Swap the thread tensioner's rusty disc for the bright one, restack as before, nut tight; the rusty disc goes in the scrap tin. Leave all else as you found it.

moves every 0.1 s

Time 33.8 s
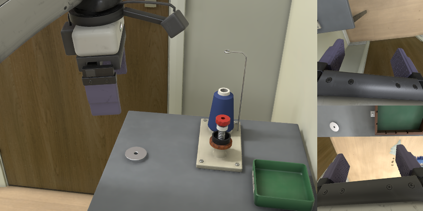C531 R482571374508599507499507400094e426551313 L447572480504599484413511547094e418553559

hold
B504500502
B516500508
B531500515
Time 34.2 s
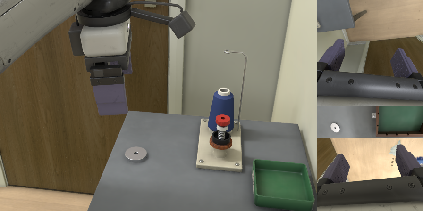C531 R486572375507599507500507400094e430551313 L449572481504599484412511546094e419553560

B544499521
B553498525
B557498527
B556497527
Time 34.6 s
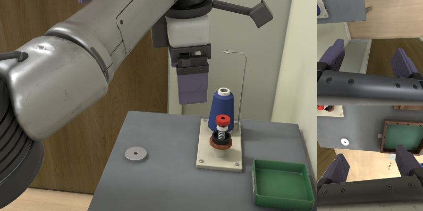C531 R514571382507599508508507401094e459551316 L469572485506599485409511539094e431553561

B552496525
B543495521
B530496515
B515498508
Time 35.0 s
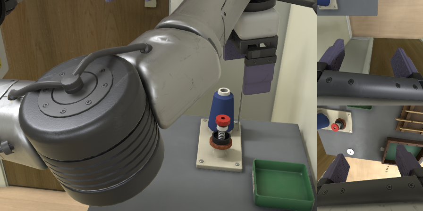C531 R533571387507599508514507401094e485551319 L483571487507599485407512534094e441553562

hold
hold
hold
hold
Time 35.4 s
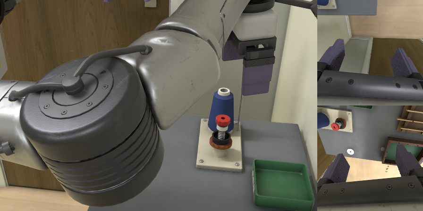C531 R532572388506599508514507401094e486551319 L481572487507599485406511534094e441553562

hold
hold
R499500501500501500460
R500500507500503500460
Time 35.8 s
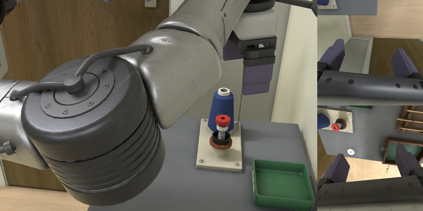C531 R532571388507599508513507401094e486551319 L482572487507599485406511534094e441553562

R501500516500507501460
R501500526499512501500
R500501534499515501461
R500504537499517502500
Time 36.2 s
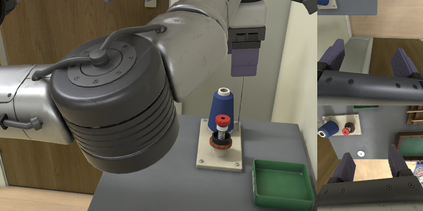C531 R533572400506600506494506400062e490549328 L482572487507599485406511534094e441553562

R500507537500517502500
R500510535500517502500
R500514533499517502500
R500520531499517501500
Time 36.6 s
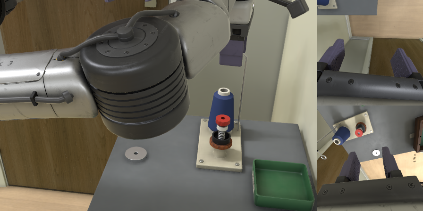C531 R533577415504600503468505405046e493550342 L482572487507599485406511534094e441553562

R500524529499517501500
R500528524499517502500
R500531519500517502500
R500534514500517501500
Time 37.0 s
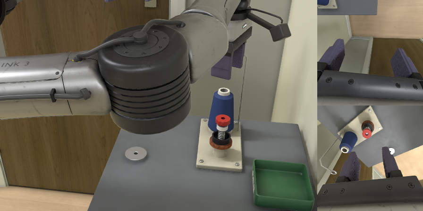C531 R533590425502600502444503417046e495555351 L482572487507599485406511534094e441553562

R500536510499517501500
R499537506499517502500
R499535504500516502500
R500528501500510501500
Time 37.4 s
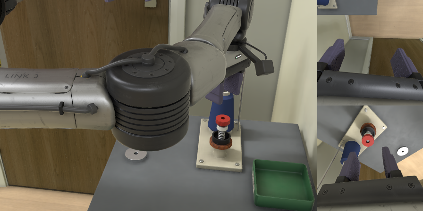C531 R532606428500600500426500433046e496563355 L482572487507599485406511534094e441553562

R500519500500504500500
R500509500
hold
hold
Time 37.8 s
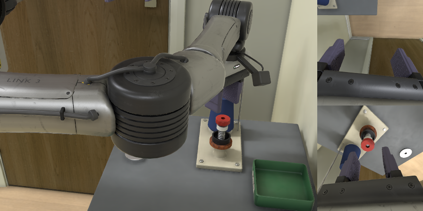C531 R532609428500600500424500435046e496566355 L482572487507599485406511534094e441553562

R503506500
R505513501
R504519501
R501521501
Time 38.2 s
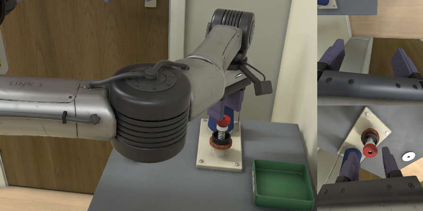C531 R534615428500600500424500435046e496569356 L482572487507599485406511534094e441553562

R500520500
R500516500500500500476
R500509500
R500504500
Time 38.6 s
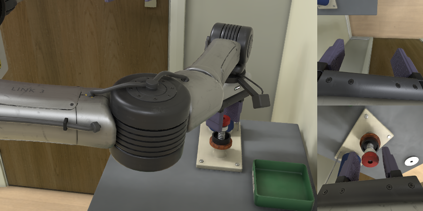C531 R534621428500600500424500434046e496572356 L482572487507599485406511534094e441553562

hold
R500500500500496500500
R500500500500480500500
R500499500500463500500
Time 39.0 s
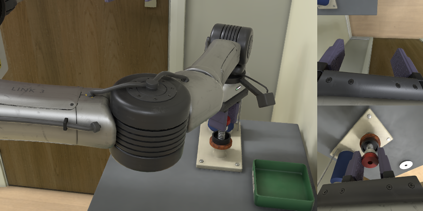C531 R534622428500600500440500420030e496573356 L482572487507599485406511534094e441553562

R500499500500455500500
R500499500500454500500
R500499500500453500500
R500499500500453500500
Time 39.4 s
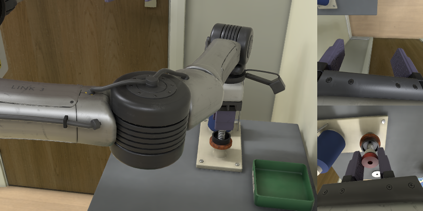C531 R534621428500600500506500400030e496572356 L482572487507599485406511534094e441553562

R500499500500454500500
R500499500500453500500
R500499500500453500500
R500499500500457500510
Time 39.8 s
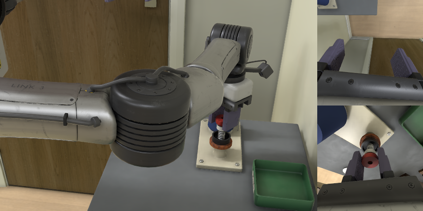C531 R534621428500600500569500427030e496571356 L482572487507599485406511534094e441553562

R500499500500472500507
R500499499500493500500
R500500499500520500500
R500500500500543500500
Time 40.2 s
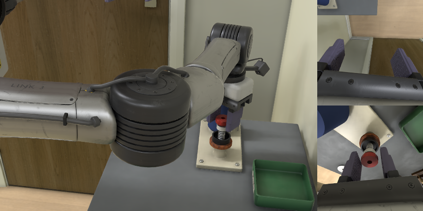C531 R534621428500600500564500423040e496571356 L482572487507599485406511534094e441553562

R500500500500554500500
R500500500500555500500
R500501500500555500500
R500501500500555500500
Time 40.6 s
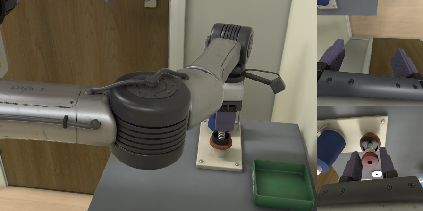C531 R534621428500600500486500401037e496572356 L482572487507599485406511534094e441553562

R500500500500555500500
R500500500500555500500
R500500500500556500500
R500500500500555500500
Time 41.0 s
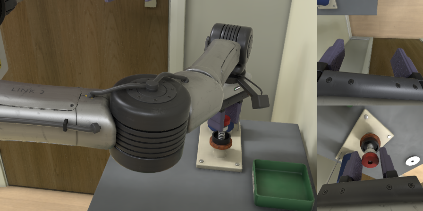C531 R534621428500600500417500444037e496573356 L482572487507599485406511534094e441553562

R500500500500555500500
R500500500500552500485
R500500500500533500500
R500500500500509500500
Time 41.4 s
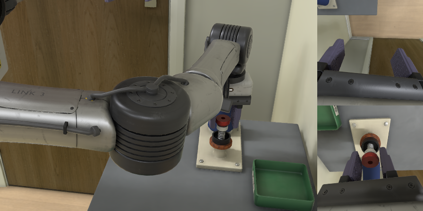C531 R534621428500600500400500501032e496574356 L482572487507599485406511534094e441553562

R500500500500479500500
R500500500500456500500
R500500500500446500500
R500500500500445500500
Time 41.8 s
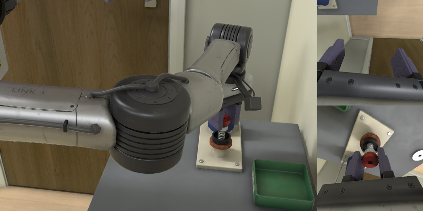C531 R534621428500600500419500441030e496573356 L482572487507599485406511534094e441553562

R500500500500445500500
R500500500500445500500
R500500500500445500500
R500500500500444500500
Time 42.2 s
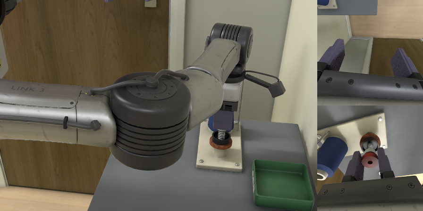C531 R534621428500600500490500401030e496572356 L482572487507599485406511534094e441553562

R500500500500444500500
R500500500500445500500
R500500500500445500500
R500500500500449500510
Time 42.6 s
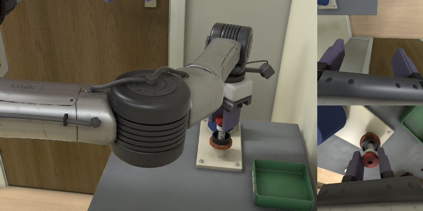C531 R534621428500600500567500425030e496571356 L482572487507599485406511534094e441553562

R500500500500467500507
R500500500500491500500
R500500500500520500500
R500500500500544500500
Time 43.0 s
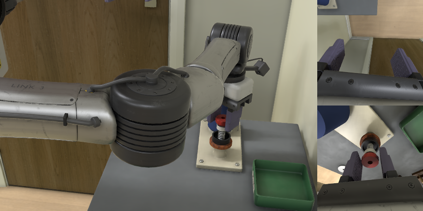C531 R534621428500600500564500423037e496571356 L482572487507599485406511534094e441553562

R500500499500553500500
R500500499500555500500
R500500500500555500500
R500500500500555500500
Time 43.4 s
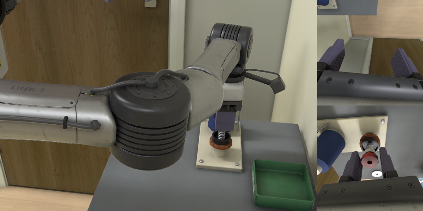C531 R534621428500600500486500401037e496572356 L482572487507599485406511534094e441553562

R500500500500555500500
R500500500500555500500
R500500500500556500500
R500500500500556500500
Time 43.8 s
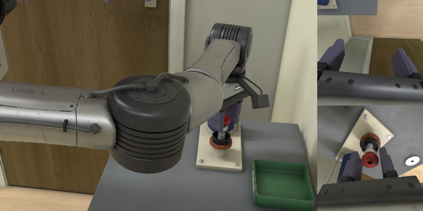C531 R534621428500600500417500444037e496573356 L482572487507599485406511534094e441553562

R500500500500555500500
R500500500500551500485
R500500500500532500500
R500500500500509500500
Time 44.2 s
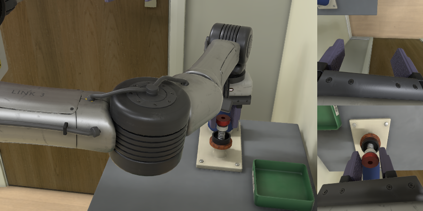C531 R534621428500600500400500500031e496574356 L482572487507599485406511534094e441553562

R500500500500480501500
R500500500500457500500
R500500500500446500500
R500500500500444500500
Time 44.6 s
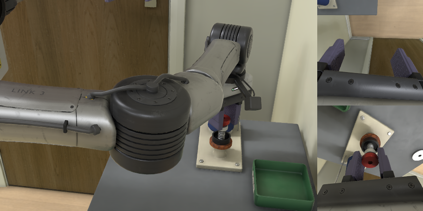C531 R534621428500600500419500441030e496573356 L482572487507599485406511534094e441553562

R500500500500445500500
R500500500500445500500
R500500500500445500500
R500500500500445500500
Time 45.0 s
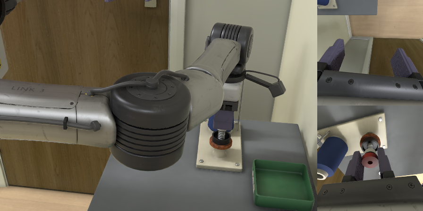C531 R534621428500600500490500401030e496572356 L482572487507599485406511534094e441553562

R500500500500445500500
R500500500500444500500
R500500500500445500500
R500500499500449500500
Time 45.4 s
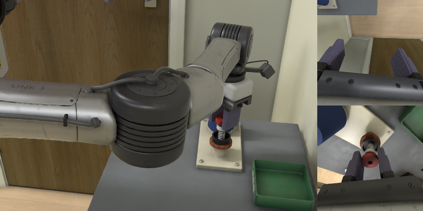C531 R534621428500600500566500425030e496571356 L482572487507599485406511534094e441553562

R500500499500468500500
R500500499500488500500
hold
hold
R500500499500500500510
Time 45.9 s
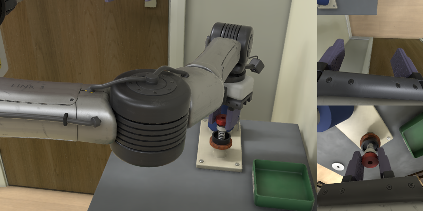C531 R534621428500600500580500440030e496571356 L482572487507599485406511534094e441553562

R500500499500503500507
R500500499500522500500
R500500500500544500500
R500500501500553500500
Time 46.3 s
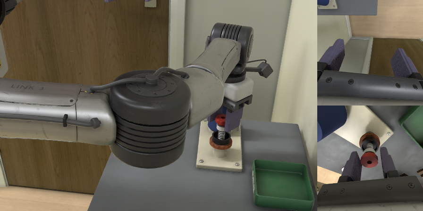C531 R534621428500600500556500417037e496571356 L482572487507599485406511534094e441553562

R500500501500555500500
R500500500500555500500
R500500499500555500500
R500500500500555500500
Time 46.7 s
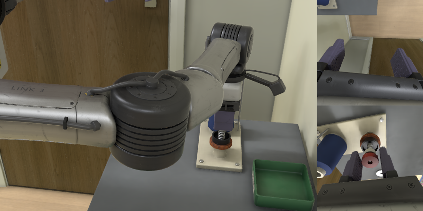C531 R534621428500600500476500403037e496572356 L482572487507599485406511534094e441553562

R500500500500555500500
R500500500500555500500
R500500500500555500500
R500500500500555500500
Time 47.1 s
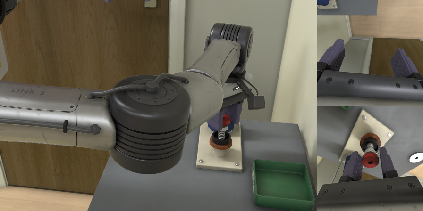C531 R534621428500600500412500453037e496573356 L482572487507599485406511534094e441553562

R500500500500552500485
R500500500500533501500
R500500500500509501500
R500500500500480500500
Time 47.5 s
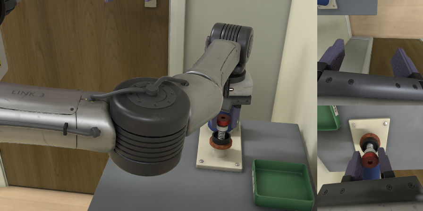C531 R534621428500600500400500500030e496574356 L482572487507599485406511534094e441553562

R500500500500456499500
R500500500500446499500
R500500500500445499500
R500500500500445499500
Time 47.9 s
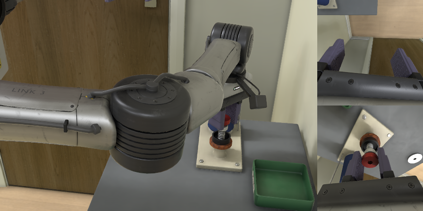C531 R534621428499600500426500433030e496573356 L482572487507599485406511534094e441553562

R500500500500445499500
R500500500500444500500
R500500500501444500500
R500499500501445500500
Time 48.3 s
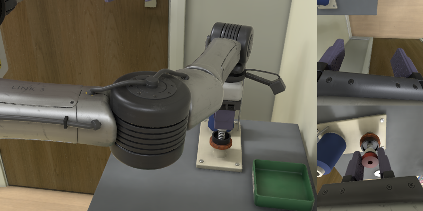C531 R534621428500600499501499400030e496572356 L482572487507599485406511534094e441553562

R500499500501445500500
R500499500501445500500
R500499500501448500510
R500500500501467500507
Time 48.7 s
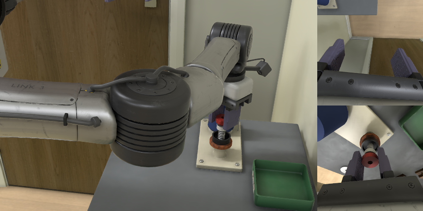C531 R534621428500600499573499432030e496571356 L482572487507599485406511534094e441553562

R500500499501491500500
R500500499501520500500
R500500500501543500500
R500500500500554500500
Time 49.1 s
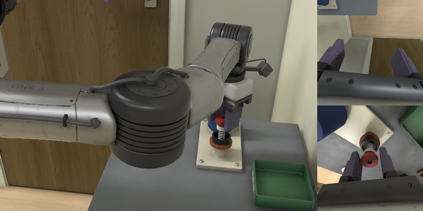C531 R534621428500600500556500417037e496571356 L482572487507599485406511534094e441553562

R500500500500555500500
R500500500500555500500
R500500500500556500500
R500500501500555500500
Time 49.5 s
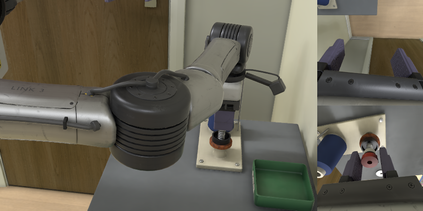C531 R534621428500600500475500403037e496572356 L482572487507599485406511534094e441553562

R500500501500555500500e500500501
R500500500500555500500
R500500500500555500500
R499500500500555500500
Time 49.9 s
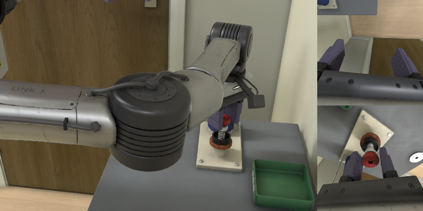C531 R534621428500600500412500453037e496573356 L482572487507599485406511534094e441553562

R500500500500551500485
R500500500500533500500
R500500500500509500500
R500500500500480500500
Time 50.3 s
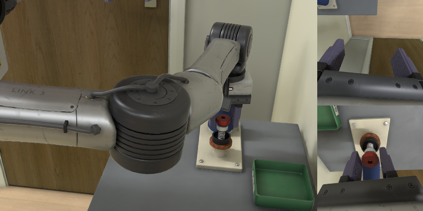C531 R534621428500600500400500500037e496573356 L482572487507599485406511534094e441553562

R500500500500457500500
R500500500500447500500
R500500500500445500500
R500500500500444500500
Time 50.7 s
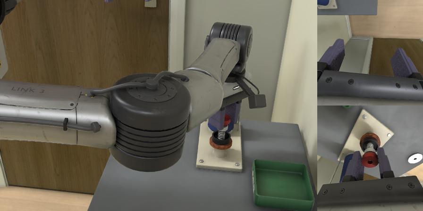C531 R534621428500600500426500433030e496572356 L482572487507599485406511534094e441553562

R500500500500444500500
R500500500500445500500
R500499500500445500500
R500499500500445500500
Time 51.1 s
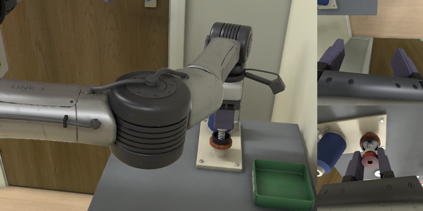C531 R534621428500600500500500400030e496571356 L482572487507599485406511534094e441553562

R500499500500445500500
R500499500500445500500
R500499500500449500500
R500500500500467500500
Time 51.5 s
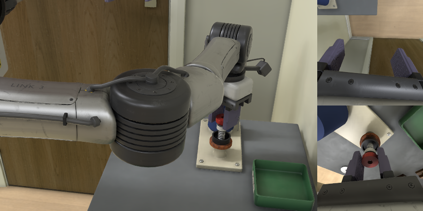C531 R534621428500600500573500431030e496571356 L482572487507599485406511534094e441553562

hold
hold
hold
R500500500500499500510
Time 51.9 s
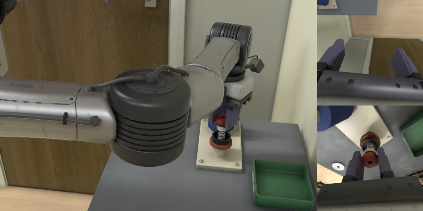C531 R534621428500600500580500439030e496570356 L482572487507599485406511534094e441553562

R500500500500502500507
R500500500500522500500
R500500500500544500500
R500500500500553500500
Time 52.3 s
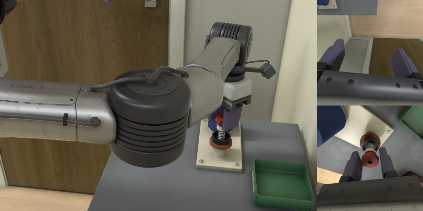C531 R534621428500600500547500412037e496571356 L482572487507599485406511534094e441553562

R500500500500555500500
R500500500500555500500
R500500500500555500500
R500500500500555500500
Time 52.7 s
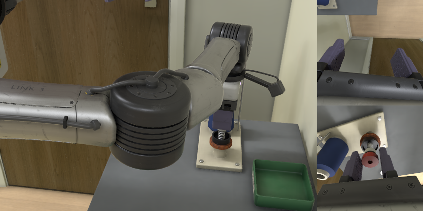C531 R534621428500600500466500406037e496572356 L482572487507599485406511534094e441553562

R500500500500555500500
R500500500500555500500
R500500500500555500500
R500500500500555500500
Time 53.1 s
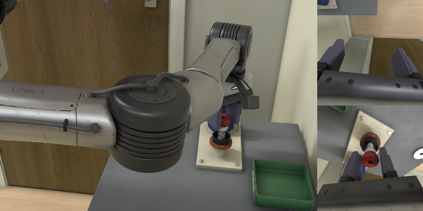C531 R534621428500600500407500462037e496573356 L482572487507599485406511534094e441553562

R500500500500552500485
R500500500500533500500
R500500500500509500500
R500500500500480500500
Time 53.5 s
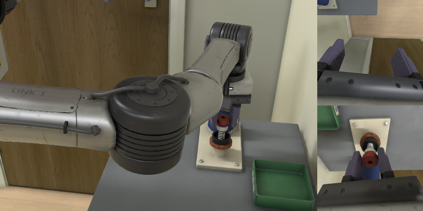C531 R534621428500600500400500496030e496574356 L482572487507599485406511534094e441553562

R500500500500456500500
R500500500500446500500
R500500500500445500500
R500500500500445500500
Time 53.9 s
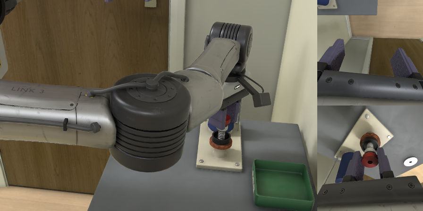C531 R534621428500600500433500426029e496573356 L482572487507599485406511534094e441553562

R500500500500445500504
R500500500500445500500
R500500500500444500500
R500500500500444500500
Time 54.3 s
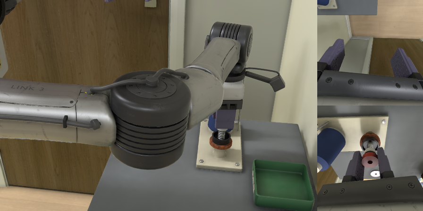C531 R534621428500600500511500401029e496571356 L482572487507599485406511534094e441553562

R500500500500445500500
R500500500500445500500
R500500500500448500510
R500500500500467500508
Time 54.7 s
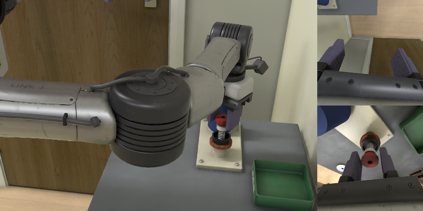C531 R534621428500600500577500436039e496571356 L482572487507599485406511534094e441553562

R500499500500491500500
R500499500500520500500
R500500500500544500500
R500501500500554500500
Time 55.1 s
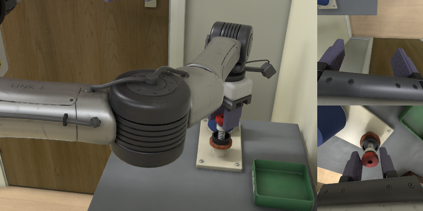C531 R534621428500600500547500412037e496571356 L482572487507599485406511534094e441553562

R500500500500555500500
R500500500500555500500
R500500500500555500500
R500500500500555500500
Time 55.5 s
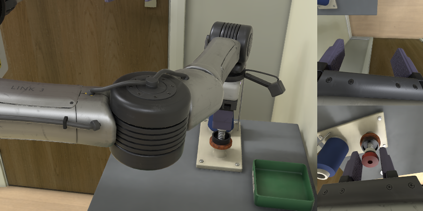C531 R534621428500600500466500406037e496572356 L482572487507599485406511534094e441553562

R500500500500555500500
R500500500500555501500
R500500500500555501500
R500500500500556500500
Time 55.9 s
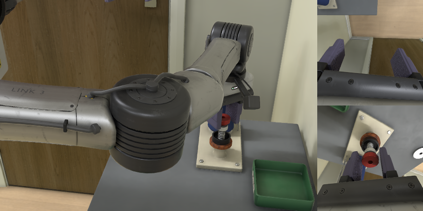C531 R534621428500600500407500463037e496573356 L482572487507599485406511534094e441553562

R500500500500552500485e500498499
R500500500500532500500
R500500500500509500500
R500500500500480500500
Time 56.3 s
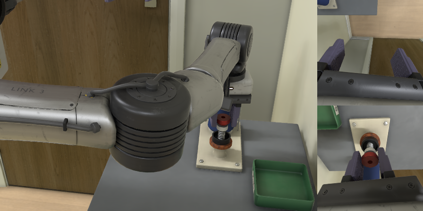C531 R534621428500600500400500495031e496572356 L482572487507599485406511534094e441553562

R500500500500457500500
R500500500500447500500
R500500500500444500500
R500500500500444500500
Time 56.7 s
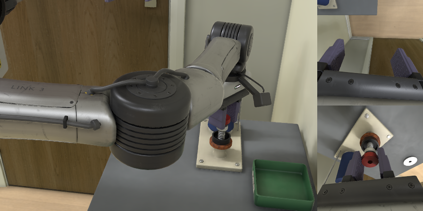C531 R534620428500600500434500425030e496572356 L482572487507599485406511534094e441553562

R500500500500445500500
R500500500500445500500
R500500500500444500500
R500500500500445500500
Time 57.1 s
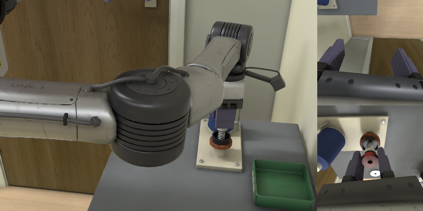C531 R534620428500600500511500401030e496571356 L482572487507599485406511534094e441553562

R500500500500445500500
R500500500500445500500
R500500500500449500500
R500500500500468500500
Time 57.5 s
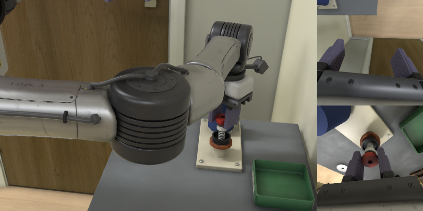C531 R534620428500600500577500436030e496570356 L482572487507599485406511534094e441553562

R500500500500489500500
hold
hold
R500500500500499500510
R500500500500502500507
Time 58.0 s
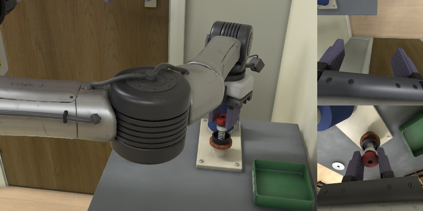C531 R534620428500600500580500440030e496570356 L482572487507599485406511534094e441553562

R500500500500522500500
R500500500500544500500
R500500500500553500500
R500500500500555500500
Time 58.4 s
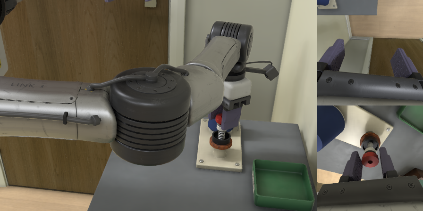C531 R534620428500600500538500407037e496570356 L482572487507599485406511534094e441553562

R500500500500555500500
R500500500500555500500
R500500500500555500500
R500500500500555500500
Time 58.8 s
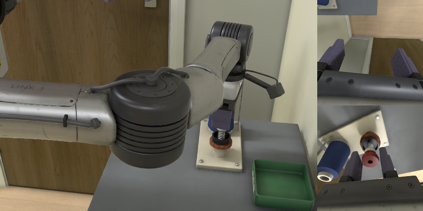C531 R534620428500600500456500410037e496571356 L482572487507599485406511534094e441553562

R500500500500555500500
R500500500500555500500
R500500500500555500500
R500500500500552500485
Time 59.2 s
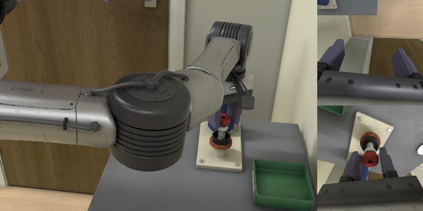C531 R534620428500600500404500472037e496572356 L482572487507599485406511534094e441553562

R500500500500533500500
R500500500500509500500
R500500500500480500500
R500500500500456500500
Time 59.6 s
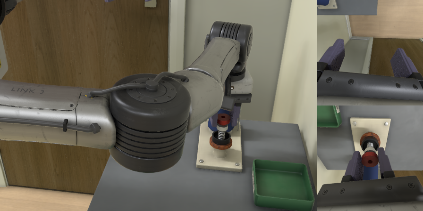C531 R534620428500600500401500488030e496573356 L482572487507599485406511534094e441553562

R500500500500447500500
R500500500500445500500
R500500500500444500500
R500500500500445500500
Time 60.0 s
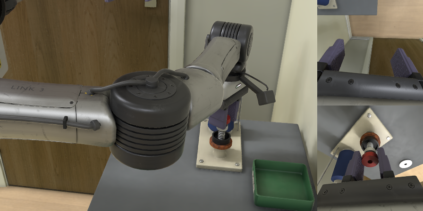C531 R534620428500600500442500419030e496572356 L482572487507599485406511534094e441553562

R500500500500445500500
R500500500500444500500
R500500500500445500500
R500500500500445500500
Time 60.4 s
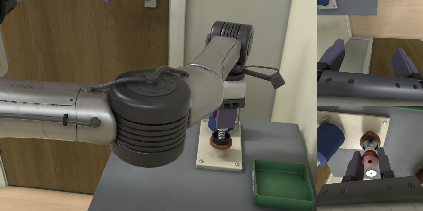C531 R534620428500600500521500402030e496571356 L482572487507599485406511534094e441553562

R500500500500445500500
R500500500500449500510
R500500500500467500507
R500500500500491500500
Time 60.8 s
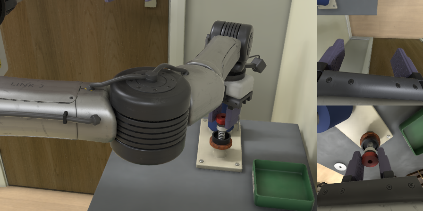C531 R534620428500600500579500438032e496570356 L482572487507599485406511534094e441553562

R500500500500520500500
R500500500500543500500
R500500500500553500500
R500500500500555500500
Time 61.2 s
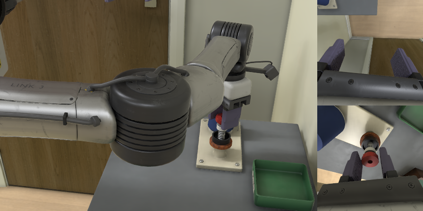C531 R534620428500600500538500407037e496571356 L482572487507599485406511534094e441553562

R500500500500555500500
R500500500500556500500
R500500500500555500500
R500500500500555500500
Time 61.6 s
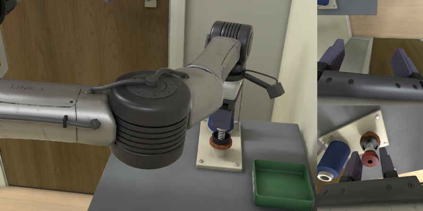C531 R534620428500600500456500410037e496571356 L482572487507599485406511534094e441553562

R500500500499555500500
R500500500499555500500
R500500500500555500500
R500501500500552500485
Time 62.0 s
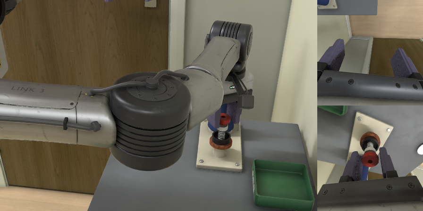C531 R534620428500600500404500473037e496572356 L482572487507599485406511534094e441553562

R500501500500533500500
R500500500500509500500
R500499500500479500500
R500499500500456500500
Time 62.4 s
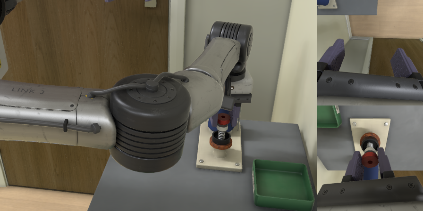C531 R534620428500600500401500488030e496573356 L482572487507599485406511534094e441553562

R500499500500446500500
R500499500500445500500
R500499500500445500500
R500499500500445500500
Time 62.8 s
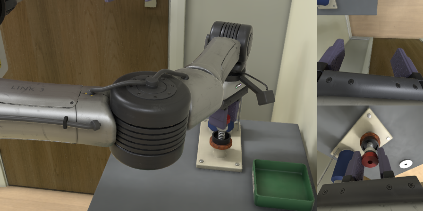C531 R534620428500600500441500419030e496572356 L482572487507599485406511534094e441553562

R500499500500444500500
R500499500500445500500
R500499500500445500500
R500499500500445500500
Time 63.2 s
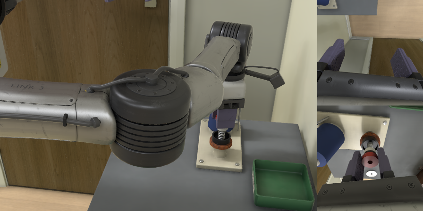C531 R534620428500600500521500402030e496571356 L482572487507599485406511534094e441553562

R500499500500444500500
R500499500500449500500
R500499500500468500500
R500499500500489500500
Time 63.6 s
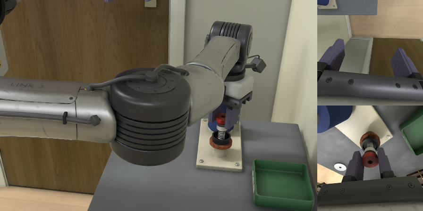C531 R534620428500600500578500438030e496570356 L482572487507599485406511534094e441553562

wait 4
R500498500
hold
hold
R500498500500499500510
R500498500500502500507
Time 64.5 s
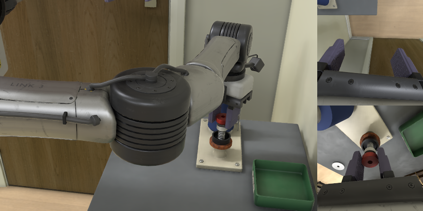C531 R534620428500600500580500439030e496570356 L482572487507599485406511534094e441553562

R500498500500522500500
R500498500500543500500
R500501499500553500500
R500501500500555501500
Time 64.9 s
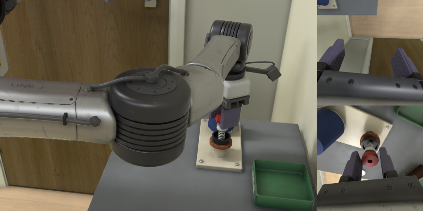C531 R534620428500600500528500404037e496570356 L482572487507599485406511534094e441553562

R500500500500556501500
R500500500500555500500
R500501500500555500500
R500500500500555500500
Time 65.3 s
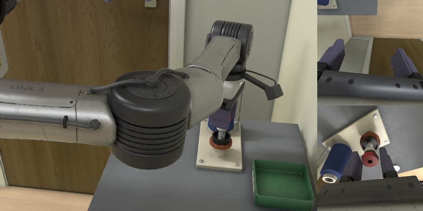C531 R534620428500600500447500415037e496571356 L482572487507599485406511534094e441553562

R500500500499555500500
R500500500500555500500
R500500500500555500500
R499500500500551500485
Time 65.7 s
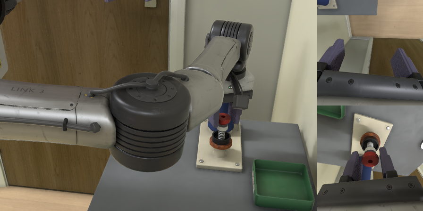C531 R534620428500600500402500482037e496572356 L482572487507599485406511534094e441553562

R500500500500533500500
R500500500500509500500
R500500500500480500500
R500500500500456500500
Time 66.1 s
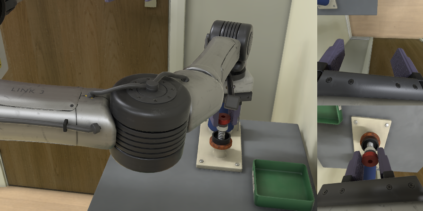C531 R534620428500600500402500479030e496573356 L482572487507599485406511534094e441553562

R500500500500447500500
R500500500500445500500
R500500500500445500500
R500500500500445500500
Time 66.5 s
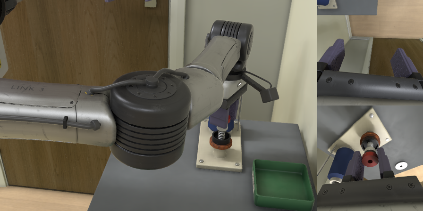C531 R534620428500600500450500413030e496572356 L482572487507599485406511534094e441553562

R500500500500444500500
R500500500500444500500
R500500500500445500500
R500500500500445500500
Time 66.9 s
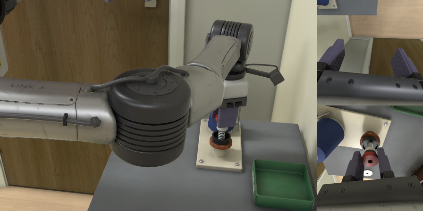C531 R534620428500600500531500405030e496571356 L482572487507599485406511534094e441553562

R500500500500445500500
R500500500500449500510
R500500500500467500507
R500500500500490500500
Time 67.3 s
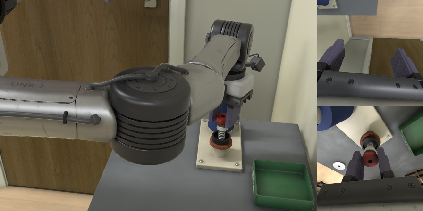C531 R534620428500600500579500439030e496570356 L482572487507599485406511534094e441553562

R500500500500519500500
R500500500500543500500
R500500500500552500500
R500500499500554500500
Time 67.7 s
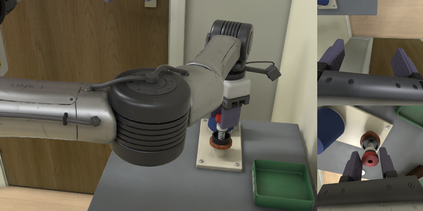C531 R534620428500600500530500405037e496570356 L482572487507599485406511534094e441553562

R500500500500554500500
R500500500500554500500
R500500500500553500500
R500500500500550500485
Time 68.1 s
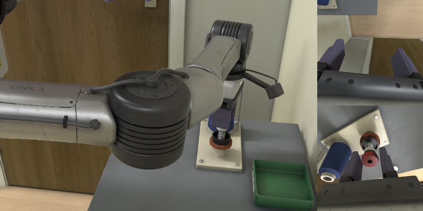C531 R534620428500600500451500413037e496571356 L482572487507599485406511534094e441553562

R500500500500532500500
R500500500500509500500
R500500500500480500500
R500500500500457500500
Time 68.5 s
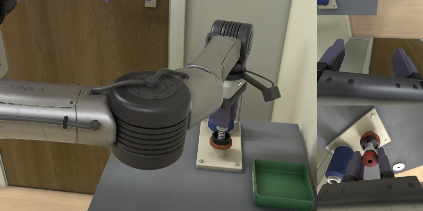C531 R534620428500600500454500411029e496572356 L482572487507599485406511534094e441553562

R500500500500448500500
R500500500500447500500
R500500500500446500500
R500500500500446500504
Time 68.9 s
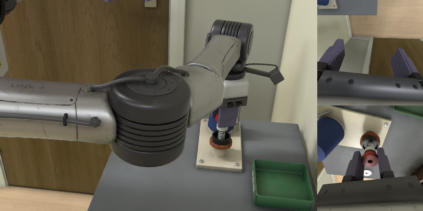C531 R534620428500600500533500406029e496571356 L482572487507599485406511534094e441553562

R500500500500446500500
R500500500500450500510
R500500500500468500508
R500500500500491500500
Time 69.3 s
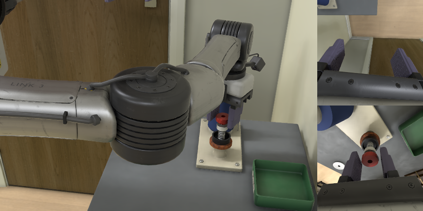C531 R534620428500600500580500439039e496570356 L482572487507599485406511534094e441553562

R500500500500520500500
R500500500500544500500
R500500500500554500500
R500500500500556500500
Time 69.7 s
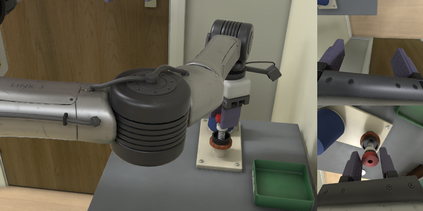C531 R534620428500600500527500404037e496571356 L482572487507599485406511534094e441553562

R499500500500555500500
R500500500500555500500
R500500500500555500500
R500500500500551500485
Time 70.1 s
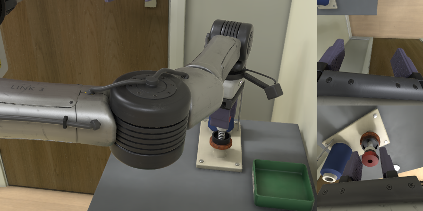C531 R534620428500600500448500415037e496571356 L482572487507599485406511534094e441553562

R500500500500533500500
R500500500500509500500
R500499500500480500500
R500498500500456500500
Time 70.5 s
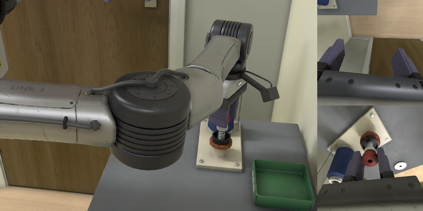C531 R534620428500600500450500413029e496572356 L482572487507599485406511534094e441553562

R500498500500446500500
R500497500500445500500
R500498500500445500500
R500498500500449500500
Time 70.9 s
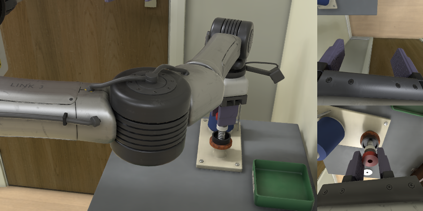C531 R534619428500600500530500405029e496570356 L482572487507599485406511534094e441553562

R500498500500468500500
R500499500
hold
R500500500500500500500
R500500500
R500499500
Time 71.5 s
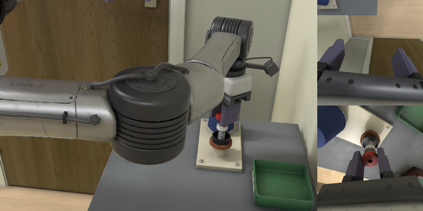C531 R534618428500600500548500412029e496570356 L482572487507599485406511534094e441553562

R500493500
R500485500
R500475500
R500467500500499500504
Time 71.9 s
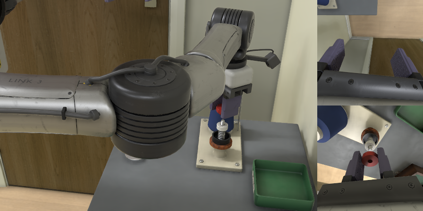C531 R534612428500600500548500412030e496566356 L482572487507599485406511534094e441553562

R497460501500495500500
R492458501500490500500
R482466504500488500500
R473479506500488500500
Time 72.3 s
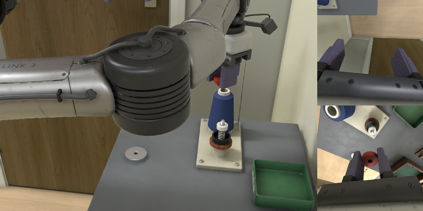C531 R530595429500600500558500419029e496557355 L482572487507599485406511534094e441553562

R467498507500488500500
R465516508500487501500
R468531507500486501500
R474540506500485500500
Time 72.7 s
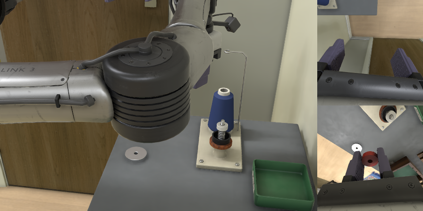C531 R515600432500600500573500432029e496560353 L482572487507599485406511534094e441553562

R481545504500485500500
R486548503500486500500
R492547502500486500500
R495545501500487500500
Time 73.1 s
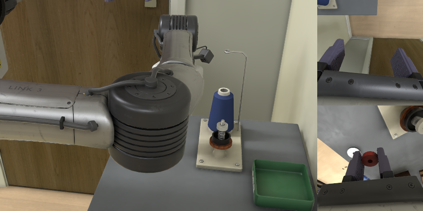C531 R509621434500600500587500450029e496572353 L482572487507599485406511534094e441553562

R498538501500491500500e498517501
R500531500500496500500
R501527500
R500526500
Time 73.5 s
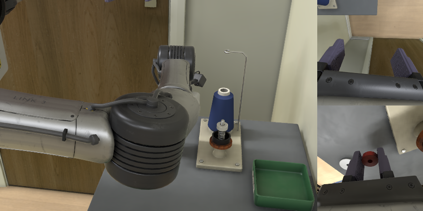C531 R508636434500600500591500458029e495579354 L482572487507599485406511534094e441553562

R500522500
R500517500
R500510500
R500505500500500500517
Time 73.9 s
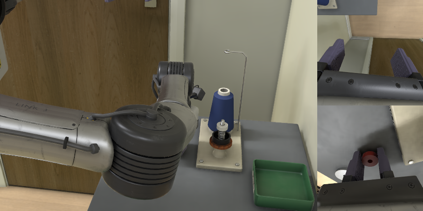C531 R508644434500600500591500457029e494583355 L482572487507599485406511534094e441553562

hold
hold
hold
hold
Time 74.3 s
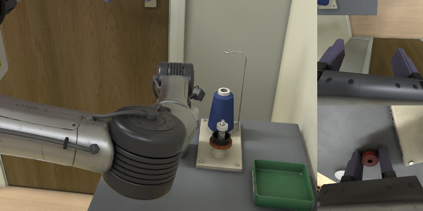C531 R508644434500600500591500458038e494584355 L482572487507599485406511534094e441553562

hold
hold
hold
R500492500500500500509
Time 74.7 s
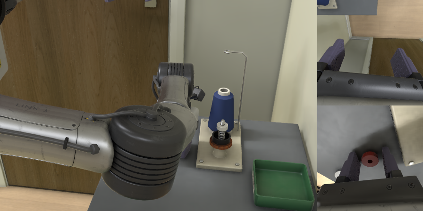C531 R508644434500600500591500457050e494584355 L482572487507599485406511534094e441553562

R501483500501501499500
R504475499504505496500
R506469499508509494500
R510468498509512492500
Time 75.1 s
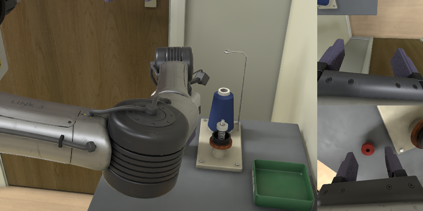C531 R510632434507599508586498449055e495579351 L482572487507599485406511534094e441553562

R514469496510513492500
R519473495510512492500
R524475493509512492500
R528481492509512492500
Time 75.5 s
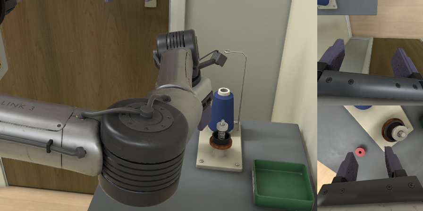C531 R519620431522596519574496433055e494574343 L482572487507599485406511534094e441553562

R531487492510512492500
R532498493510512492500
R531508495509512492500
R524518500508511492500
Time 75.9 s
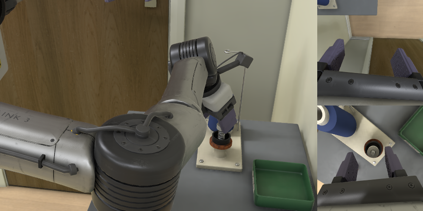C531 R533620428537589527560499420055e493577338 L482572487507599485406511534094e441553562

R517523504506509494500
R510522504504505497500
R505516503
R502509502500500499500
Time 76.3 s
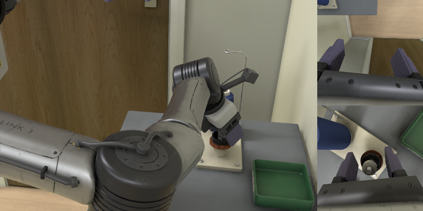C531 R537629430543586529555501416055e492584339 L482572487507599485406511534094e441553562

hold
R500500500
R500500499500500500480
hold
hold
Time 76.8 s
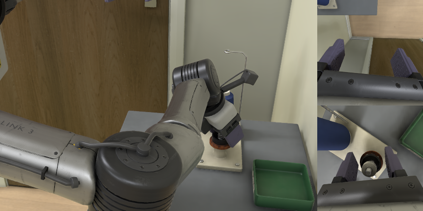C531 R537629430543586528555500416055e492584339 L482572487507599485406511534094e441553562

hold
hold
R500500500
hold
hold
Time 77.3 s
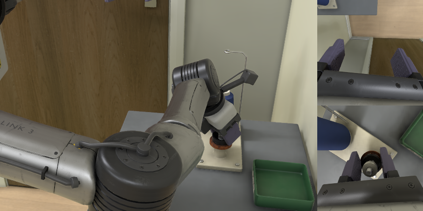C531 R537629430543586528555500416039e492584339 L482572487507599485406511534094e441553562

hold
hold
R500501500
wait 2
R500497500
R500491500e502492500
R501482500e503486499
R501476500
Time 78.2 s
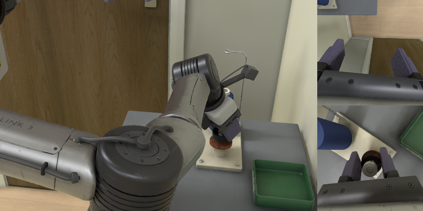C531 R537625430543586528555500416039e492581339 L482572487507599485406511534094e441553562

R500473500
R500473499
R498477497
R494482495
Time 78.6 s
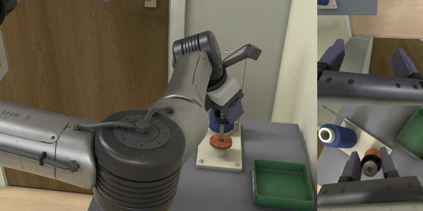C531 R537614430543586528555500416039e493575338 L482572487507599485406511534094e441553562

R487490488
R481499481500501500500
R476509477500502500500
R474517476
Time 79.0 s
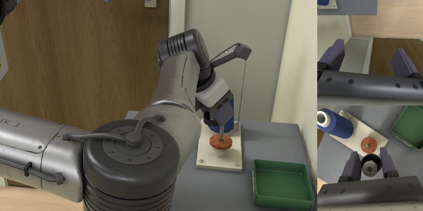C531 R529613422544585528554500416039e491575330 L482572487507599485406511534094e441553562

R476525478500502501500
R480531481
R485535485500501500500e490517486
R489537489500502500500e491518490
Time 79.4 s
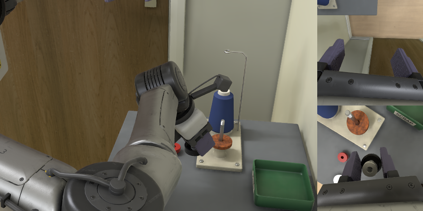C531 R520626414544586527552500415039e486583321 L482572487507599485406511534094e441553562

R493535493e493519496
R497531497e495517499
R499523499
R500514500
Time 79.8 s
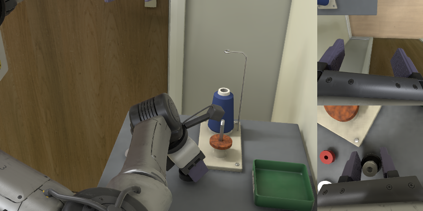C531 R518640412544586526551500414039e483590320 L482572487507599485406511534094e441553562

R500507500
R500504500500500500517
hold
hold
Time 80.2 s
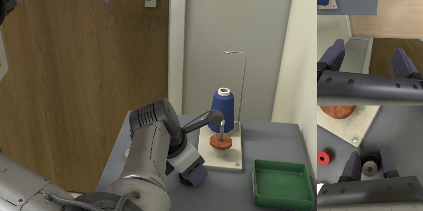C531 R518642412544586526551500414039e483591320 L482572487507599485406511534094e441553562

hold
hold
hold
hold
hold
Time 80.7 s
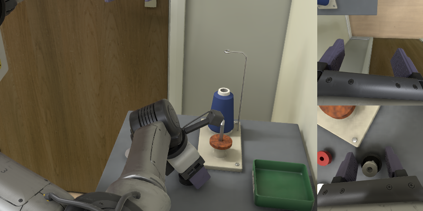C531 R518642412544586526551500414056e483592320 L482572487507599485406511534094e441553562

R500492500500500500508
R501483500
R502472501
R504465505500499499500
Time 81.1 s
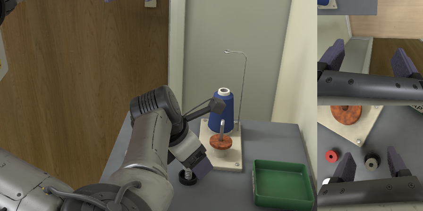C531 R518633412545585527551500414064e484588320 L482572487507599485406511534094e441553562

R514464514e511478512
R523470524501498499500e514480521
R530482532501497499500
R532496533500497499500
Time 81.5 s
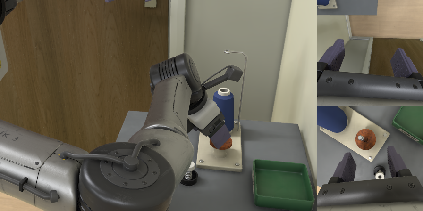C531 R529622423545585529554500416064e489581328 L482572487507599485406511534094e441553562

R527509526501498498500
R518519517
R510521509
R506516504
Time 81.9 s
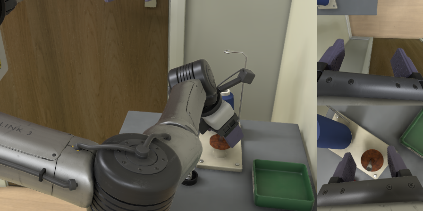C531 R536629430545584530555500416064e491584338 L482572487507599485406511534094e441553562

R503510501
R501504500500499500500
hold
hold
R500500500500500500480
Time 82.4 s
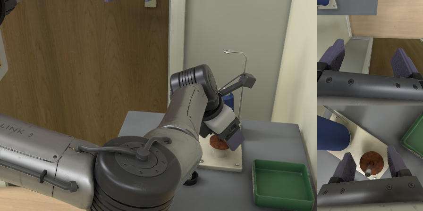C531 R537631430545584530556500417064e491586339 L482572487507599485406511534094e441553562

hold
hold
hold
hold
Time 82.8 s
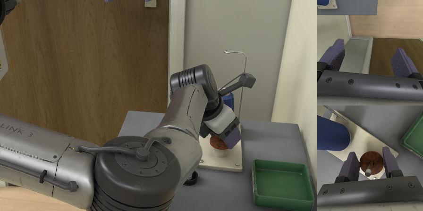C531 R537631430545584530556500417047e491586339 L482572487507599485406511534094e441553562

R500501500
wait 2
R500494500
R500485500
R500475500
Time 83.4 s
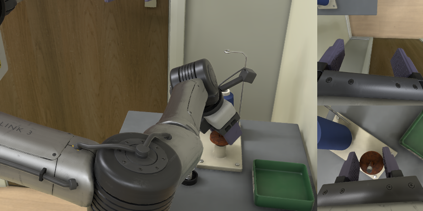C531 R537627430545584530555500417047e491584338 L482572487507599485406511534094e441553562

R500468500
R501466500500501500500e504478500
R502467498500502500500
R508473492500506500500
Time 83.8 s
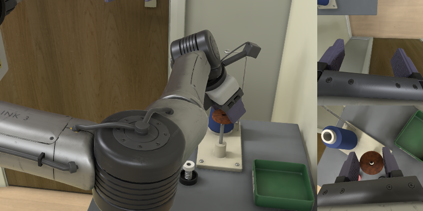C531 R537613429546584529553500415047e493576338 L482572487507599485406511534094e441553562

R516480483500510500500
R525490474500514500500
R530498469500516500500
R531506467500517500500
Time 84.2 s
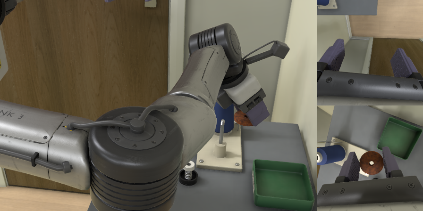C531 R549609418551584519534500406047e492573335 L482572487507599485406511534094e441553562

R531513468500517500500
R529520469499517500500
R525525472499517499500
R519532478500516499500
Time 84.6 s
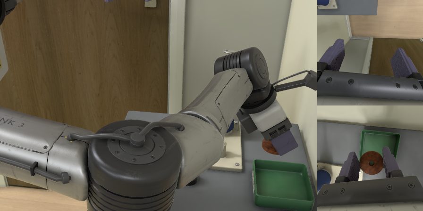C531 R561619405554584505509500400047e492577334 L482572487507599485406511534094e441553562

R514535484500515500500
R507529492500511500500
R502519498500506500500
R500509500
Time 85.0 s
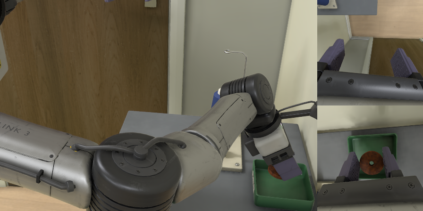C531 R563630402554584497495500400047e491583337 L482572487507599485406511534094e441553562

hold
hold
hold
R501506500e501499502
R502513501
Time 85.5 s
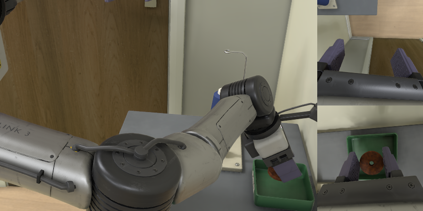C531 R564631402554584497495500400047e491583337 L482572487507599485406511534094e441553562

R501519501
R500521501
R500517500
R499511500500500500511
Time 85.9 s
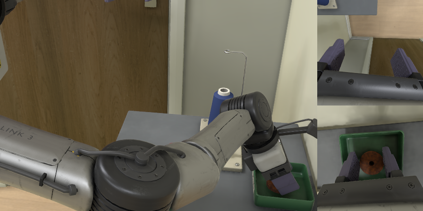C531 R564639402554584497495500400047e491587339 L482572487507599485406511534094e441553562

R500504500
hold
hold
hold
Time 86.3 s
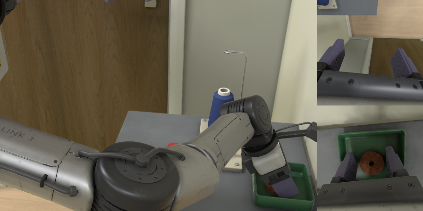C531 R564640402554584497495500400058e491588339 L482572487507599485406511534094e441553562

hold
R500491500500500500508
R499481501
R494469503500496500500
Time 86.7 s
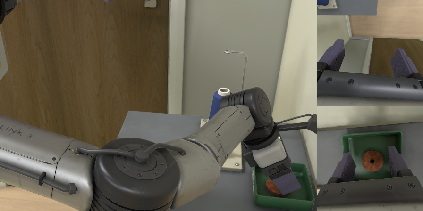C531 R563635402554584497496500400066e491586338 L482572487507599485406511534094e441553562

R487462506500491500500
R474462510500488501500
R462469516500486501500
R455478519500486501500
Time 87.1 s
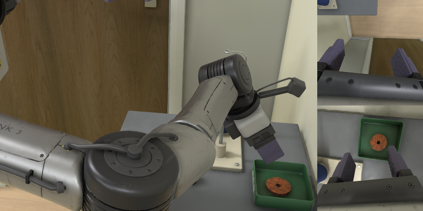C531 R550619408553584508514500401066e491579331 L482572487507599485406511534094e441553562

R452485520499486501500e498489489
R450490521499486501500
R449494521500486501500
R449498521500486501500
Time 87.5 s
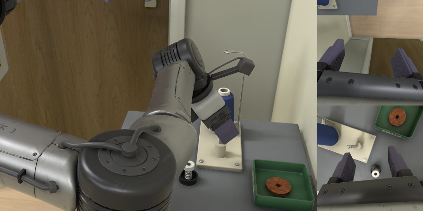C531 R528615417550585518535499406066e490576328 L482572487507599485406511534094e441553562

R448502521500486502500
R448506522500486502500
R449510522500486501500e503505510
R450516521500486501500
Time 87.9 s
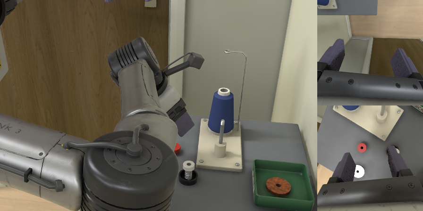C531 R506618426544585528554500416066e490578331 L482572487507599485406511534094e441553562

R452520519499486501500
R459529517499486501500
R467535514500487501500
R481531508500491501500
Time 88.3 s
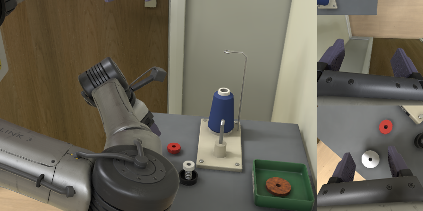C531 R489631432537586535569500428066e490587336 L482572487507599485406511534094e441554561

R493522502500494501500
R499512500
Re500499499
hold
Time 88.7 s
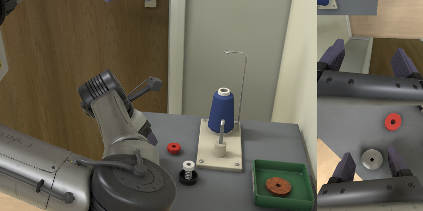C531 R489636433535586536572500431066e489590336 L482572487507599485406511534094e441553561

hold
R501506501500500500496
R501512501
R500514501
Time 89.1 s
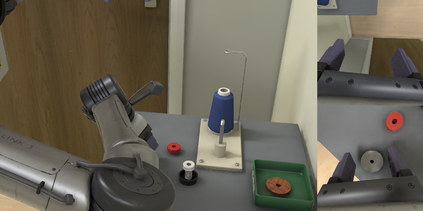C531 R489639433535586536572500431066e489592336 L482572487507599485406511534094e441553562

R500512500
R500508500
hold
R500501500
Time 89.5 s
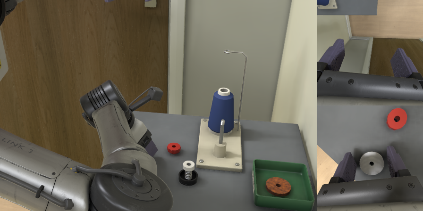C531 R489642433535586536572500431062e488594336 L482572487507599485406511534094e441553562

R501500500500500500482
hold
hold
hold
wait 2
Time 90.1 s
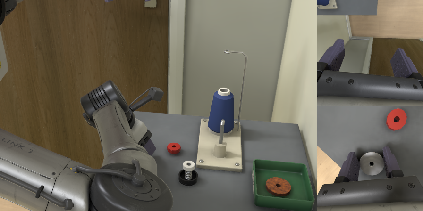C531 R489642433535586536572500431049e488594336 L482572487507599485406511534094e441553562

R500493500
R500484500500501500500
R505472499500502500500e506481500
R511462499500504500500e507475501
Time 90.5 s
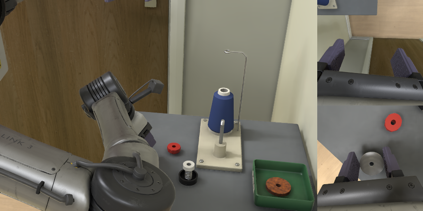C531 R490635433536586536571500430049e489590336 L482572487507599485406511534094e441553562

R520459499500505500500e507472499
R527461499500505500500e506472498
R534466498500504500500e504475497
R539471498500504500500e503478497
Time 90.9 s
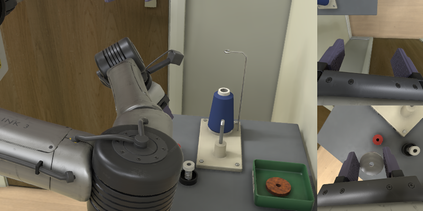C531 R501618432538587533566500425049e492578336 L482572487507599485406511534094e441553562

R544477498500505500500
R546482497500505499500
R546488497500505499500
R546493498500504500500
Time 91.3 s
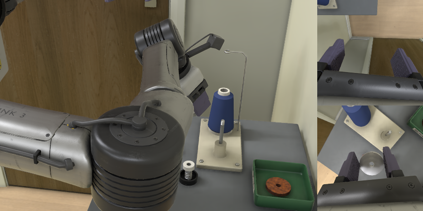C531 R521610431540586530560500420049e493573336 L482572487507599485406511534094e441553561

R544500498500504500500
R538508498500504499500
R524513498500503499500
R510513499
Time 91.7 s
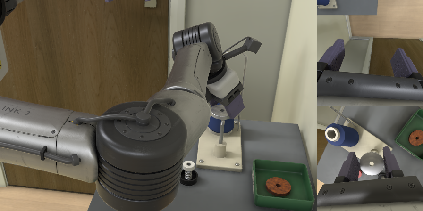C531 R537613430542586528556500417049e493574339 L482572487507599485406511534094e441553561

R502509500
hold
hold
hold
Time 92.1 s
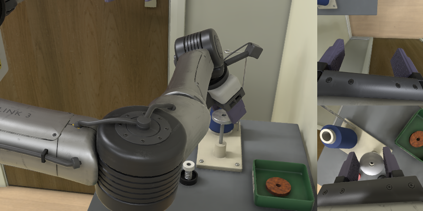C531 R537615431542586528556500417049e493575340 L482572487507599485406511534094e441553561

R499503499
R499506499e500499500
R499508500
R500510500
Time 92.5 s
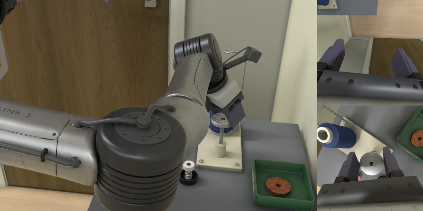C531 R537618430542586528556500417049e493575339 L482572487507599485406511534094e441553562

R500518500
R500523500
R500525500
R500523500
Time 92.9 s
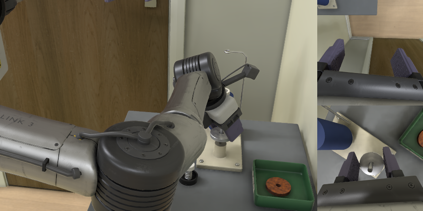C531 R537628430542586528556500417049e492581340 L482572487507599485406511534094e441553562

R500517500
R500509500
R500503500
R500501500
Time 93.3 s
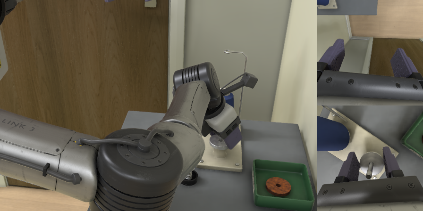C531 R537631430542586528556500417049e492584340 L482572487507599485406511534094e441553562

hold
hold
R500500500500500500513
hold
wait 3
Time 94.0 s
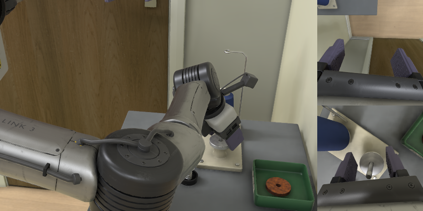C531 R537631430542586528556500417062e492584340 L482572487507599485406511534094e441553562

hold
R500496500
R500489500
R496482496500501500494
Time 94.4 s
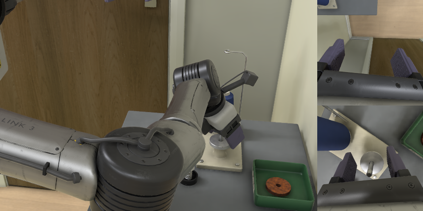C531 R537629430542586528556500417062e492583340 L482572487507599485406511534094e441553562

R489479489
R480482479500502500500
R470490471501503500500
R466501468501503500500e488499465
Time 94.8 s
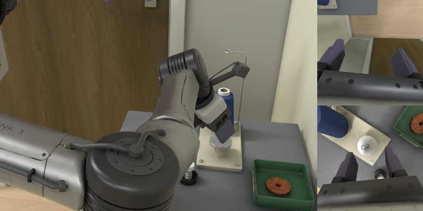C531 R528622422543586527553500415056e490580330 L482572487507599485406511534094e441553562

R467512469500502500500
R476518477500502500500
R487519488
R496514496
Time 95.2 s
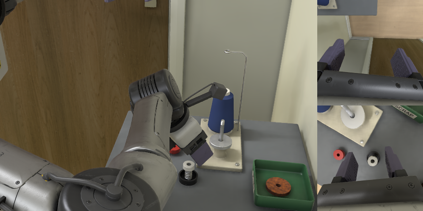C531 R518628412544586526550500414056e485583319 L482572487507599485406511534094e441553562

hold
hold
R500500500
hold
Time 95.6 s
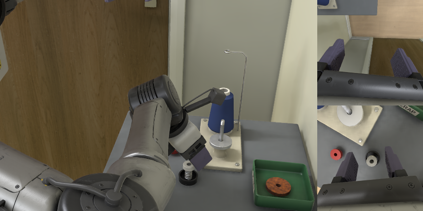C531 R518630412544586526550500414056e485584319 L482572487507599485406511534094e441553562

R500504501
R500509501
R500516500
R500522500
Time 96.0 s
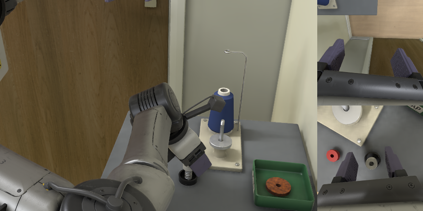C531 R518635412544586526550500414056e484586319 L482572487507599485406511534094e441553562

R499522500
R499518500
R500511500
R501505500e500500501
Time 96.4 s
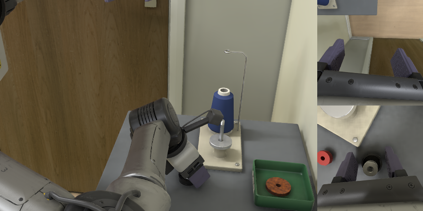C531 R518642412544586526551500414056e483591320 L482572487507599485406511534094e441553562

R500502500e501498501
hold
R500500500
hold
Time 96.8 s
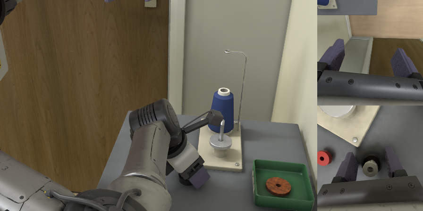C531 R518642412544586526551500414056e483591320 L482572487507599485406511534094e441553562

R500500500500501500479
hold
R500500500500500500500
hold
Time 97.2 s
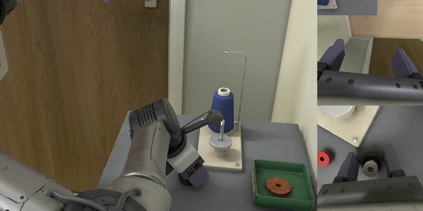C531 R518642412544586526550500413048e483591320 L482572487507599485406511534094e441553562

hold
hold
hold
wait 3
R500496500
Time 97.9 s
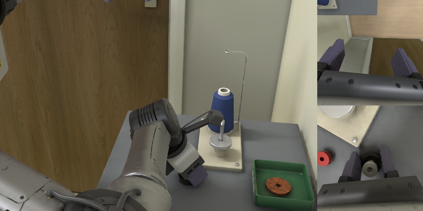C531 R518642412544586526550500413039e483591320 L482572487507599485406511534094e441553562

R500491500
R501482500
R502474501500499500500
R504467504500498500500
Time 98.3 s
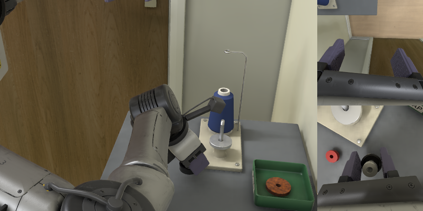C531 R518633412544586526551500414039e484587320 L482572487507599485406511534094e441553562

R507463508e508477505
R512463512500499500500e510475510
R516466515500498500500
R519471519
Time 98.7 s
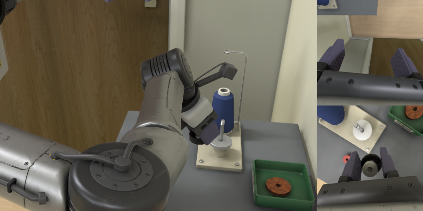C531 R524618418543586527553500415039e488577324 L482572487507599485406511534094e441553562

R522475521500499499500
R524482523500498499500
R524490523
R519499519500499500500
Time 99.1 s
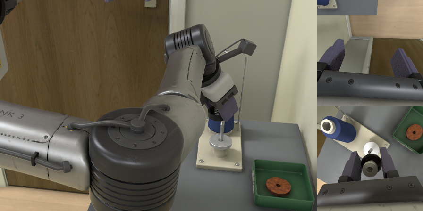C531 R534611428543586528555500416039e492573335 L482572487507599485406511534094e441553562

R513506513
R507510507
R502509502
R500505500
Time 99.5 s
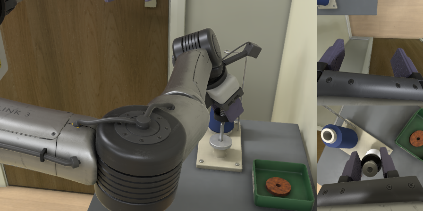C531 R537615430543586528555500416039e493575339 L482572487507599485406511534094e441553562

hold
hold
R500503499
R500507499
R500510499
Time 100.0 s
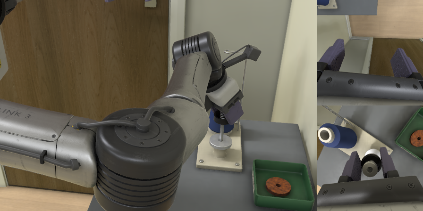C531 R537616430543586528555500416039e493576339 L482572487507599485406511534094e441553562

R500512500
R500515500
R500518500
R500518500
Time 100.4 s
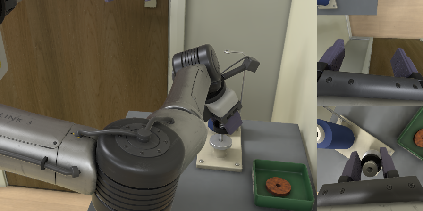C531 R537623430543586528555500416039e492580339 L482572487507599485406511534094e441553562

R500517500e499506501
R500514500
R500509500
R500504500
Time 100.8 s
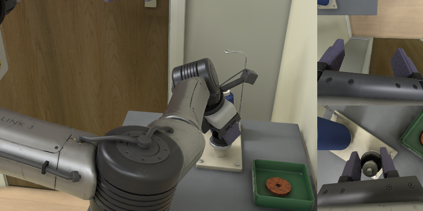C531 R537629430543586528555500416039e492583340 L482572487507599485406511534094e441553562

hold
hold
R500501500500500500517
hold
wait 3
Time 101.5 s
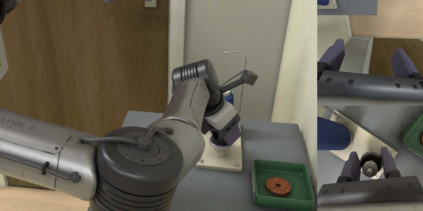C531 R537630430543586528555500416047e492583340 L482572487507599485406511534094e441553562

R500500500
hold
hold
R500495500
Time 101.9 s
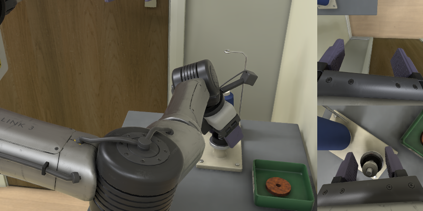C531 R537630430543586528555500416056e492583340 L482572487507599485406511534094e441553562

R500488500
R500480500
R500473500499500501500
R492474501498501504490
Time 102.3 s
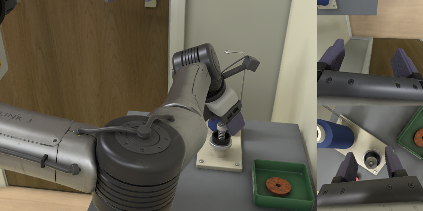C531 R536620430542586527555500416056e493578339 L482572487507599485406511534094e441553562

R480480503496502508500
R468493505493503512500
R461506506492503514500
R459517507492503515500
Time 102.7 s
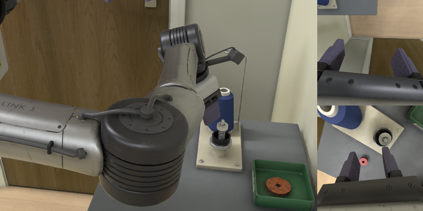C531 R522619432527595517551501414046e494575343 L482572487507599485406511534094e441553562

R462526506491504515500e502508518
R468532505491504515500
R476536503491503515500
R485534501493503512500
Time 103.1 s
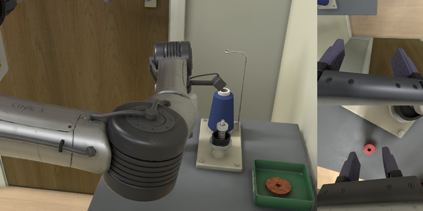C531 R509633434506600503546500411046e494580351 L482572487507599485406511534094e441553561

R493526500496502508500
R498516499498501504500
hold
R500501500
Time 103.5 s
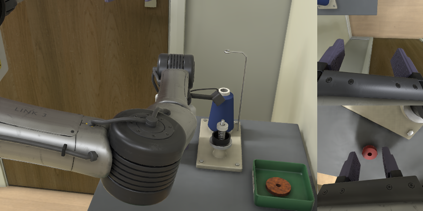C531 R508639434500600500545500411046e494585354 L482572487507599485406511534094e441553561

R500500500500500500500
hold
R500503500
R500508501
R500511501
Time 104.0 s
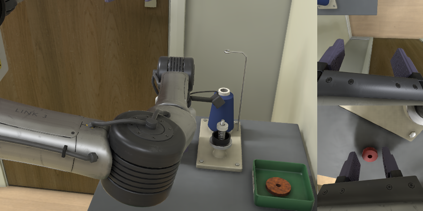C531 R508641434500600500545500411046e493586354 L482572487507599485406511534094e441553562

R500511500
R501509500500500500476
R500505500
R500502500
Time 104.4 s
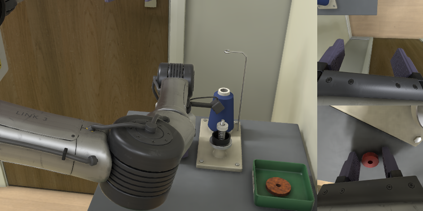C531 R508644434500600500545500411045e493588354 L482572487507599485406511534094e441553562

hold
hold
hold
hold
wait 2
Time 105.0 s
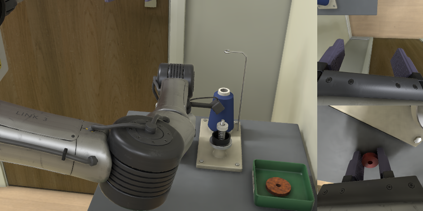C531 R508644434500600500545500411029e493588354 L482572487507599485406511534094e441553562

R500492500500499500504
R501483500500498500500
R505469499500495500500
R509458498500492500500
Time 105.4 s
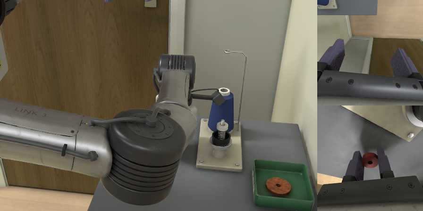C531 R509637434500600500548500412029e494584354 L482572487507599485406511534094e441553562

R516455496500491500500
R523457495500491500500
R531463493500491500500
R538471492500491500500
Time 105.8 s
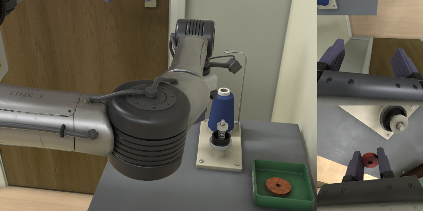C531 R519618432500600500560500420029e496572353 L482572487507599485406511534094e441553562

R539484492500492500500
R535495492500493500500
R523506495500495500500
R510512498500497499500
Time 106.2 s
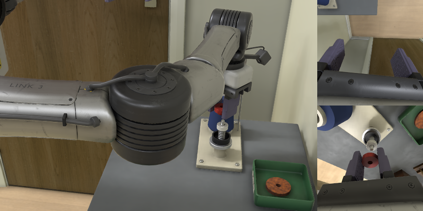C531 R533615428499600500568501427029e496570356 L482572487507599485406511534094e441553562

R502510500
hold
hold
hold
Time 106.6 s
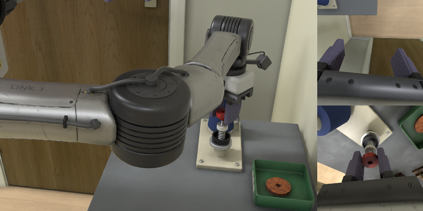C531 R534617428500600500569500427029e496571356 L482572487507599485406511534094e441553562

R500503499
R500506499
R500507500
R500506500500503500500
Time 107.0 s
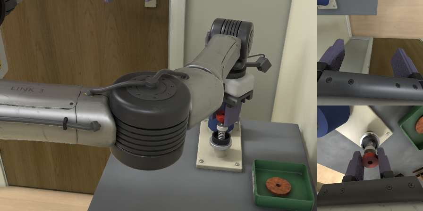C531 R534619428500600500569500427029e496572356 L482572487507599485406511534094e441553562

R500506500500521500500
R500504500500541500500
R500501499500550500500
R500501499500552500500
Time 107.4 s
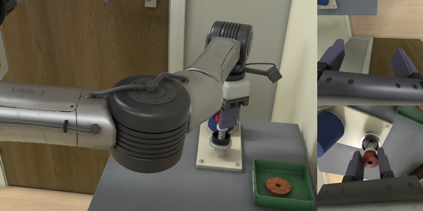C531 R534620428500600500525500403029e496573356 L482572487507599485406511534094e441553562

R500501499500552500500
R500501499500551500500
R500501499500552500500
R500501499500552500500
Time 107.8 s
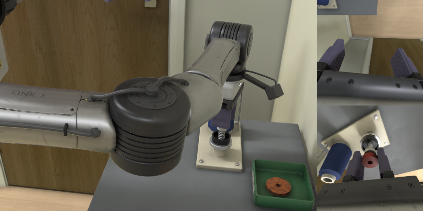C531 R534620428500600500450500414029e496574356 L482572487507599485406511534094e441553562

R500501499500552500500
R500501499500552500500
R500501499500552500500
R500501500500548500500
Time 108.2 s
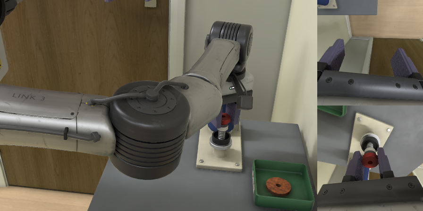C531 R534620428500600500403500474029e495576356 L482572487507599485406511534094e441553562

R500501500500530500500
R500501500500511500500
hold
hold
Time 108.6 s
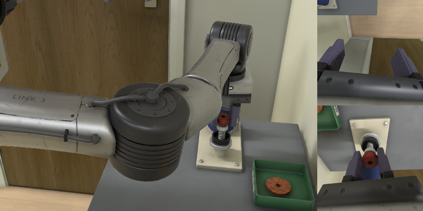C531 R534620428500600500400500501029e495576356 L482572487507599485406511534094e441553562

R500501500500501500510
R500501500500498500508
R500501500500478500500
R500501500500456500500
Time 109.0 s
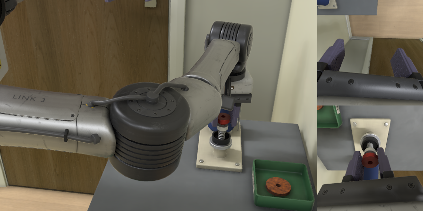C531 R534620428500600500401500488033e495576356 L482572487507599485406511534094e441553562

R500500500500446500500
R501499500500445500500
R501499500500445500500
R500500500500444500500
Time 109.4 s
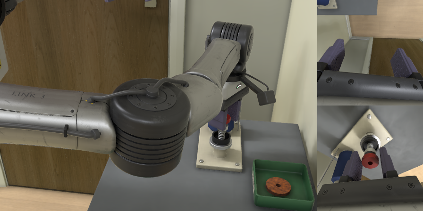C531 R534620428500600500441500419037e496575356 L482572487507599485406511534094e441553562

R499500500500445500500
R499500500500445500500
R500500500500445500500
R501500500500445500500
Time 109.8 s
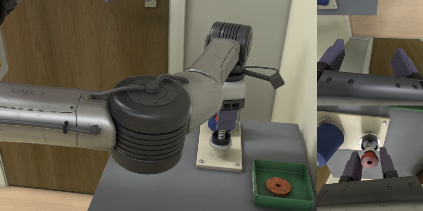C531 R534621428500600500522500402037e496573356 L482572487507599485406511534094e441553562

R500500500500445500500
R500500500500448500485
R500500500500467500500
R500500500500491500500
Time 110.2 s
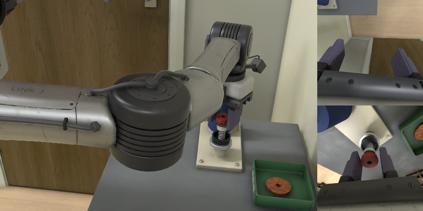C531 R534620428500600500579500439037e496572356 L482572487507599485406511534094e441553562

R500500501500520500500
R500500500500544500500
R501500500500554500500
R501500500500555500500
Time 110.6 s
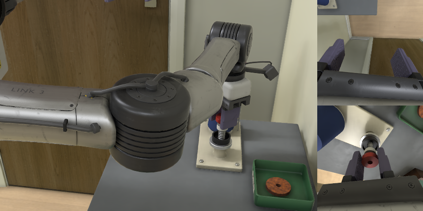C531 R534620428500600500538500407030e496573356 L482572487507599485406511534094e441553562

R501500500500556500500
R501500500500556500500
R501500500500555500500
R501500499500555500500
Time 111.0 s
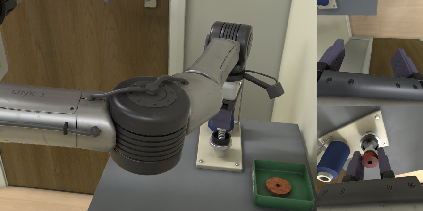C531 R534620428500600500456500410030e496574356 L482572487507599485406511534094e441553562

R501500499500555500500
R501500499500555500500
R501500499500555500500
R501500499500552500510
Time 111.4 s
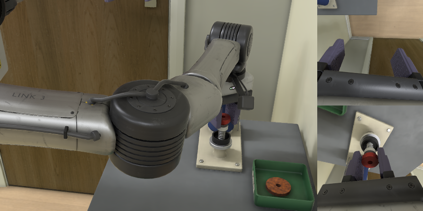C531 R534621428500600500404500472030e495576356 L482572487507599485406511534094e441553562

R500500499500533500507
R500500499500509500500
R500500500500480500500
R500500501500456500500
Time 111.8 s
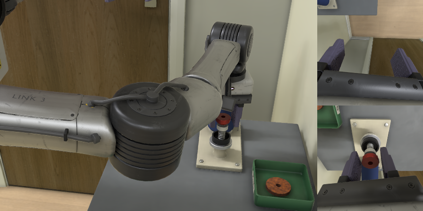C531 R534621428500600500401500488038e495576356 L482572487507599485406511534094e441553562

R500500501500446500500
R500500500500445500500
R500500500500445500500
R500500500500445500500
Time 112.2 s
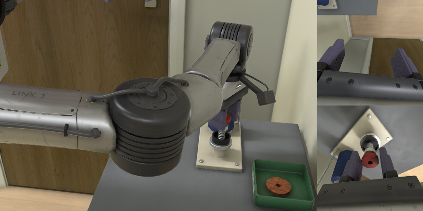C531 R534621428500600500442500419037e496574356 L482572487507599485406511534094e441553562

R500500500500445500500
R500500500500445500500
R500500500500445500500
R500500500500444500500
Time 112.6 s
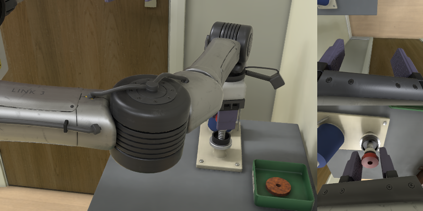C531 R534621428500600500521500402037e496573356 L482572487507599485406511534094e441553562

R500500500500445500500
R500500500500449500485
R500500500500467500500
R500500500500491500500
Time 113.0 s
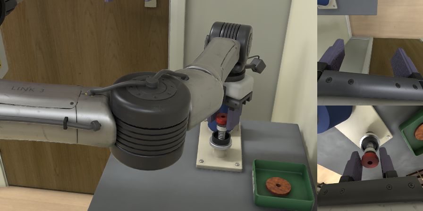C531 R534621428500600500579499439032e496572356 L482572487507599485406511534094e441553562

R500500500500520500500
R500500499501544500500
R500500500501554500500
R500500500500555501500
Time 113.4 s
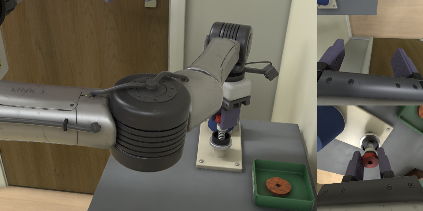C531 R534621428500600500537500407030e496573356 L482572487507599485406511534094e441553562

R500500500500555500500
R500500500500555500500
R500500500500555500500
R500500500500555500500
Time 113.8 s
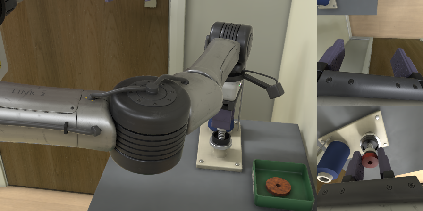C531 R534621428500600500456500410030e496574356 L482572487507599485406511534094e441553562

R500500500501555500500
R500500500500555500500
R500500500500555500500
R500500500500552500500
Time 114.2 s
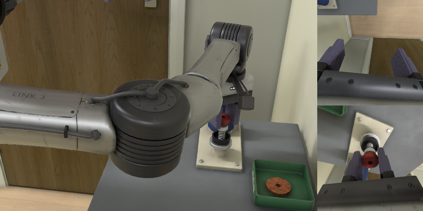C531 R534621428500600500404500472030e495575356 L482572487507599485406511534094e441553562

R500500500500532500500
R500500500500511500500
hold
hold
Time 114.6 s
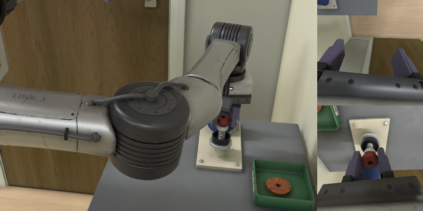C531 R534621428500600500400500501030e495576356 L482572487507599485406511534094e441553562

R500500500500501500510
R500500500500498500507
R500500500500478500500
R500500500500456500500
R501500500500447500500
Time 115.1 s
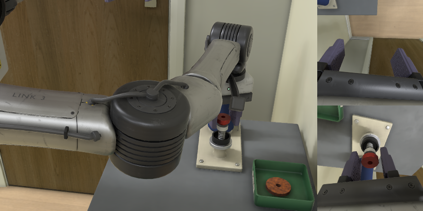C531 R534621428500600500405500468040e495575356 L482572487507599485406511534094e441553562

R500500500500445500500
R500500500501445500500
R500500500501445500500
R500500499500445500500
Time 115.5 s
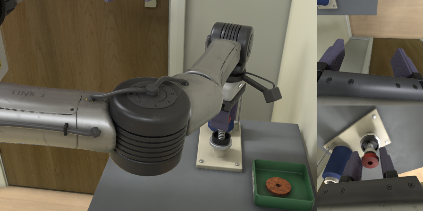C531 R534621428500600500460500408037e496574356 L482572487507599485406511534094e441553562

R500500500500445500500
R500500500500445500500
R500500500500445500500
R500500500500444500500
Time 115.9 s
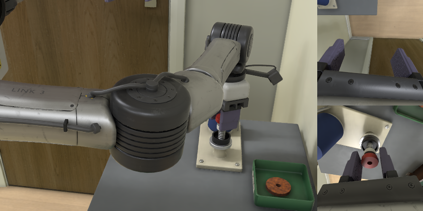C531 R534621428500600500541500409037e496573356 L482572487507599485406511534094e441553562

R500500500500449500485
R500500500500467500500
R500500500500491500500
R500500500500521500500
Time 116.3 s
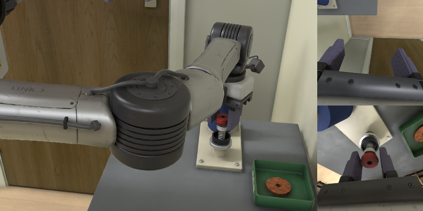C531 R534621428500600499579500439033e496572356 L482572487507599485406511534094e441553562

R500500500500544500500
R501500500500553500500
R501500500500555500500
R501500500500555499500
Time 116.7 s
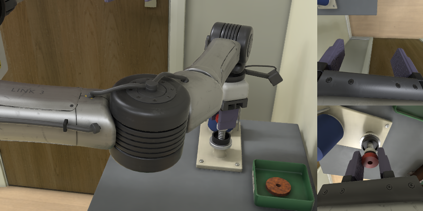C531 R534621428500600500518500402030e496573356 L482572487507599485406511534094e441553562

R501500500500555500500
R501500500500555500500
R501500499500556500500
R501500499500556500500
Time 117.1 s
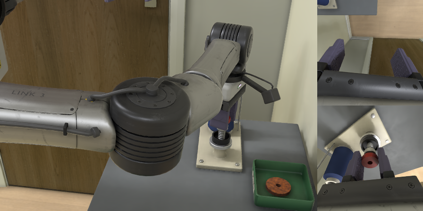C531 R534621428500600500438500421030e496574356 L482572487507599485406511534094e441553562

R501500499499555500500
R501500499499555500500
R501500499500551500510
R500500499500533500507
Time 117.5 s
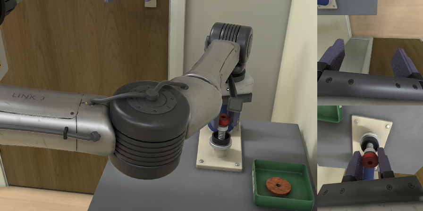C531 R534621428500600501400500490030e495576356 L482572487507599485406511534094e441553562

R500500499499509500500
R500500500499480500500
R500500501500457500500
R500500500500446500500
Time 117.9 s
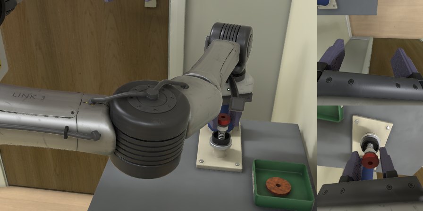C531 R534621428500600500405500469037e495575356 L482572487507599485406511534094e441553562

R500500499500445500500
R500500500500444500500
R500500501500445500500
R500500501500445500500
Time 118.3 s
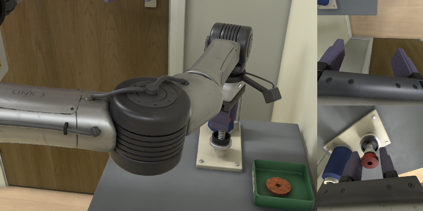C531 R534621428500600500460500409037e496574356 L482572487507599485406511534094e441553562

R500499500500445500500
R500499499500445500500
R500500500500444500500
R500501500500445500500
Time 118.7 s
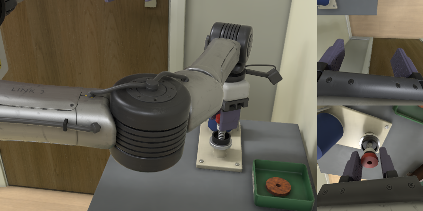C531 R534621428500600500541500409037e496572356 L482572487507599485406511534094e441553562

R500500500500449500485
R500500500500467500500
R500500500500491500500
R500500500500520500500
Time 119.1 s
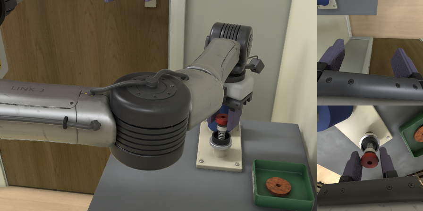C531 R534621428500600500579500439037e496572356 L482572487507599485406511534094e441553562

R500500500500544500500
R500500500500553500500
R500500500500555500500
R500500500500555500500
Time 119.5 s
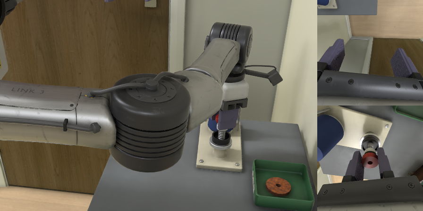C531 R534621428500600500517500402029e496573356 L482572487507599485406511534094e441553562

R500500500500555500500
R500500500500556500500
R500500500500555500504
R500500500500555500500
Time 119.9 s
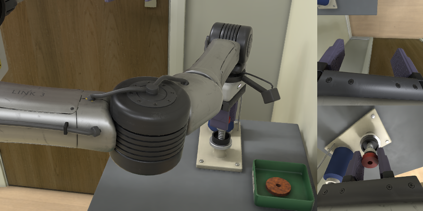C531 R534621428500600500439500421029e496574356 L482572487507599485406511534094e441553562

R500500500500555500500
R500500500500555500500
R500500500500552500500
R500500500500532500500
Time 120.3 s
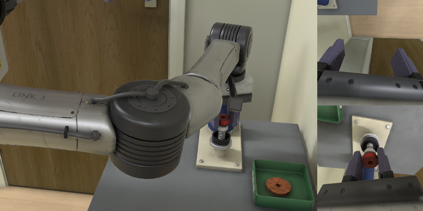C531 R534621428500600500400500491029e495576356 L482572487507599485406511534094e441553562

R500500499500511500500
hold
hold
R500500500500501500510
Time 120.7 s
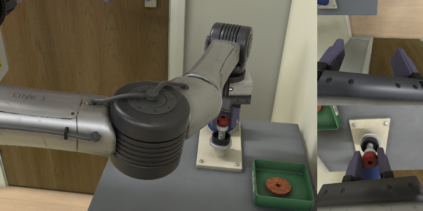C531 R534621428500600500400500500029e495576356 L482572487507599485406511534094e441553562

R500500500500498500508
R500500500500478500500
R500500500500457500500
R500500500500447500500
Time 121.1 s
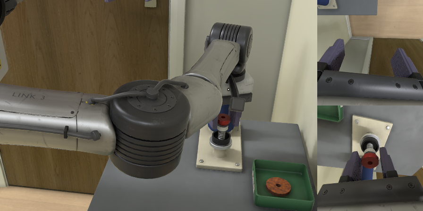C531 R534621428500600500405500469037e495575356 L482572487507599485406511534094e441553562

R500500500500445500500
R500500500500445500500
R500500500500445500500
R500500500500444500500
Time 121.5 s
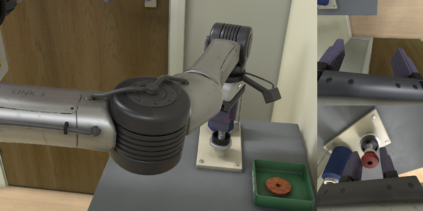C531 R534621428500600500460500409037e496574356 L482572487507599485406511534094e441553562

R500500500500445500500
R500500500500445500500
R500500500500445500500
R500500500500445500500
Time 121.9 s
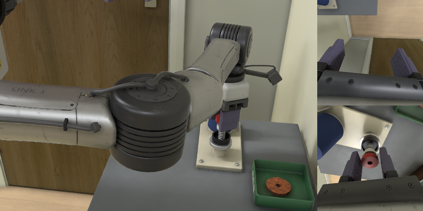C531 R534621428500600500541500409037e496572356 L482572487507599485406511534094e441553562

R500500500500449500485
R500500500500467500500
R500500500500490500500
R500500500500520500500
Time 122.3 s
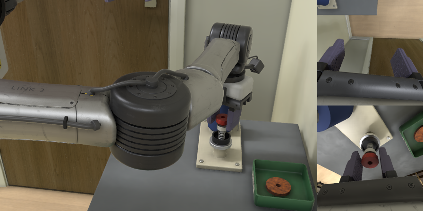C531 R534621428500600500579500439031e496572356 L482572487507599485406511534094e441553562

R500500500500544500500
R500500500500554500500
R501500500500555500500
R501500500500555500500
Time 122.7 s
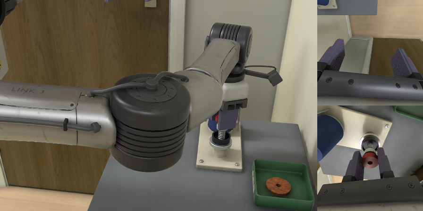C531 R534621428500600500517500402029e496573356 L482572487507599485406511534094e441553562

R501500500500555500504
R501500500500555500500
R501500500500555500500
R501500499500555500500
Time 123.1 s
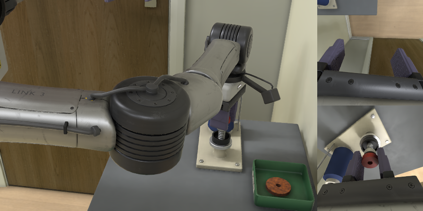C531 R534621428500600500439500421029e496574356 L482572487507599485406511534094e441553562

R501500499500555500500
R501500499500556500500
R500500499500552500510
R500500499500533500508
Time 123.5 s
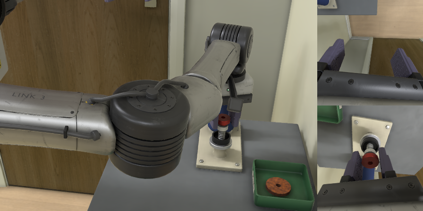C531 R534621428500600500400500491038e495576356 L482572487507599485406511534094e441553562

R500500500500509500500
R500500501500480500500
R500500501500456500500
R500500500500446500500
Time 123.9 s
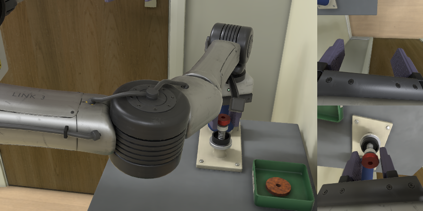C531 R534621428500600500405500469037e495575356 L482572487507599485406511534094e441553562

R500500500500445500500
R500500500500445500500
R500500500500445500500
R500500500500445500500
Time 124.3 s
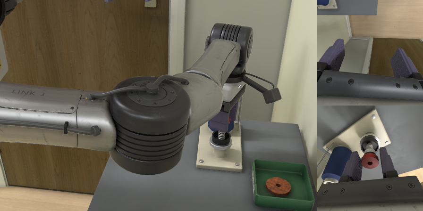C531 R534621428500600500460500408037e496574356 L482572487507599485406511534094e441553562

R500500500500445500500
R500500500501445500500
R500500500501444500500
R500500500500445500500
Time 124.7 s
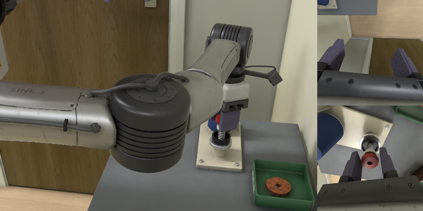C531 R534621428500600500541500409037e496573356 L482572487507599485406511534094e441553562

R500500500500448500484
R500500500500467500500
R500500500500491500500
R500500500500521500500
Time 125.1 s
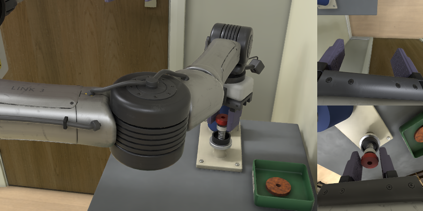C531 R534621428500600500579500439032e496572356 L482572487507599485406511534094e441553562

R500500500500544500500
R501500500500554500500
R501500500500555500500
R501500500500555500500
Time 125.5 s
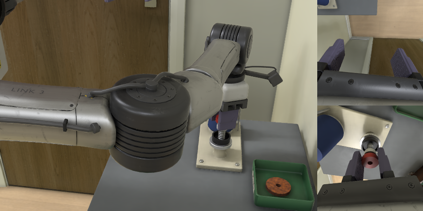C531 R534621428500600500518500402030e496573356 L482572487507599485406511534094e441553562

R501500500500555500500
R501500499500555500500
R501500499500556500500
R501500499500556500500
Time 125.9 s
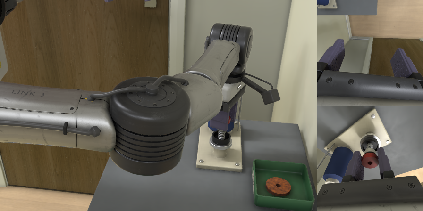C531 R534621428500600500439500421030e496574356 L482572487507599485406511534094e441553562

R501500499500555500500
R501500499500555500500
R500500499500552500500
R500500499500532500500
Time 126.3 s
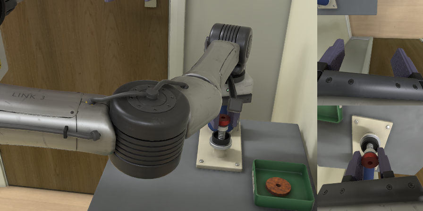C531 R534621428500600500400500490030e495576356 L482572487507599485406511534094e441553562

R500500499500512500500
hold
hold
R500500499500500500510
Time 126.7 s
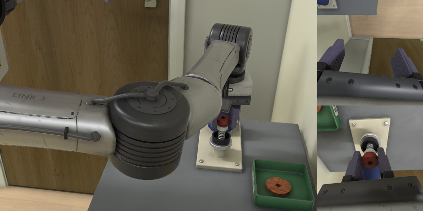C531 R534621428500600500400500501030e495576356 L482572487507599485406511534094e441553562

R500500499500497500507
R500500499500478500500
R500500500500456500500
R500500501500446500500
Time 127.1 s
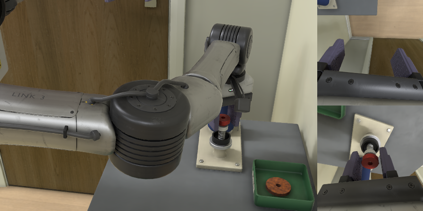C531 R534621428500600500409500459037e495575356 L482572487507599485406511534094e441553562

R500500501500445500500
R500500500500445500500
R500500500500445500500
R500500500500445500500
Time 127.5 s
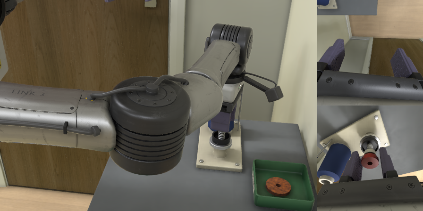C531 R534622428500600500470500405037e496574356 L482572487507599485406511534094e441553562

R500499500500445500500
R500499500500445500500
R500500500500445500500
R500501500500445500500
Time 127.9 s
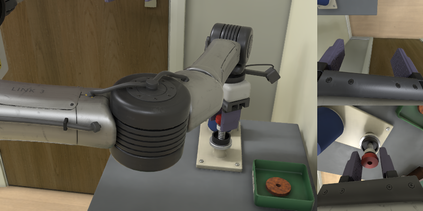C531 R534621428500600500550500414037e496572356 L482572487507599485406511534094e441553562

R500500500500448500485
R500500500500467500500
R500500500500491500500
R500500500500520500500
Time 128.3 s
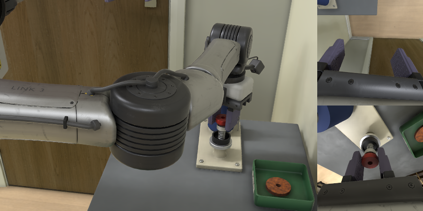C531 R534621428500600500577500436030e496572356 L482572487507599485406511534094e441553562

R500500500500544500500
R500500500500554500500
R500500500500555500500
R500500500500555500500
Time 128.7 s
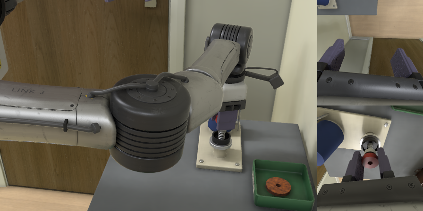C531 R534621428500600500507500400030e496573356 L482572487507599485406511534094e441553562

R500500500500555500500
R500500500500556500500
R500500499500556500500
R500500499500555500500
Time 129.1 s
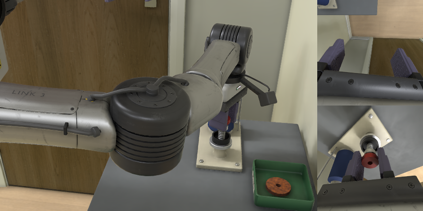C531 R534621428500600500430500428030e496574356 L482572487507599485406511534094e441553562

R500500500500555500500
R500500500500555500500
R500500500500551500510
R500500500500533500507
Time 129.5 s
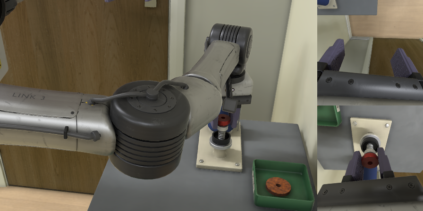C531 R534621428500600500400500497030e495576356 L482572487507599485406511534094e441553562

R500500499500509500500
R500500500500480500500
R500500500500456500500
R500500500500446500500
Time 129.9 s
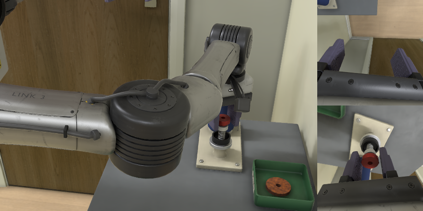C531 R534621428500600500409500459037e495575356 L482572487507599485406511534094e441553562

R500500500500445500500
R500500500500445500500
R500500500500445500500
R500500500500445500500
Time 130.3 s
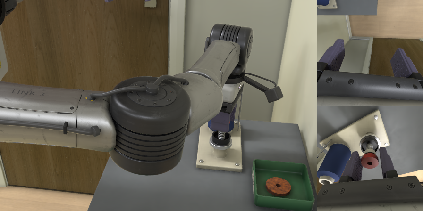C531 R534622428500600500469500405037e496574356 L482572487507599485406511534094e441553562

R500500500500445500500
R500500500500444500500
R500500500500445500500
R500500500500445500500
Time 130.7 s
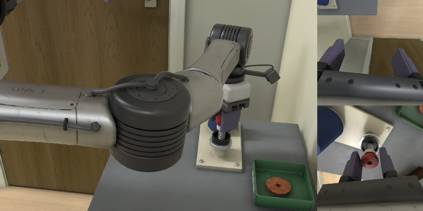C531 R534622428500600500550500413037e496573356 L482572487507599485406511534094e441553562

R500500500500448500485
R500500500500467500500
R500500500500491500500
R500500500500520500500
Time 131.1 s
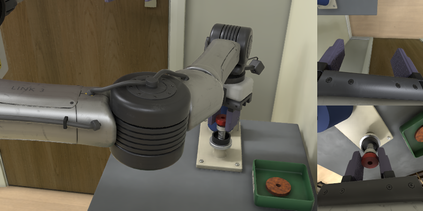C531 R534622428500600500576500435030e496572356 L482572487507599485406511534094e441553562

R501500500500544500500
R501500500500554500500
R501500500500555500500
R501500500500555500500
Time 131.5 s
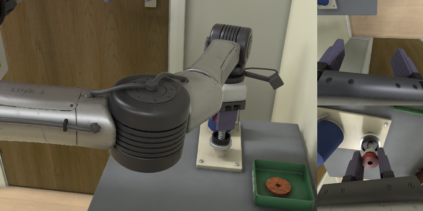C531 R534622428500600500507500400030e496573356 L482572487507599485406511534094e441553562

R501500500500555500500
R501500500500555500500
R501500499500556500500
R501500499500555500500
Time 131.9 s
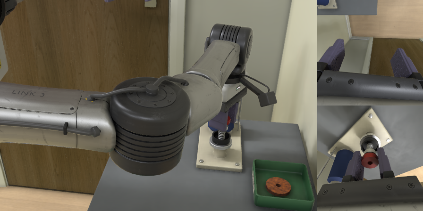C531 R534622428500600500431500428030e496574356 L482572487507599485406511534094e441553562

R501500499500555500500
R501500499500555500500
R501500499500552500500
R501500499500533500500
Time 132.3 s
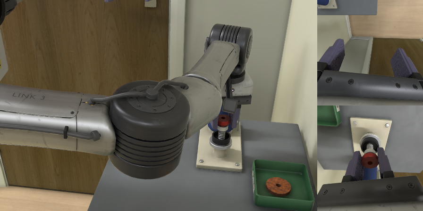C531 R534622428500600500400500497030e495576356 L482572487507599485406511534094e441553562

hold
hold
hold
R500500499500501500510
R500500499500498500507
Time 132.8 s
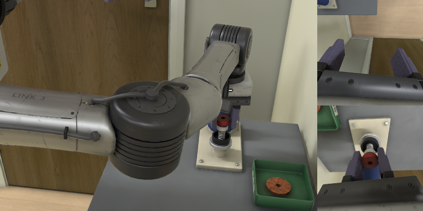C531 R534622428500600500400500502030e495576356 L482572487507599485406511534094e441553562

R500500499500478500500
R500500499500456500500
R500500500500446500500
R500500500500445500500
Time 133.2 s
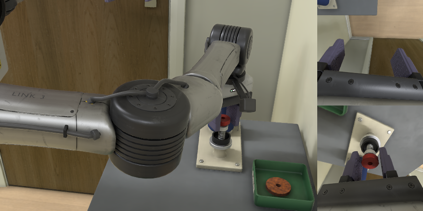C531 R534622428500600500414500450037e496575356 L482572487507599485406511534094e441553562

R500500501500445500500
R500500500500444500500
R500500500500445500500
R500500500500445500500
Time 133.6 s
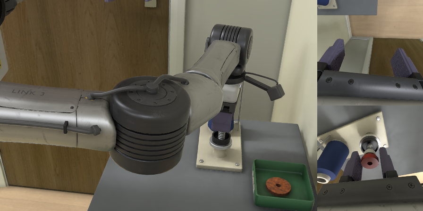C531 R534622428500600500480500402037e496573356 L482572487507599485406511534094e441553562

R500499500500445500500
R500499500500445500500
R500500500500445500500
R500501500500449500485
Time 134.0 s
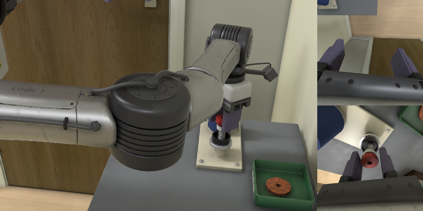C531 R534622428500600500559500419037e496572356 L482572487507599485406511534094e441553562

R500500500500467500500
R500500500500490500500
R500500500500520500500
R500500500500544500500
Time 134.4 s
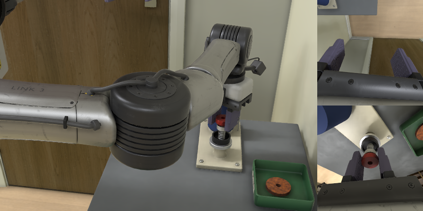C531 R534622428500600500571500430030e496572356 L482572487507599485406511534094e441553562

R501500500500554500500
R501500500500555500500
R501500500500555500500
R501500500500555500500
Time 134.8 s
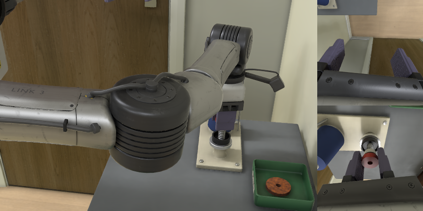C531 R534622428500600500497500400029e496573356 L482572487507599485406511534094e441553562

R501500500500555500500
R501500499500556500500
R501500499500555500500
R501500499500555500500
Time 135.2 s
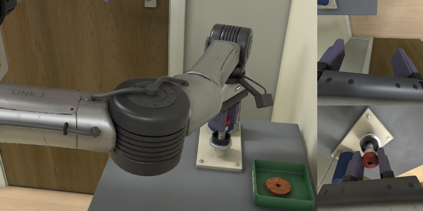C531 R534622428500600500424500436029e496574356 L482572487507599485406511534094e441553562

R501500499500555500500
R500500499500552500510
R500500499500533500507
R500500499500509500500
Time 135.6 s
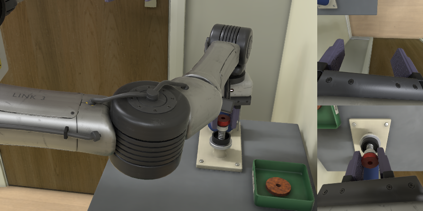C531 R534622428500600500400500500029e495576356 L482572487507599485406511534094e441553562

R500500499500480500500
R500500499500457500500
R500500500500447500500
R500500501500445500500
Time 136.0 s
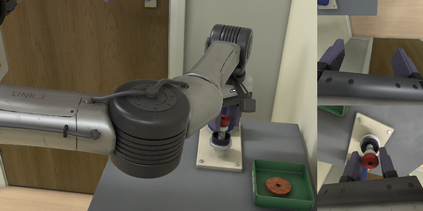C531 R534622428500600500413500450036e496575356 L482572487507599485406511534094e441553562

R500500501500445500500
R500500500500445500500
R500500500500445500500
R500500500500445500500
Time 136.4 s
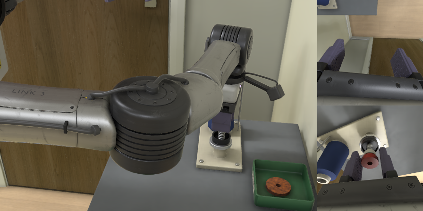C531 R534622428500600500479500402036e496573356 L482572487507599485406511534094e441553562

R500500500500445500500
R500500500500445500500
R500500500500446500500
R500500500501449500485
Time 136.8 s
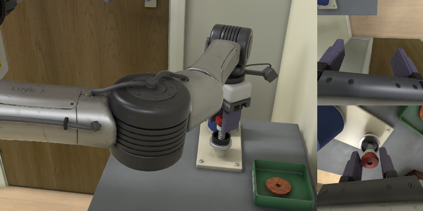C531 R534622428500600500558500418036e496572356 L482572487507599485406511534094e441553562

R500500500501467500500
R500500500500491500500
R500500500499521500500
R500500500500544500500
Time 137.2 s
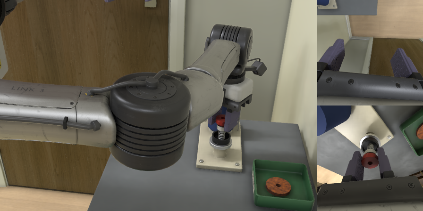C531 R534622428500600500570500428029e496572356 L482572487507599485406511534094e441553562

R501500500500553500500
R501500500500555500500
R501500500500555500500
R501500500500555500504
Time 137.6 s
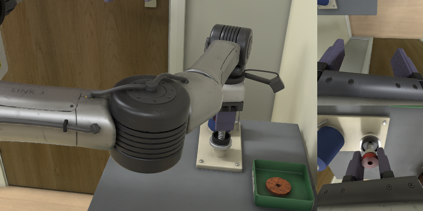C531 R534622428500600500495500400029e496573356 L482572487507599485406511534094e441553562

R501500499500555500500
R501500499500552500500
R501500499500533500500
R500500500500513500500
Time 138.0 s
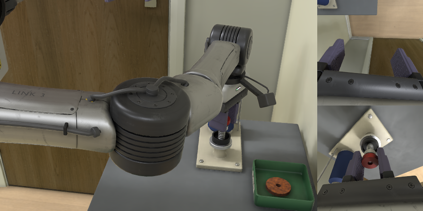C531 R534622428500600500434500425029e496574356 L482572487507599485406511534094e441553562

R500500500
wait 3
R500500500500502500521
hold
hold
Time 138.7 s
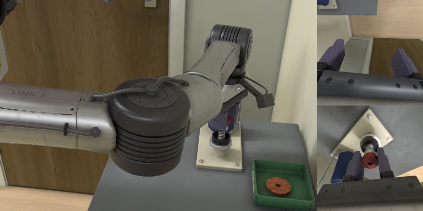C531 R534622428500600500433500426029e496574356 L482572487507599485406511534094e441553562

hold
hold
hold
hold
hold
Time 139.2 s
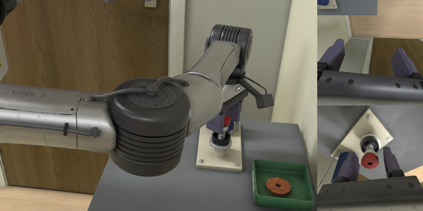C531 R534622428500600500432500427050e496574356 L482572487507599485406511534094e441553562

R500497500
R500490500
R499480499
R498471499
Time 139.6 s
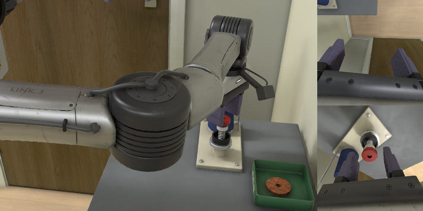C531 R533616428500600500431500427050e496572355 L482572487507599485406511534094e441553562

R495469497500499499500
R492475495501496496500
R489482493503493492500
R485486492504491490500
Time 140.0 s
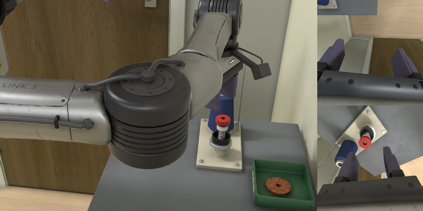C531 R529605426509600504438508422050e496566350 L482572487507599485406511534094e441553562

R482489491504491489500
R481490491505490488500
R482491491504491489500
R485493492503493491500
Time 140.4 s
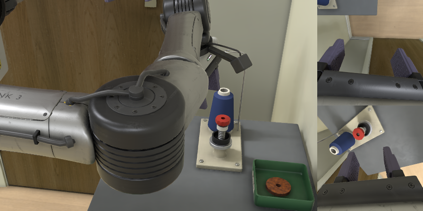C531 R521601422525596512451523416050e494564338 L482572487507599485406511534094e441553562

R491496495502495495500
R497498498501498498500
hold
hold
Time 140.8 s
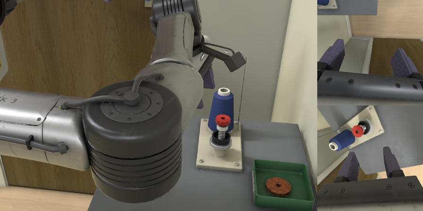C531 R520600421528595514455526415050e493564334 L482572487507599485406511534094e441553562

hold
hold
hold
hold
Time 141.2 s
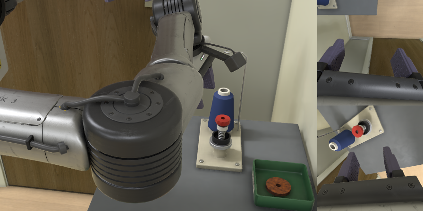C531 R520600421527595514455526415050e493564334 L482572487507599485406511534094e441553562

hold
hold
hold
hold
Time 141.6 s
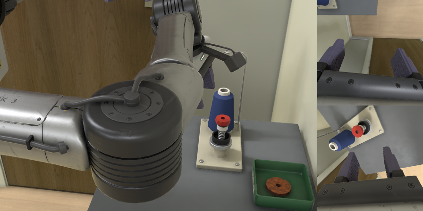C531 R520600421527595514455526415050e493564334 L482572487507599485406511534094e441553562

done
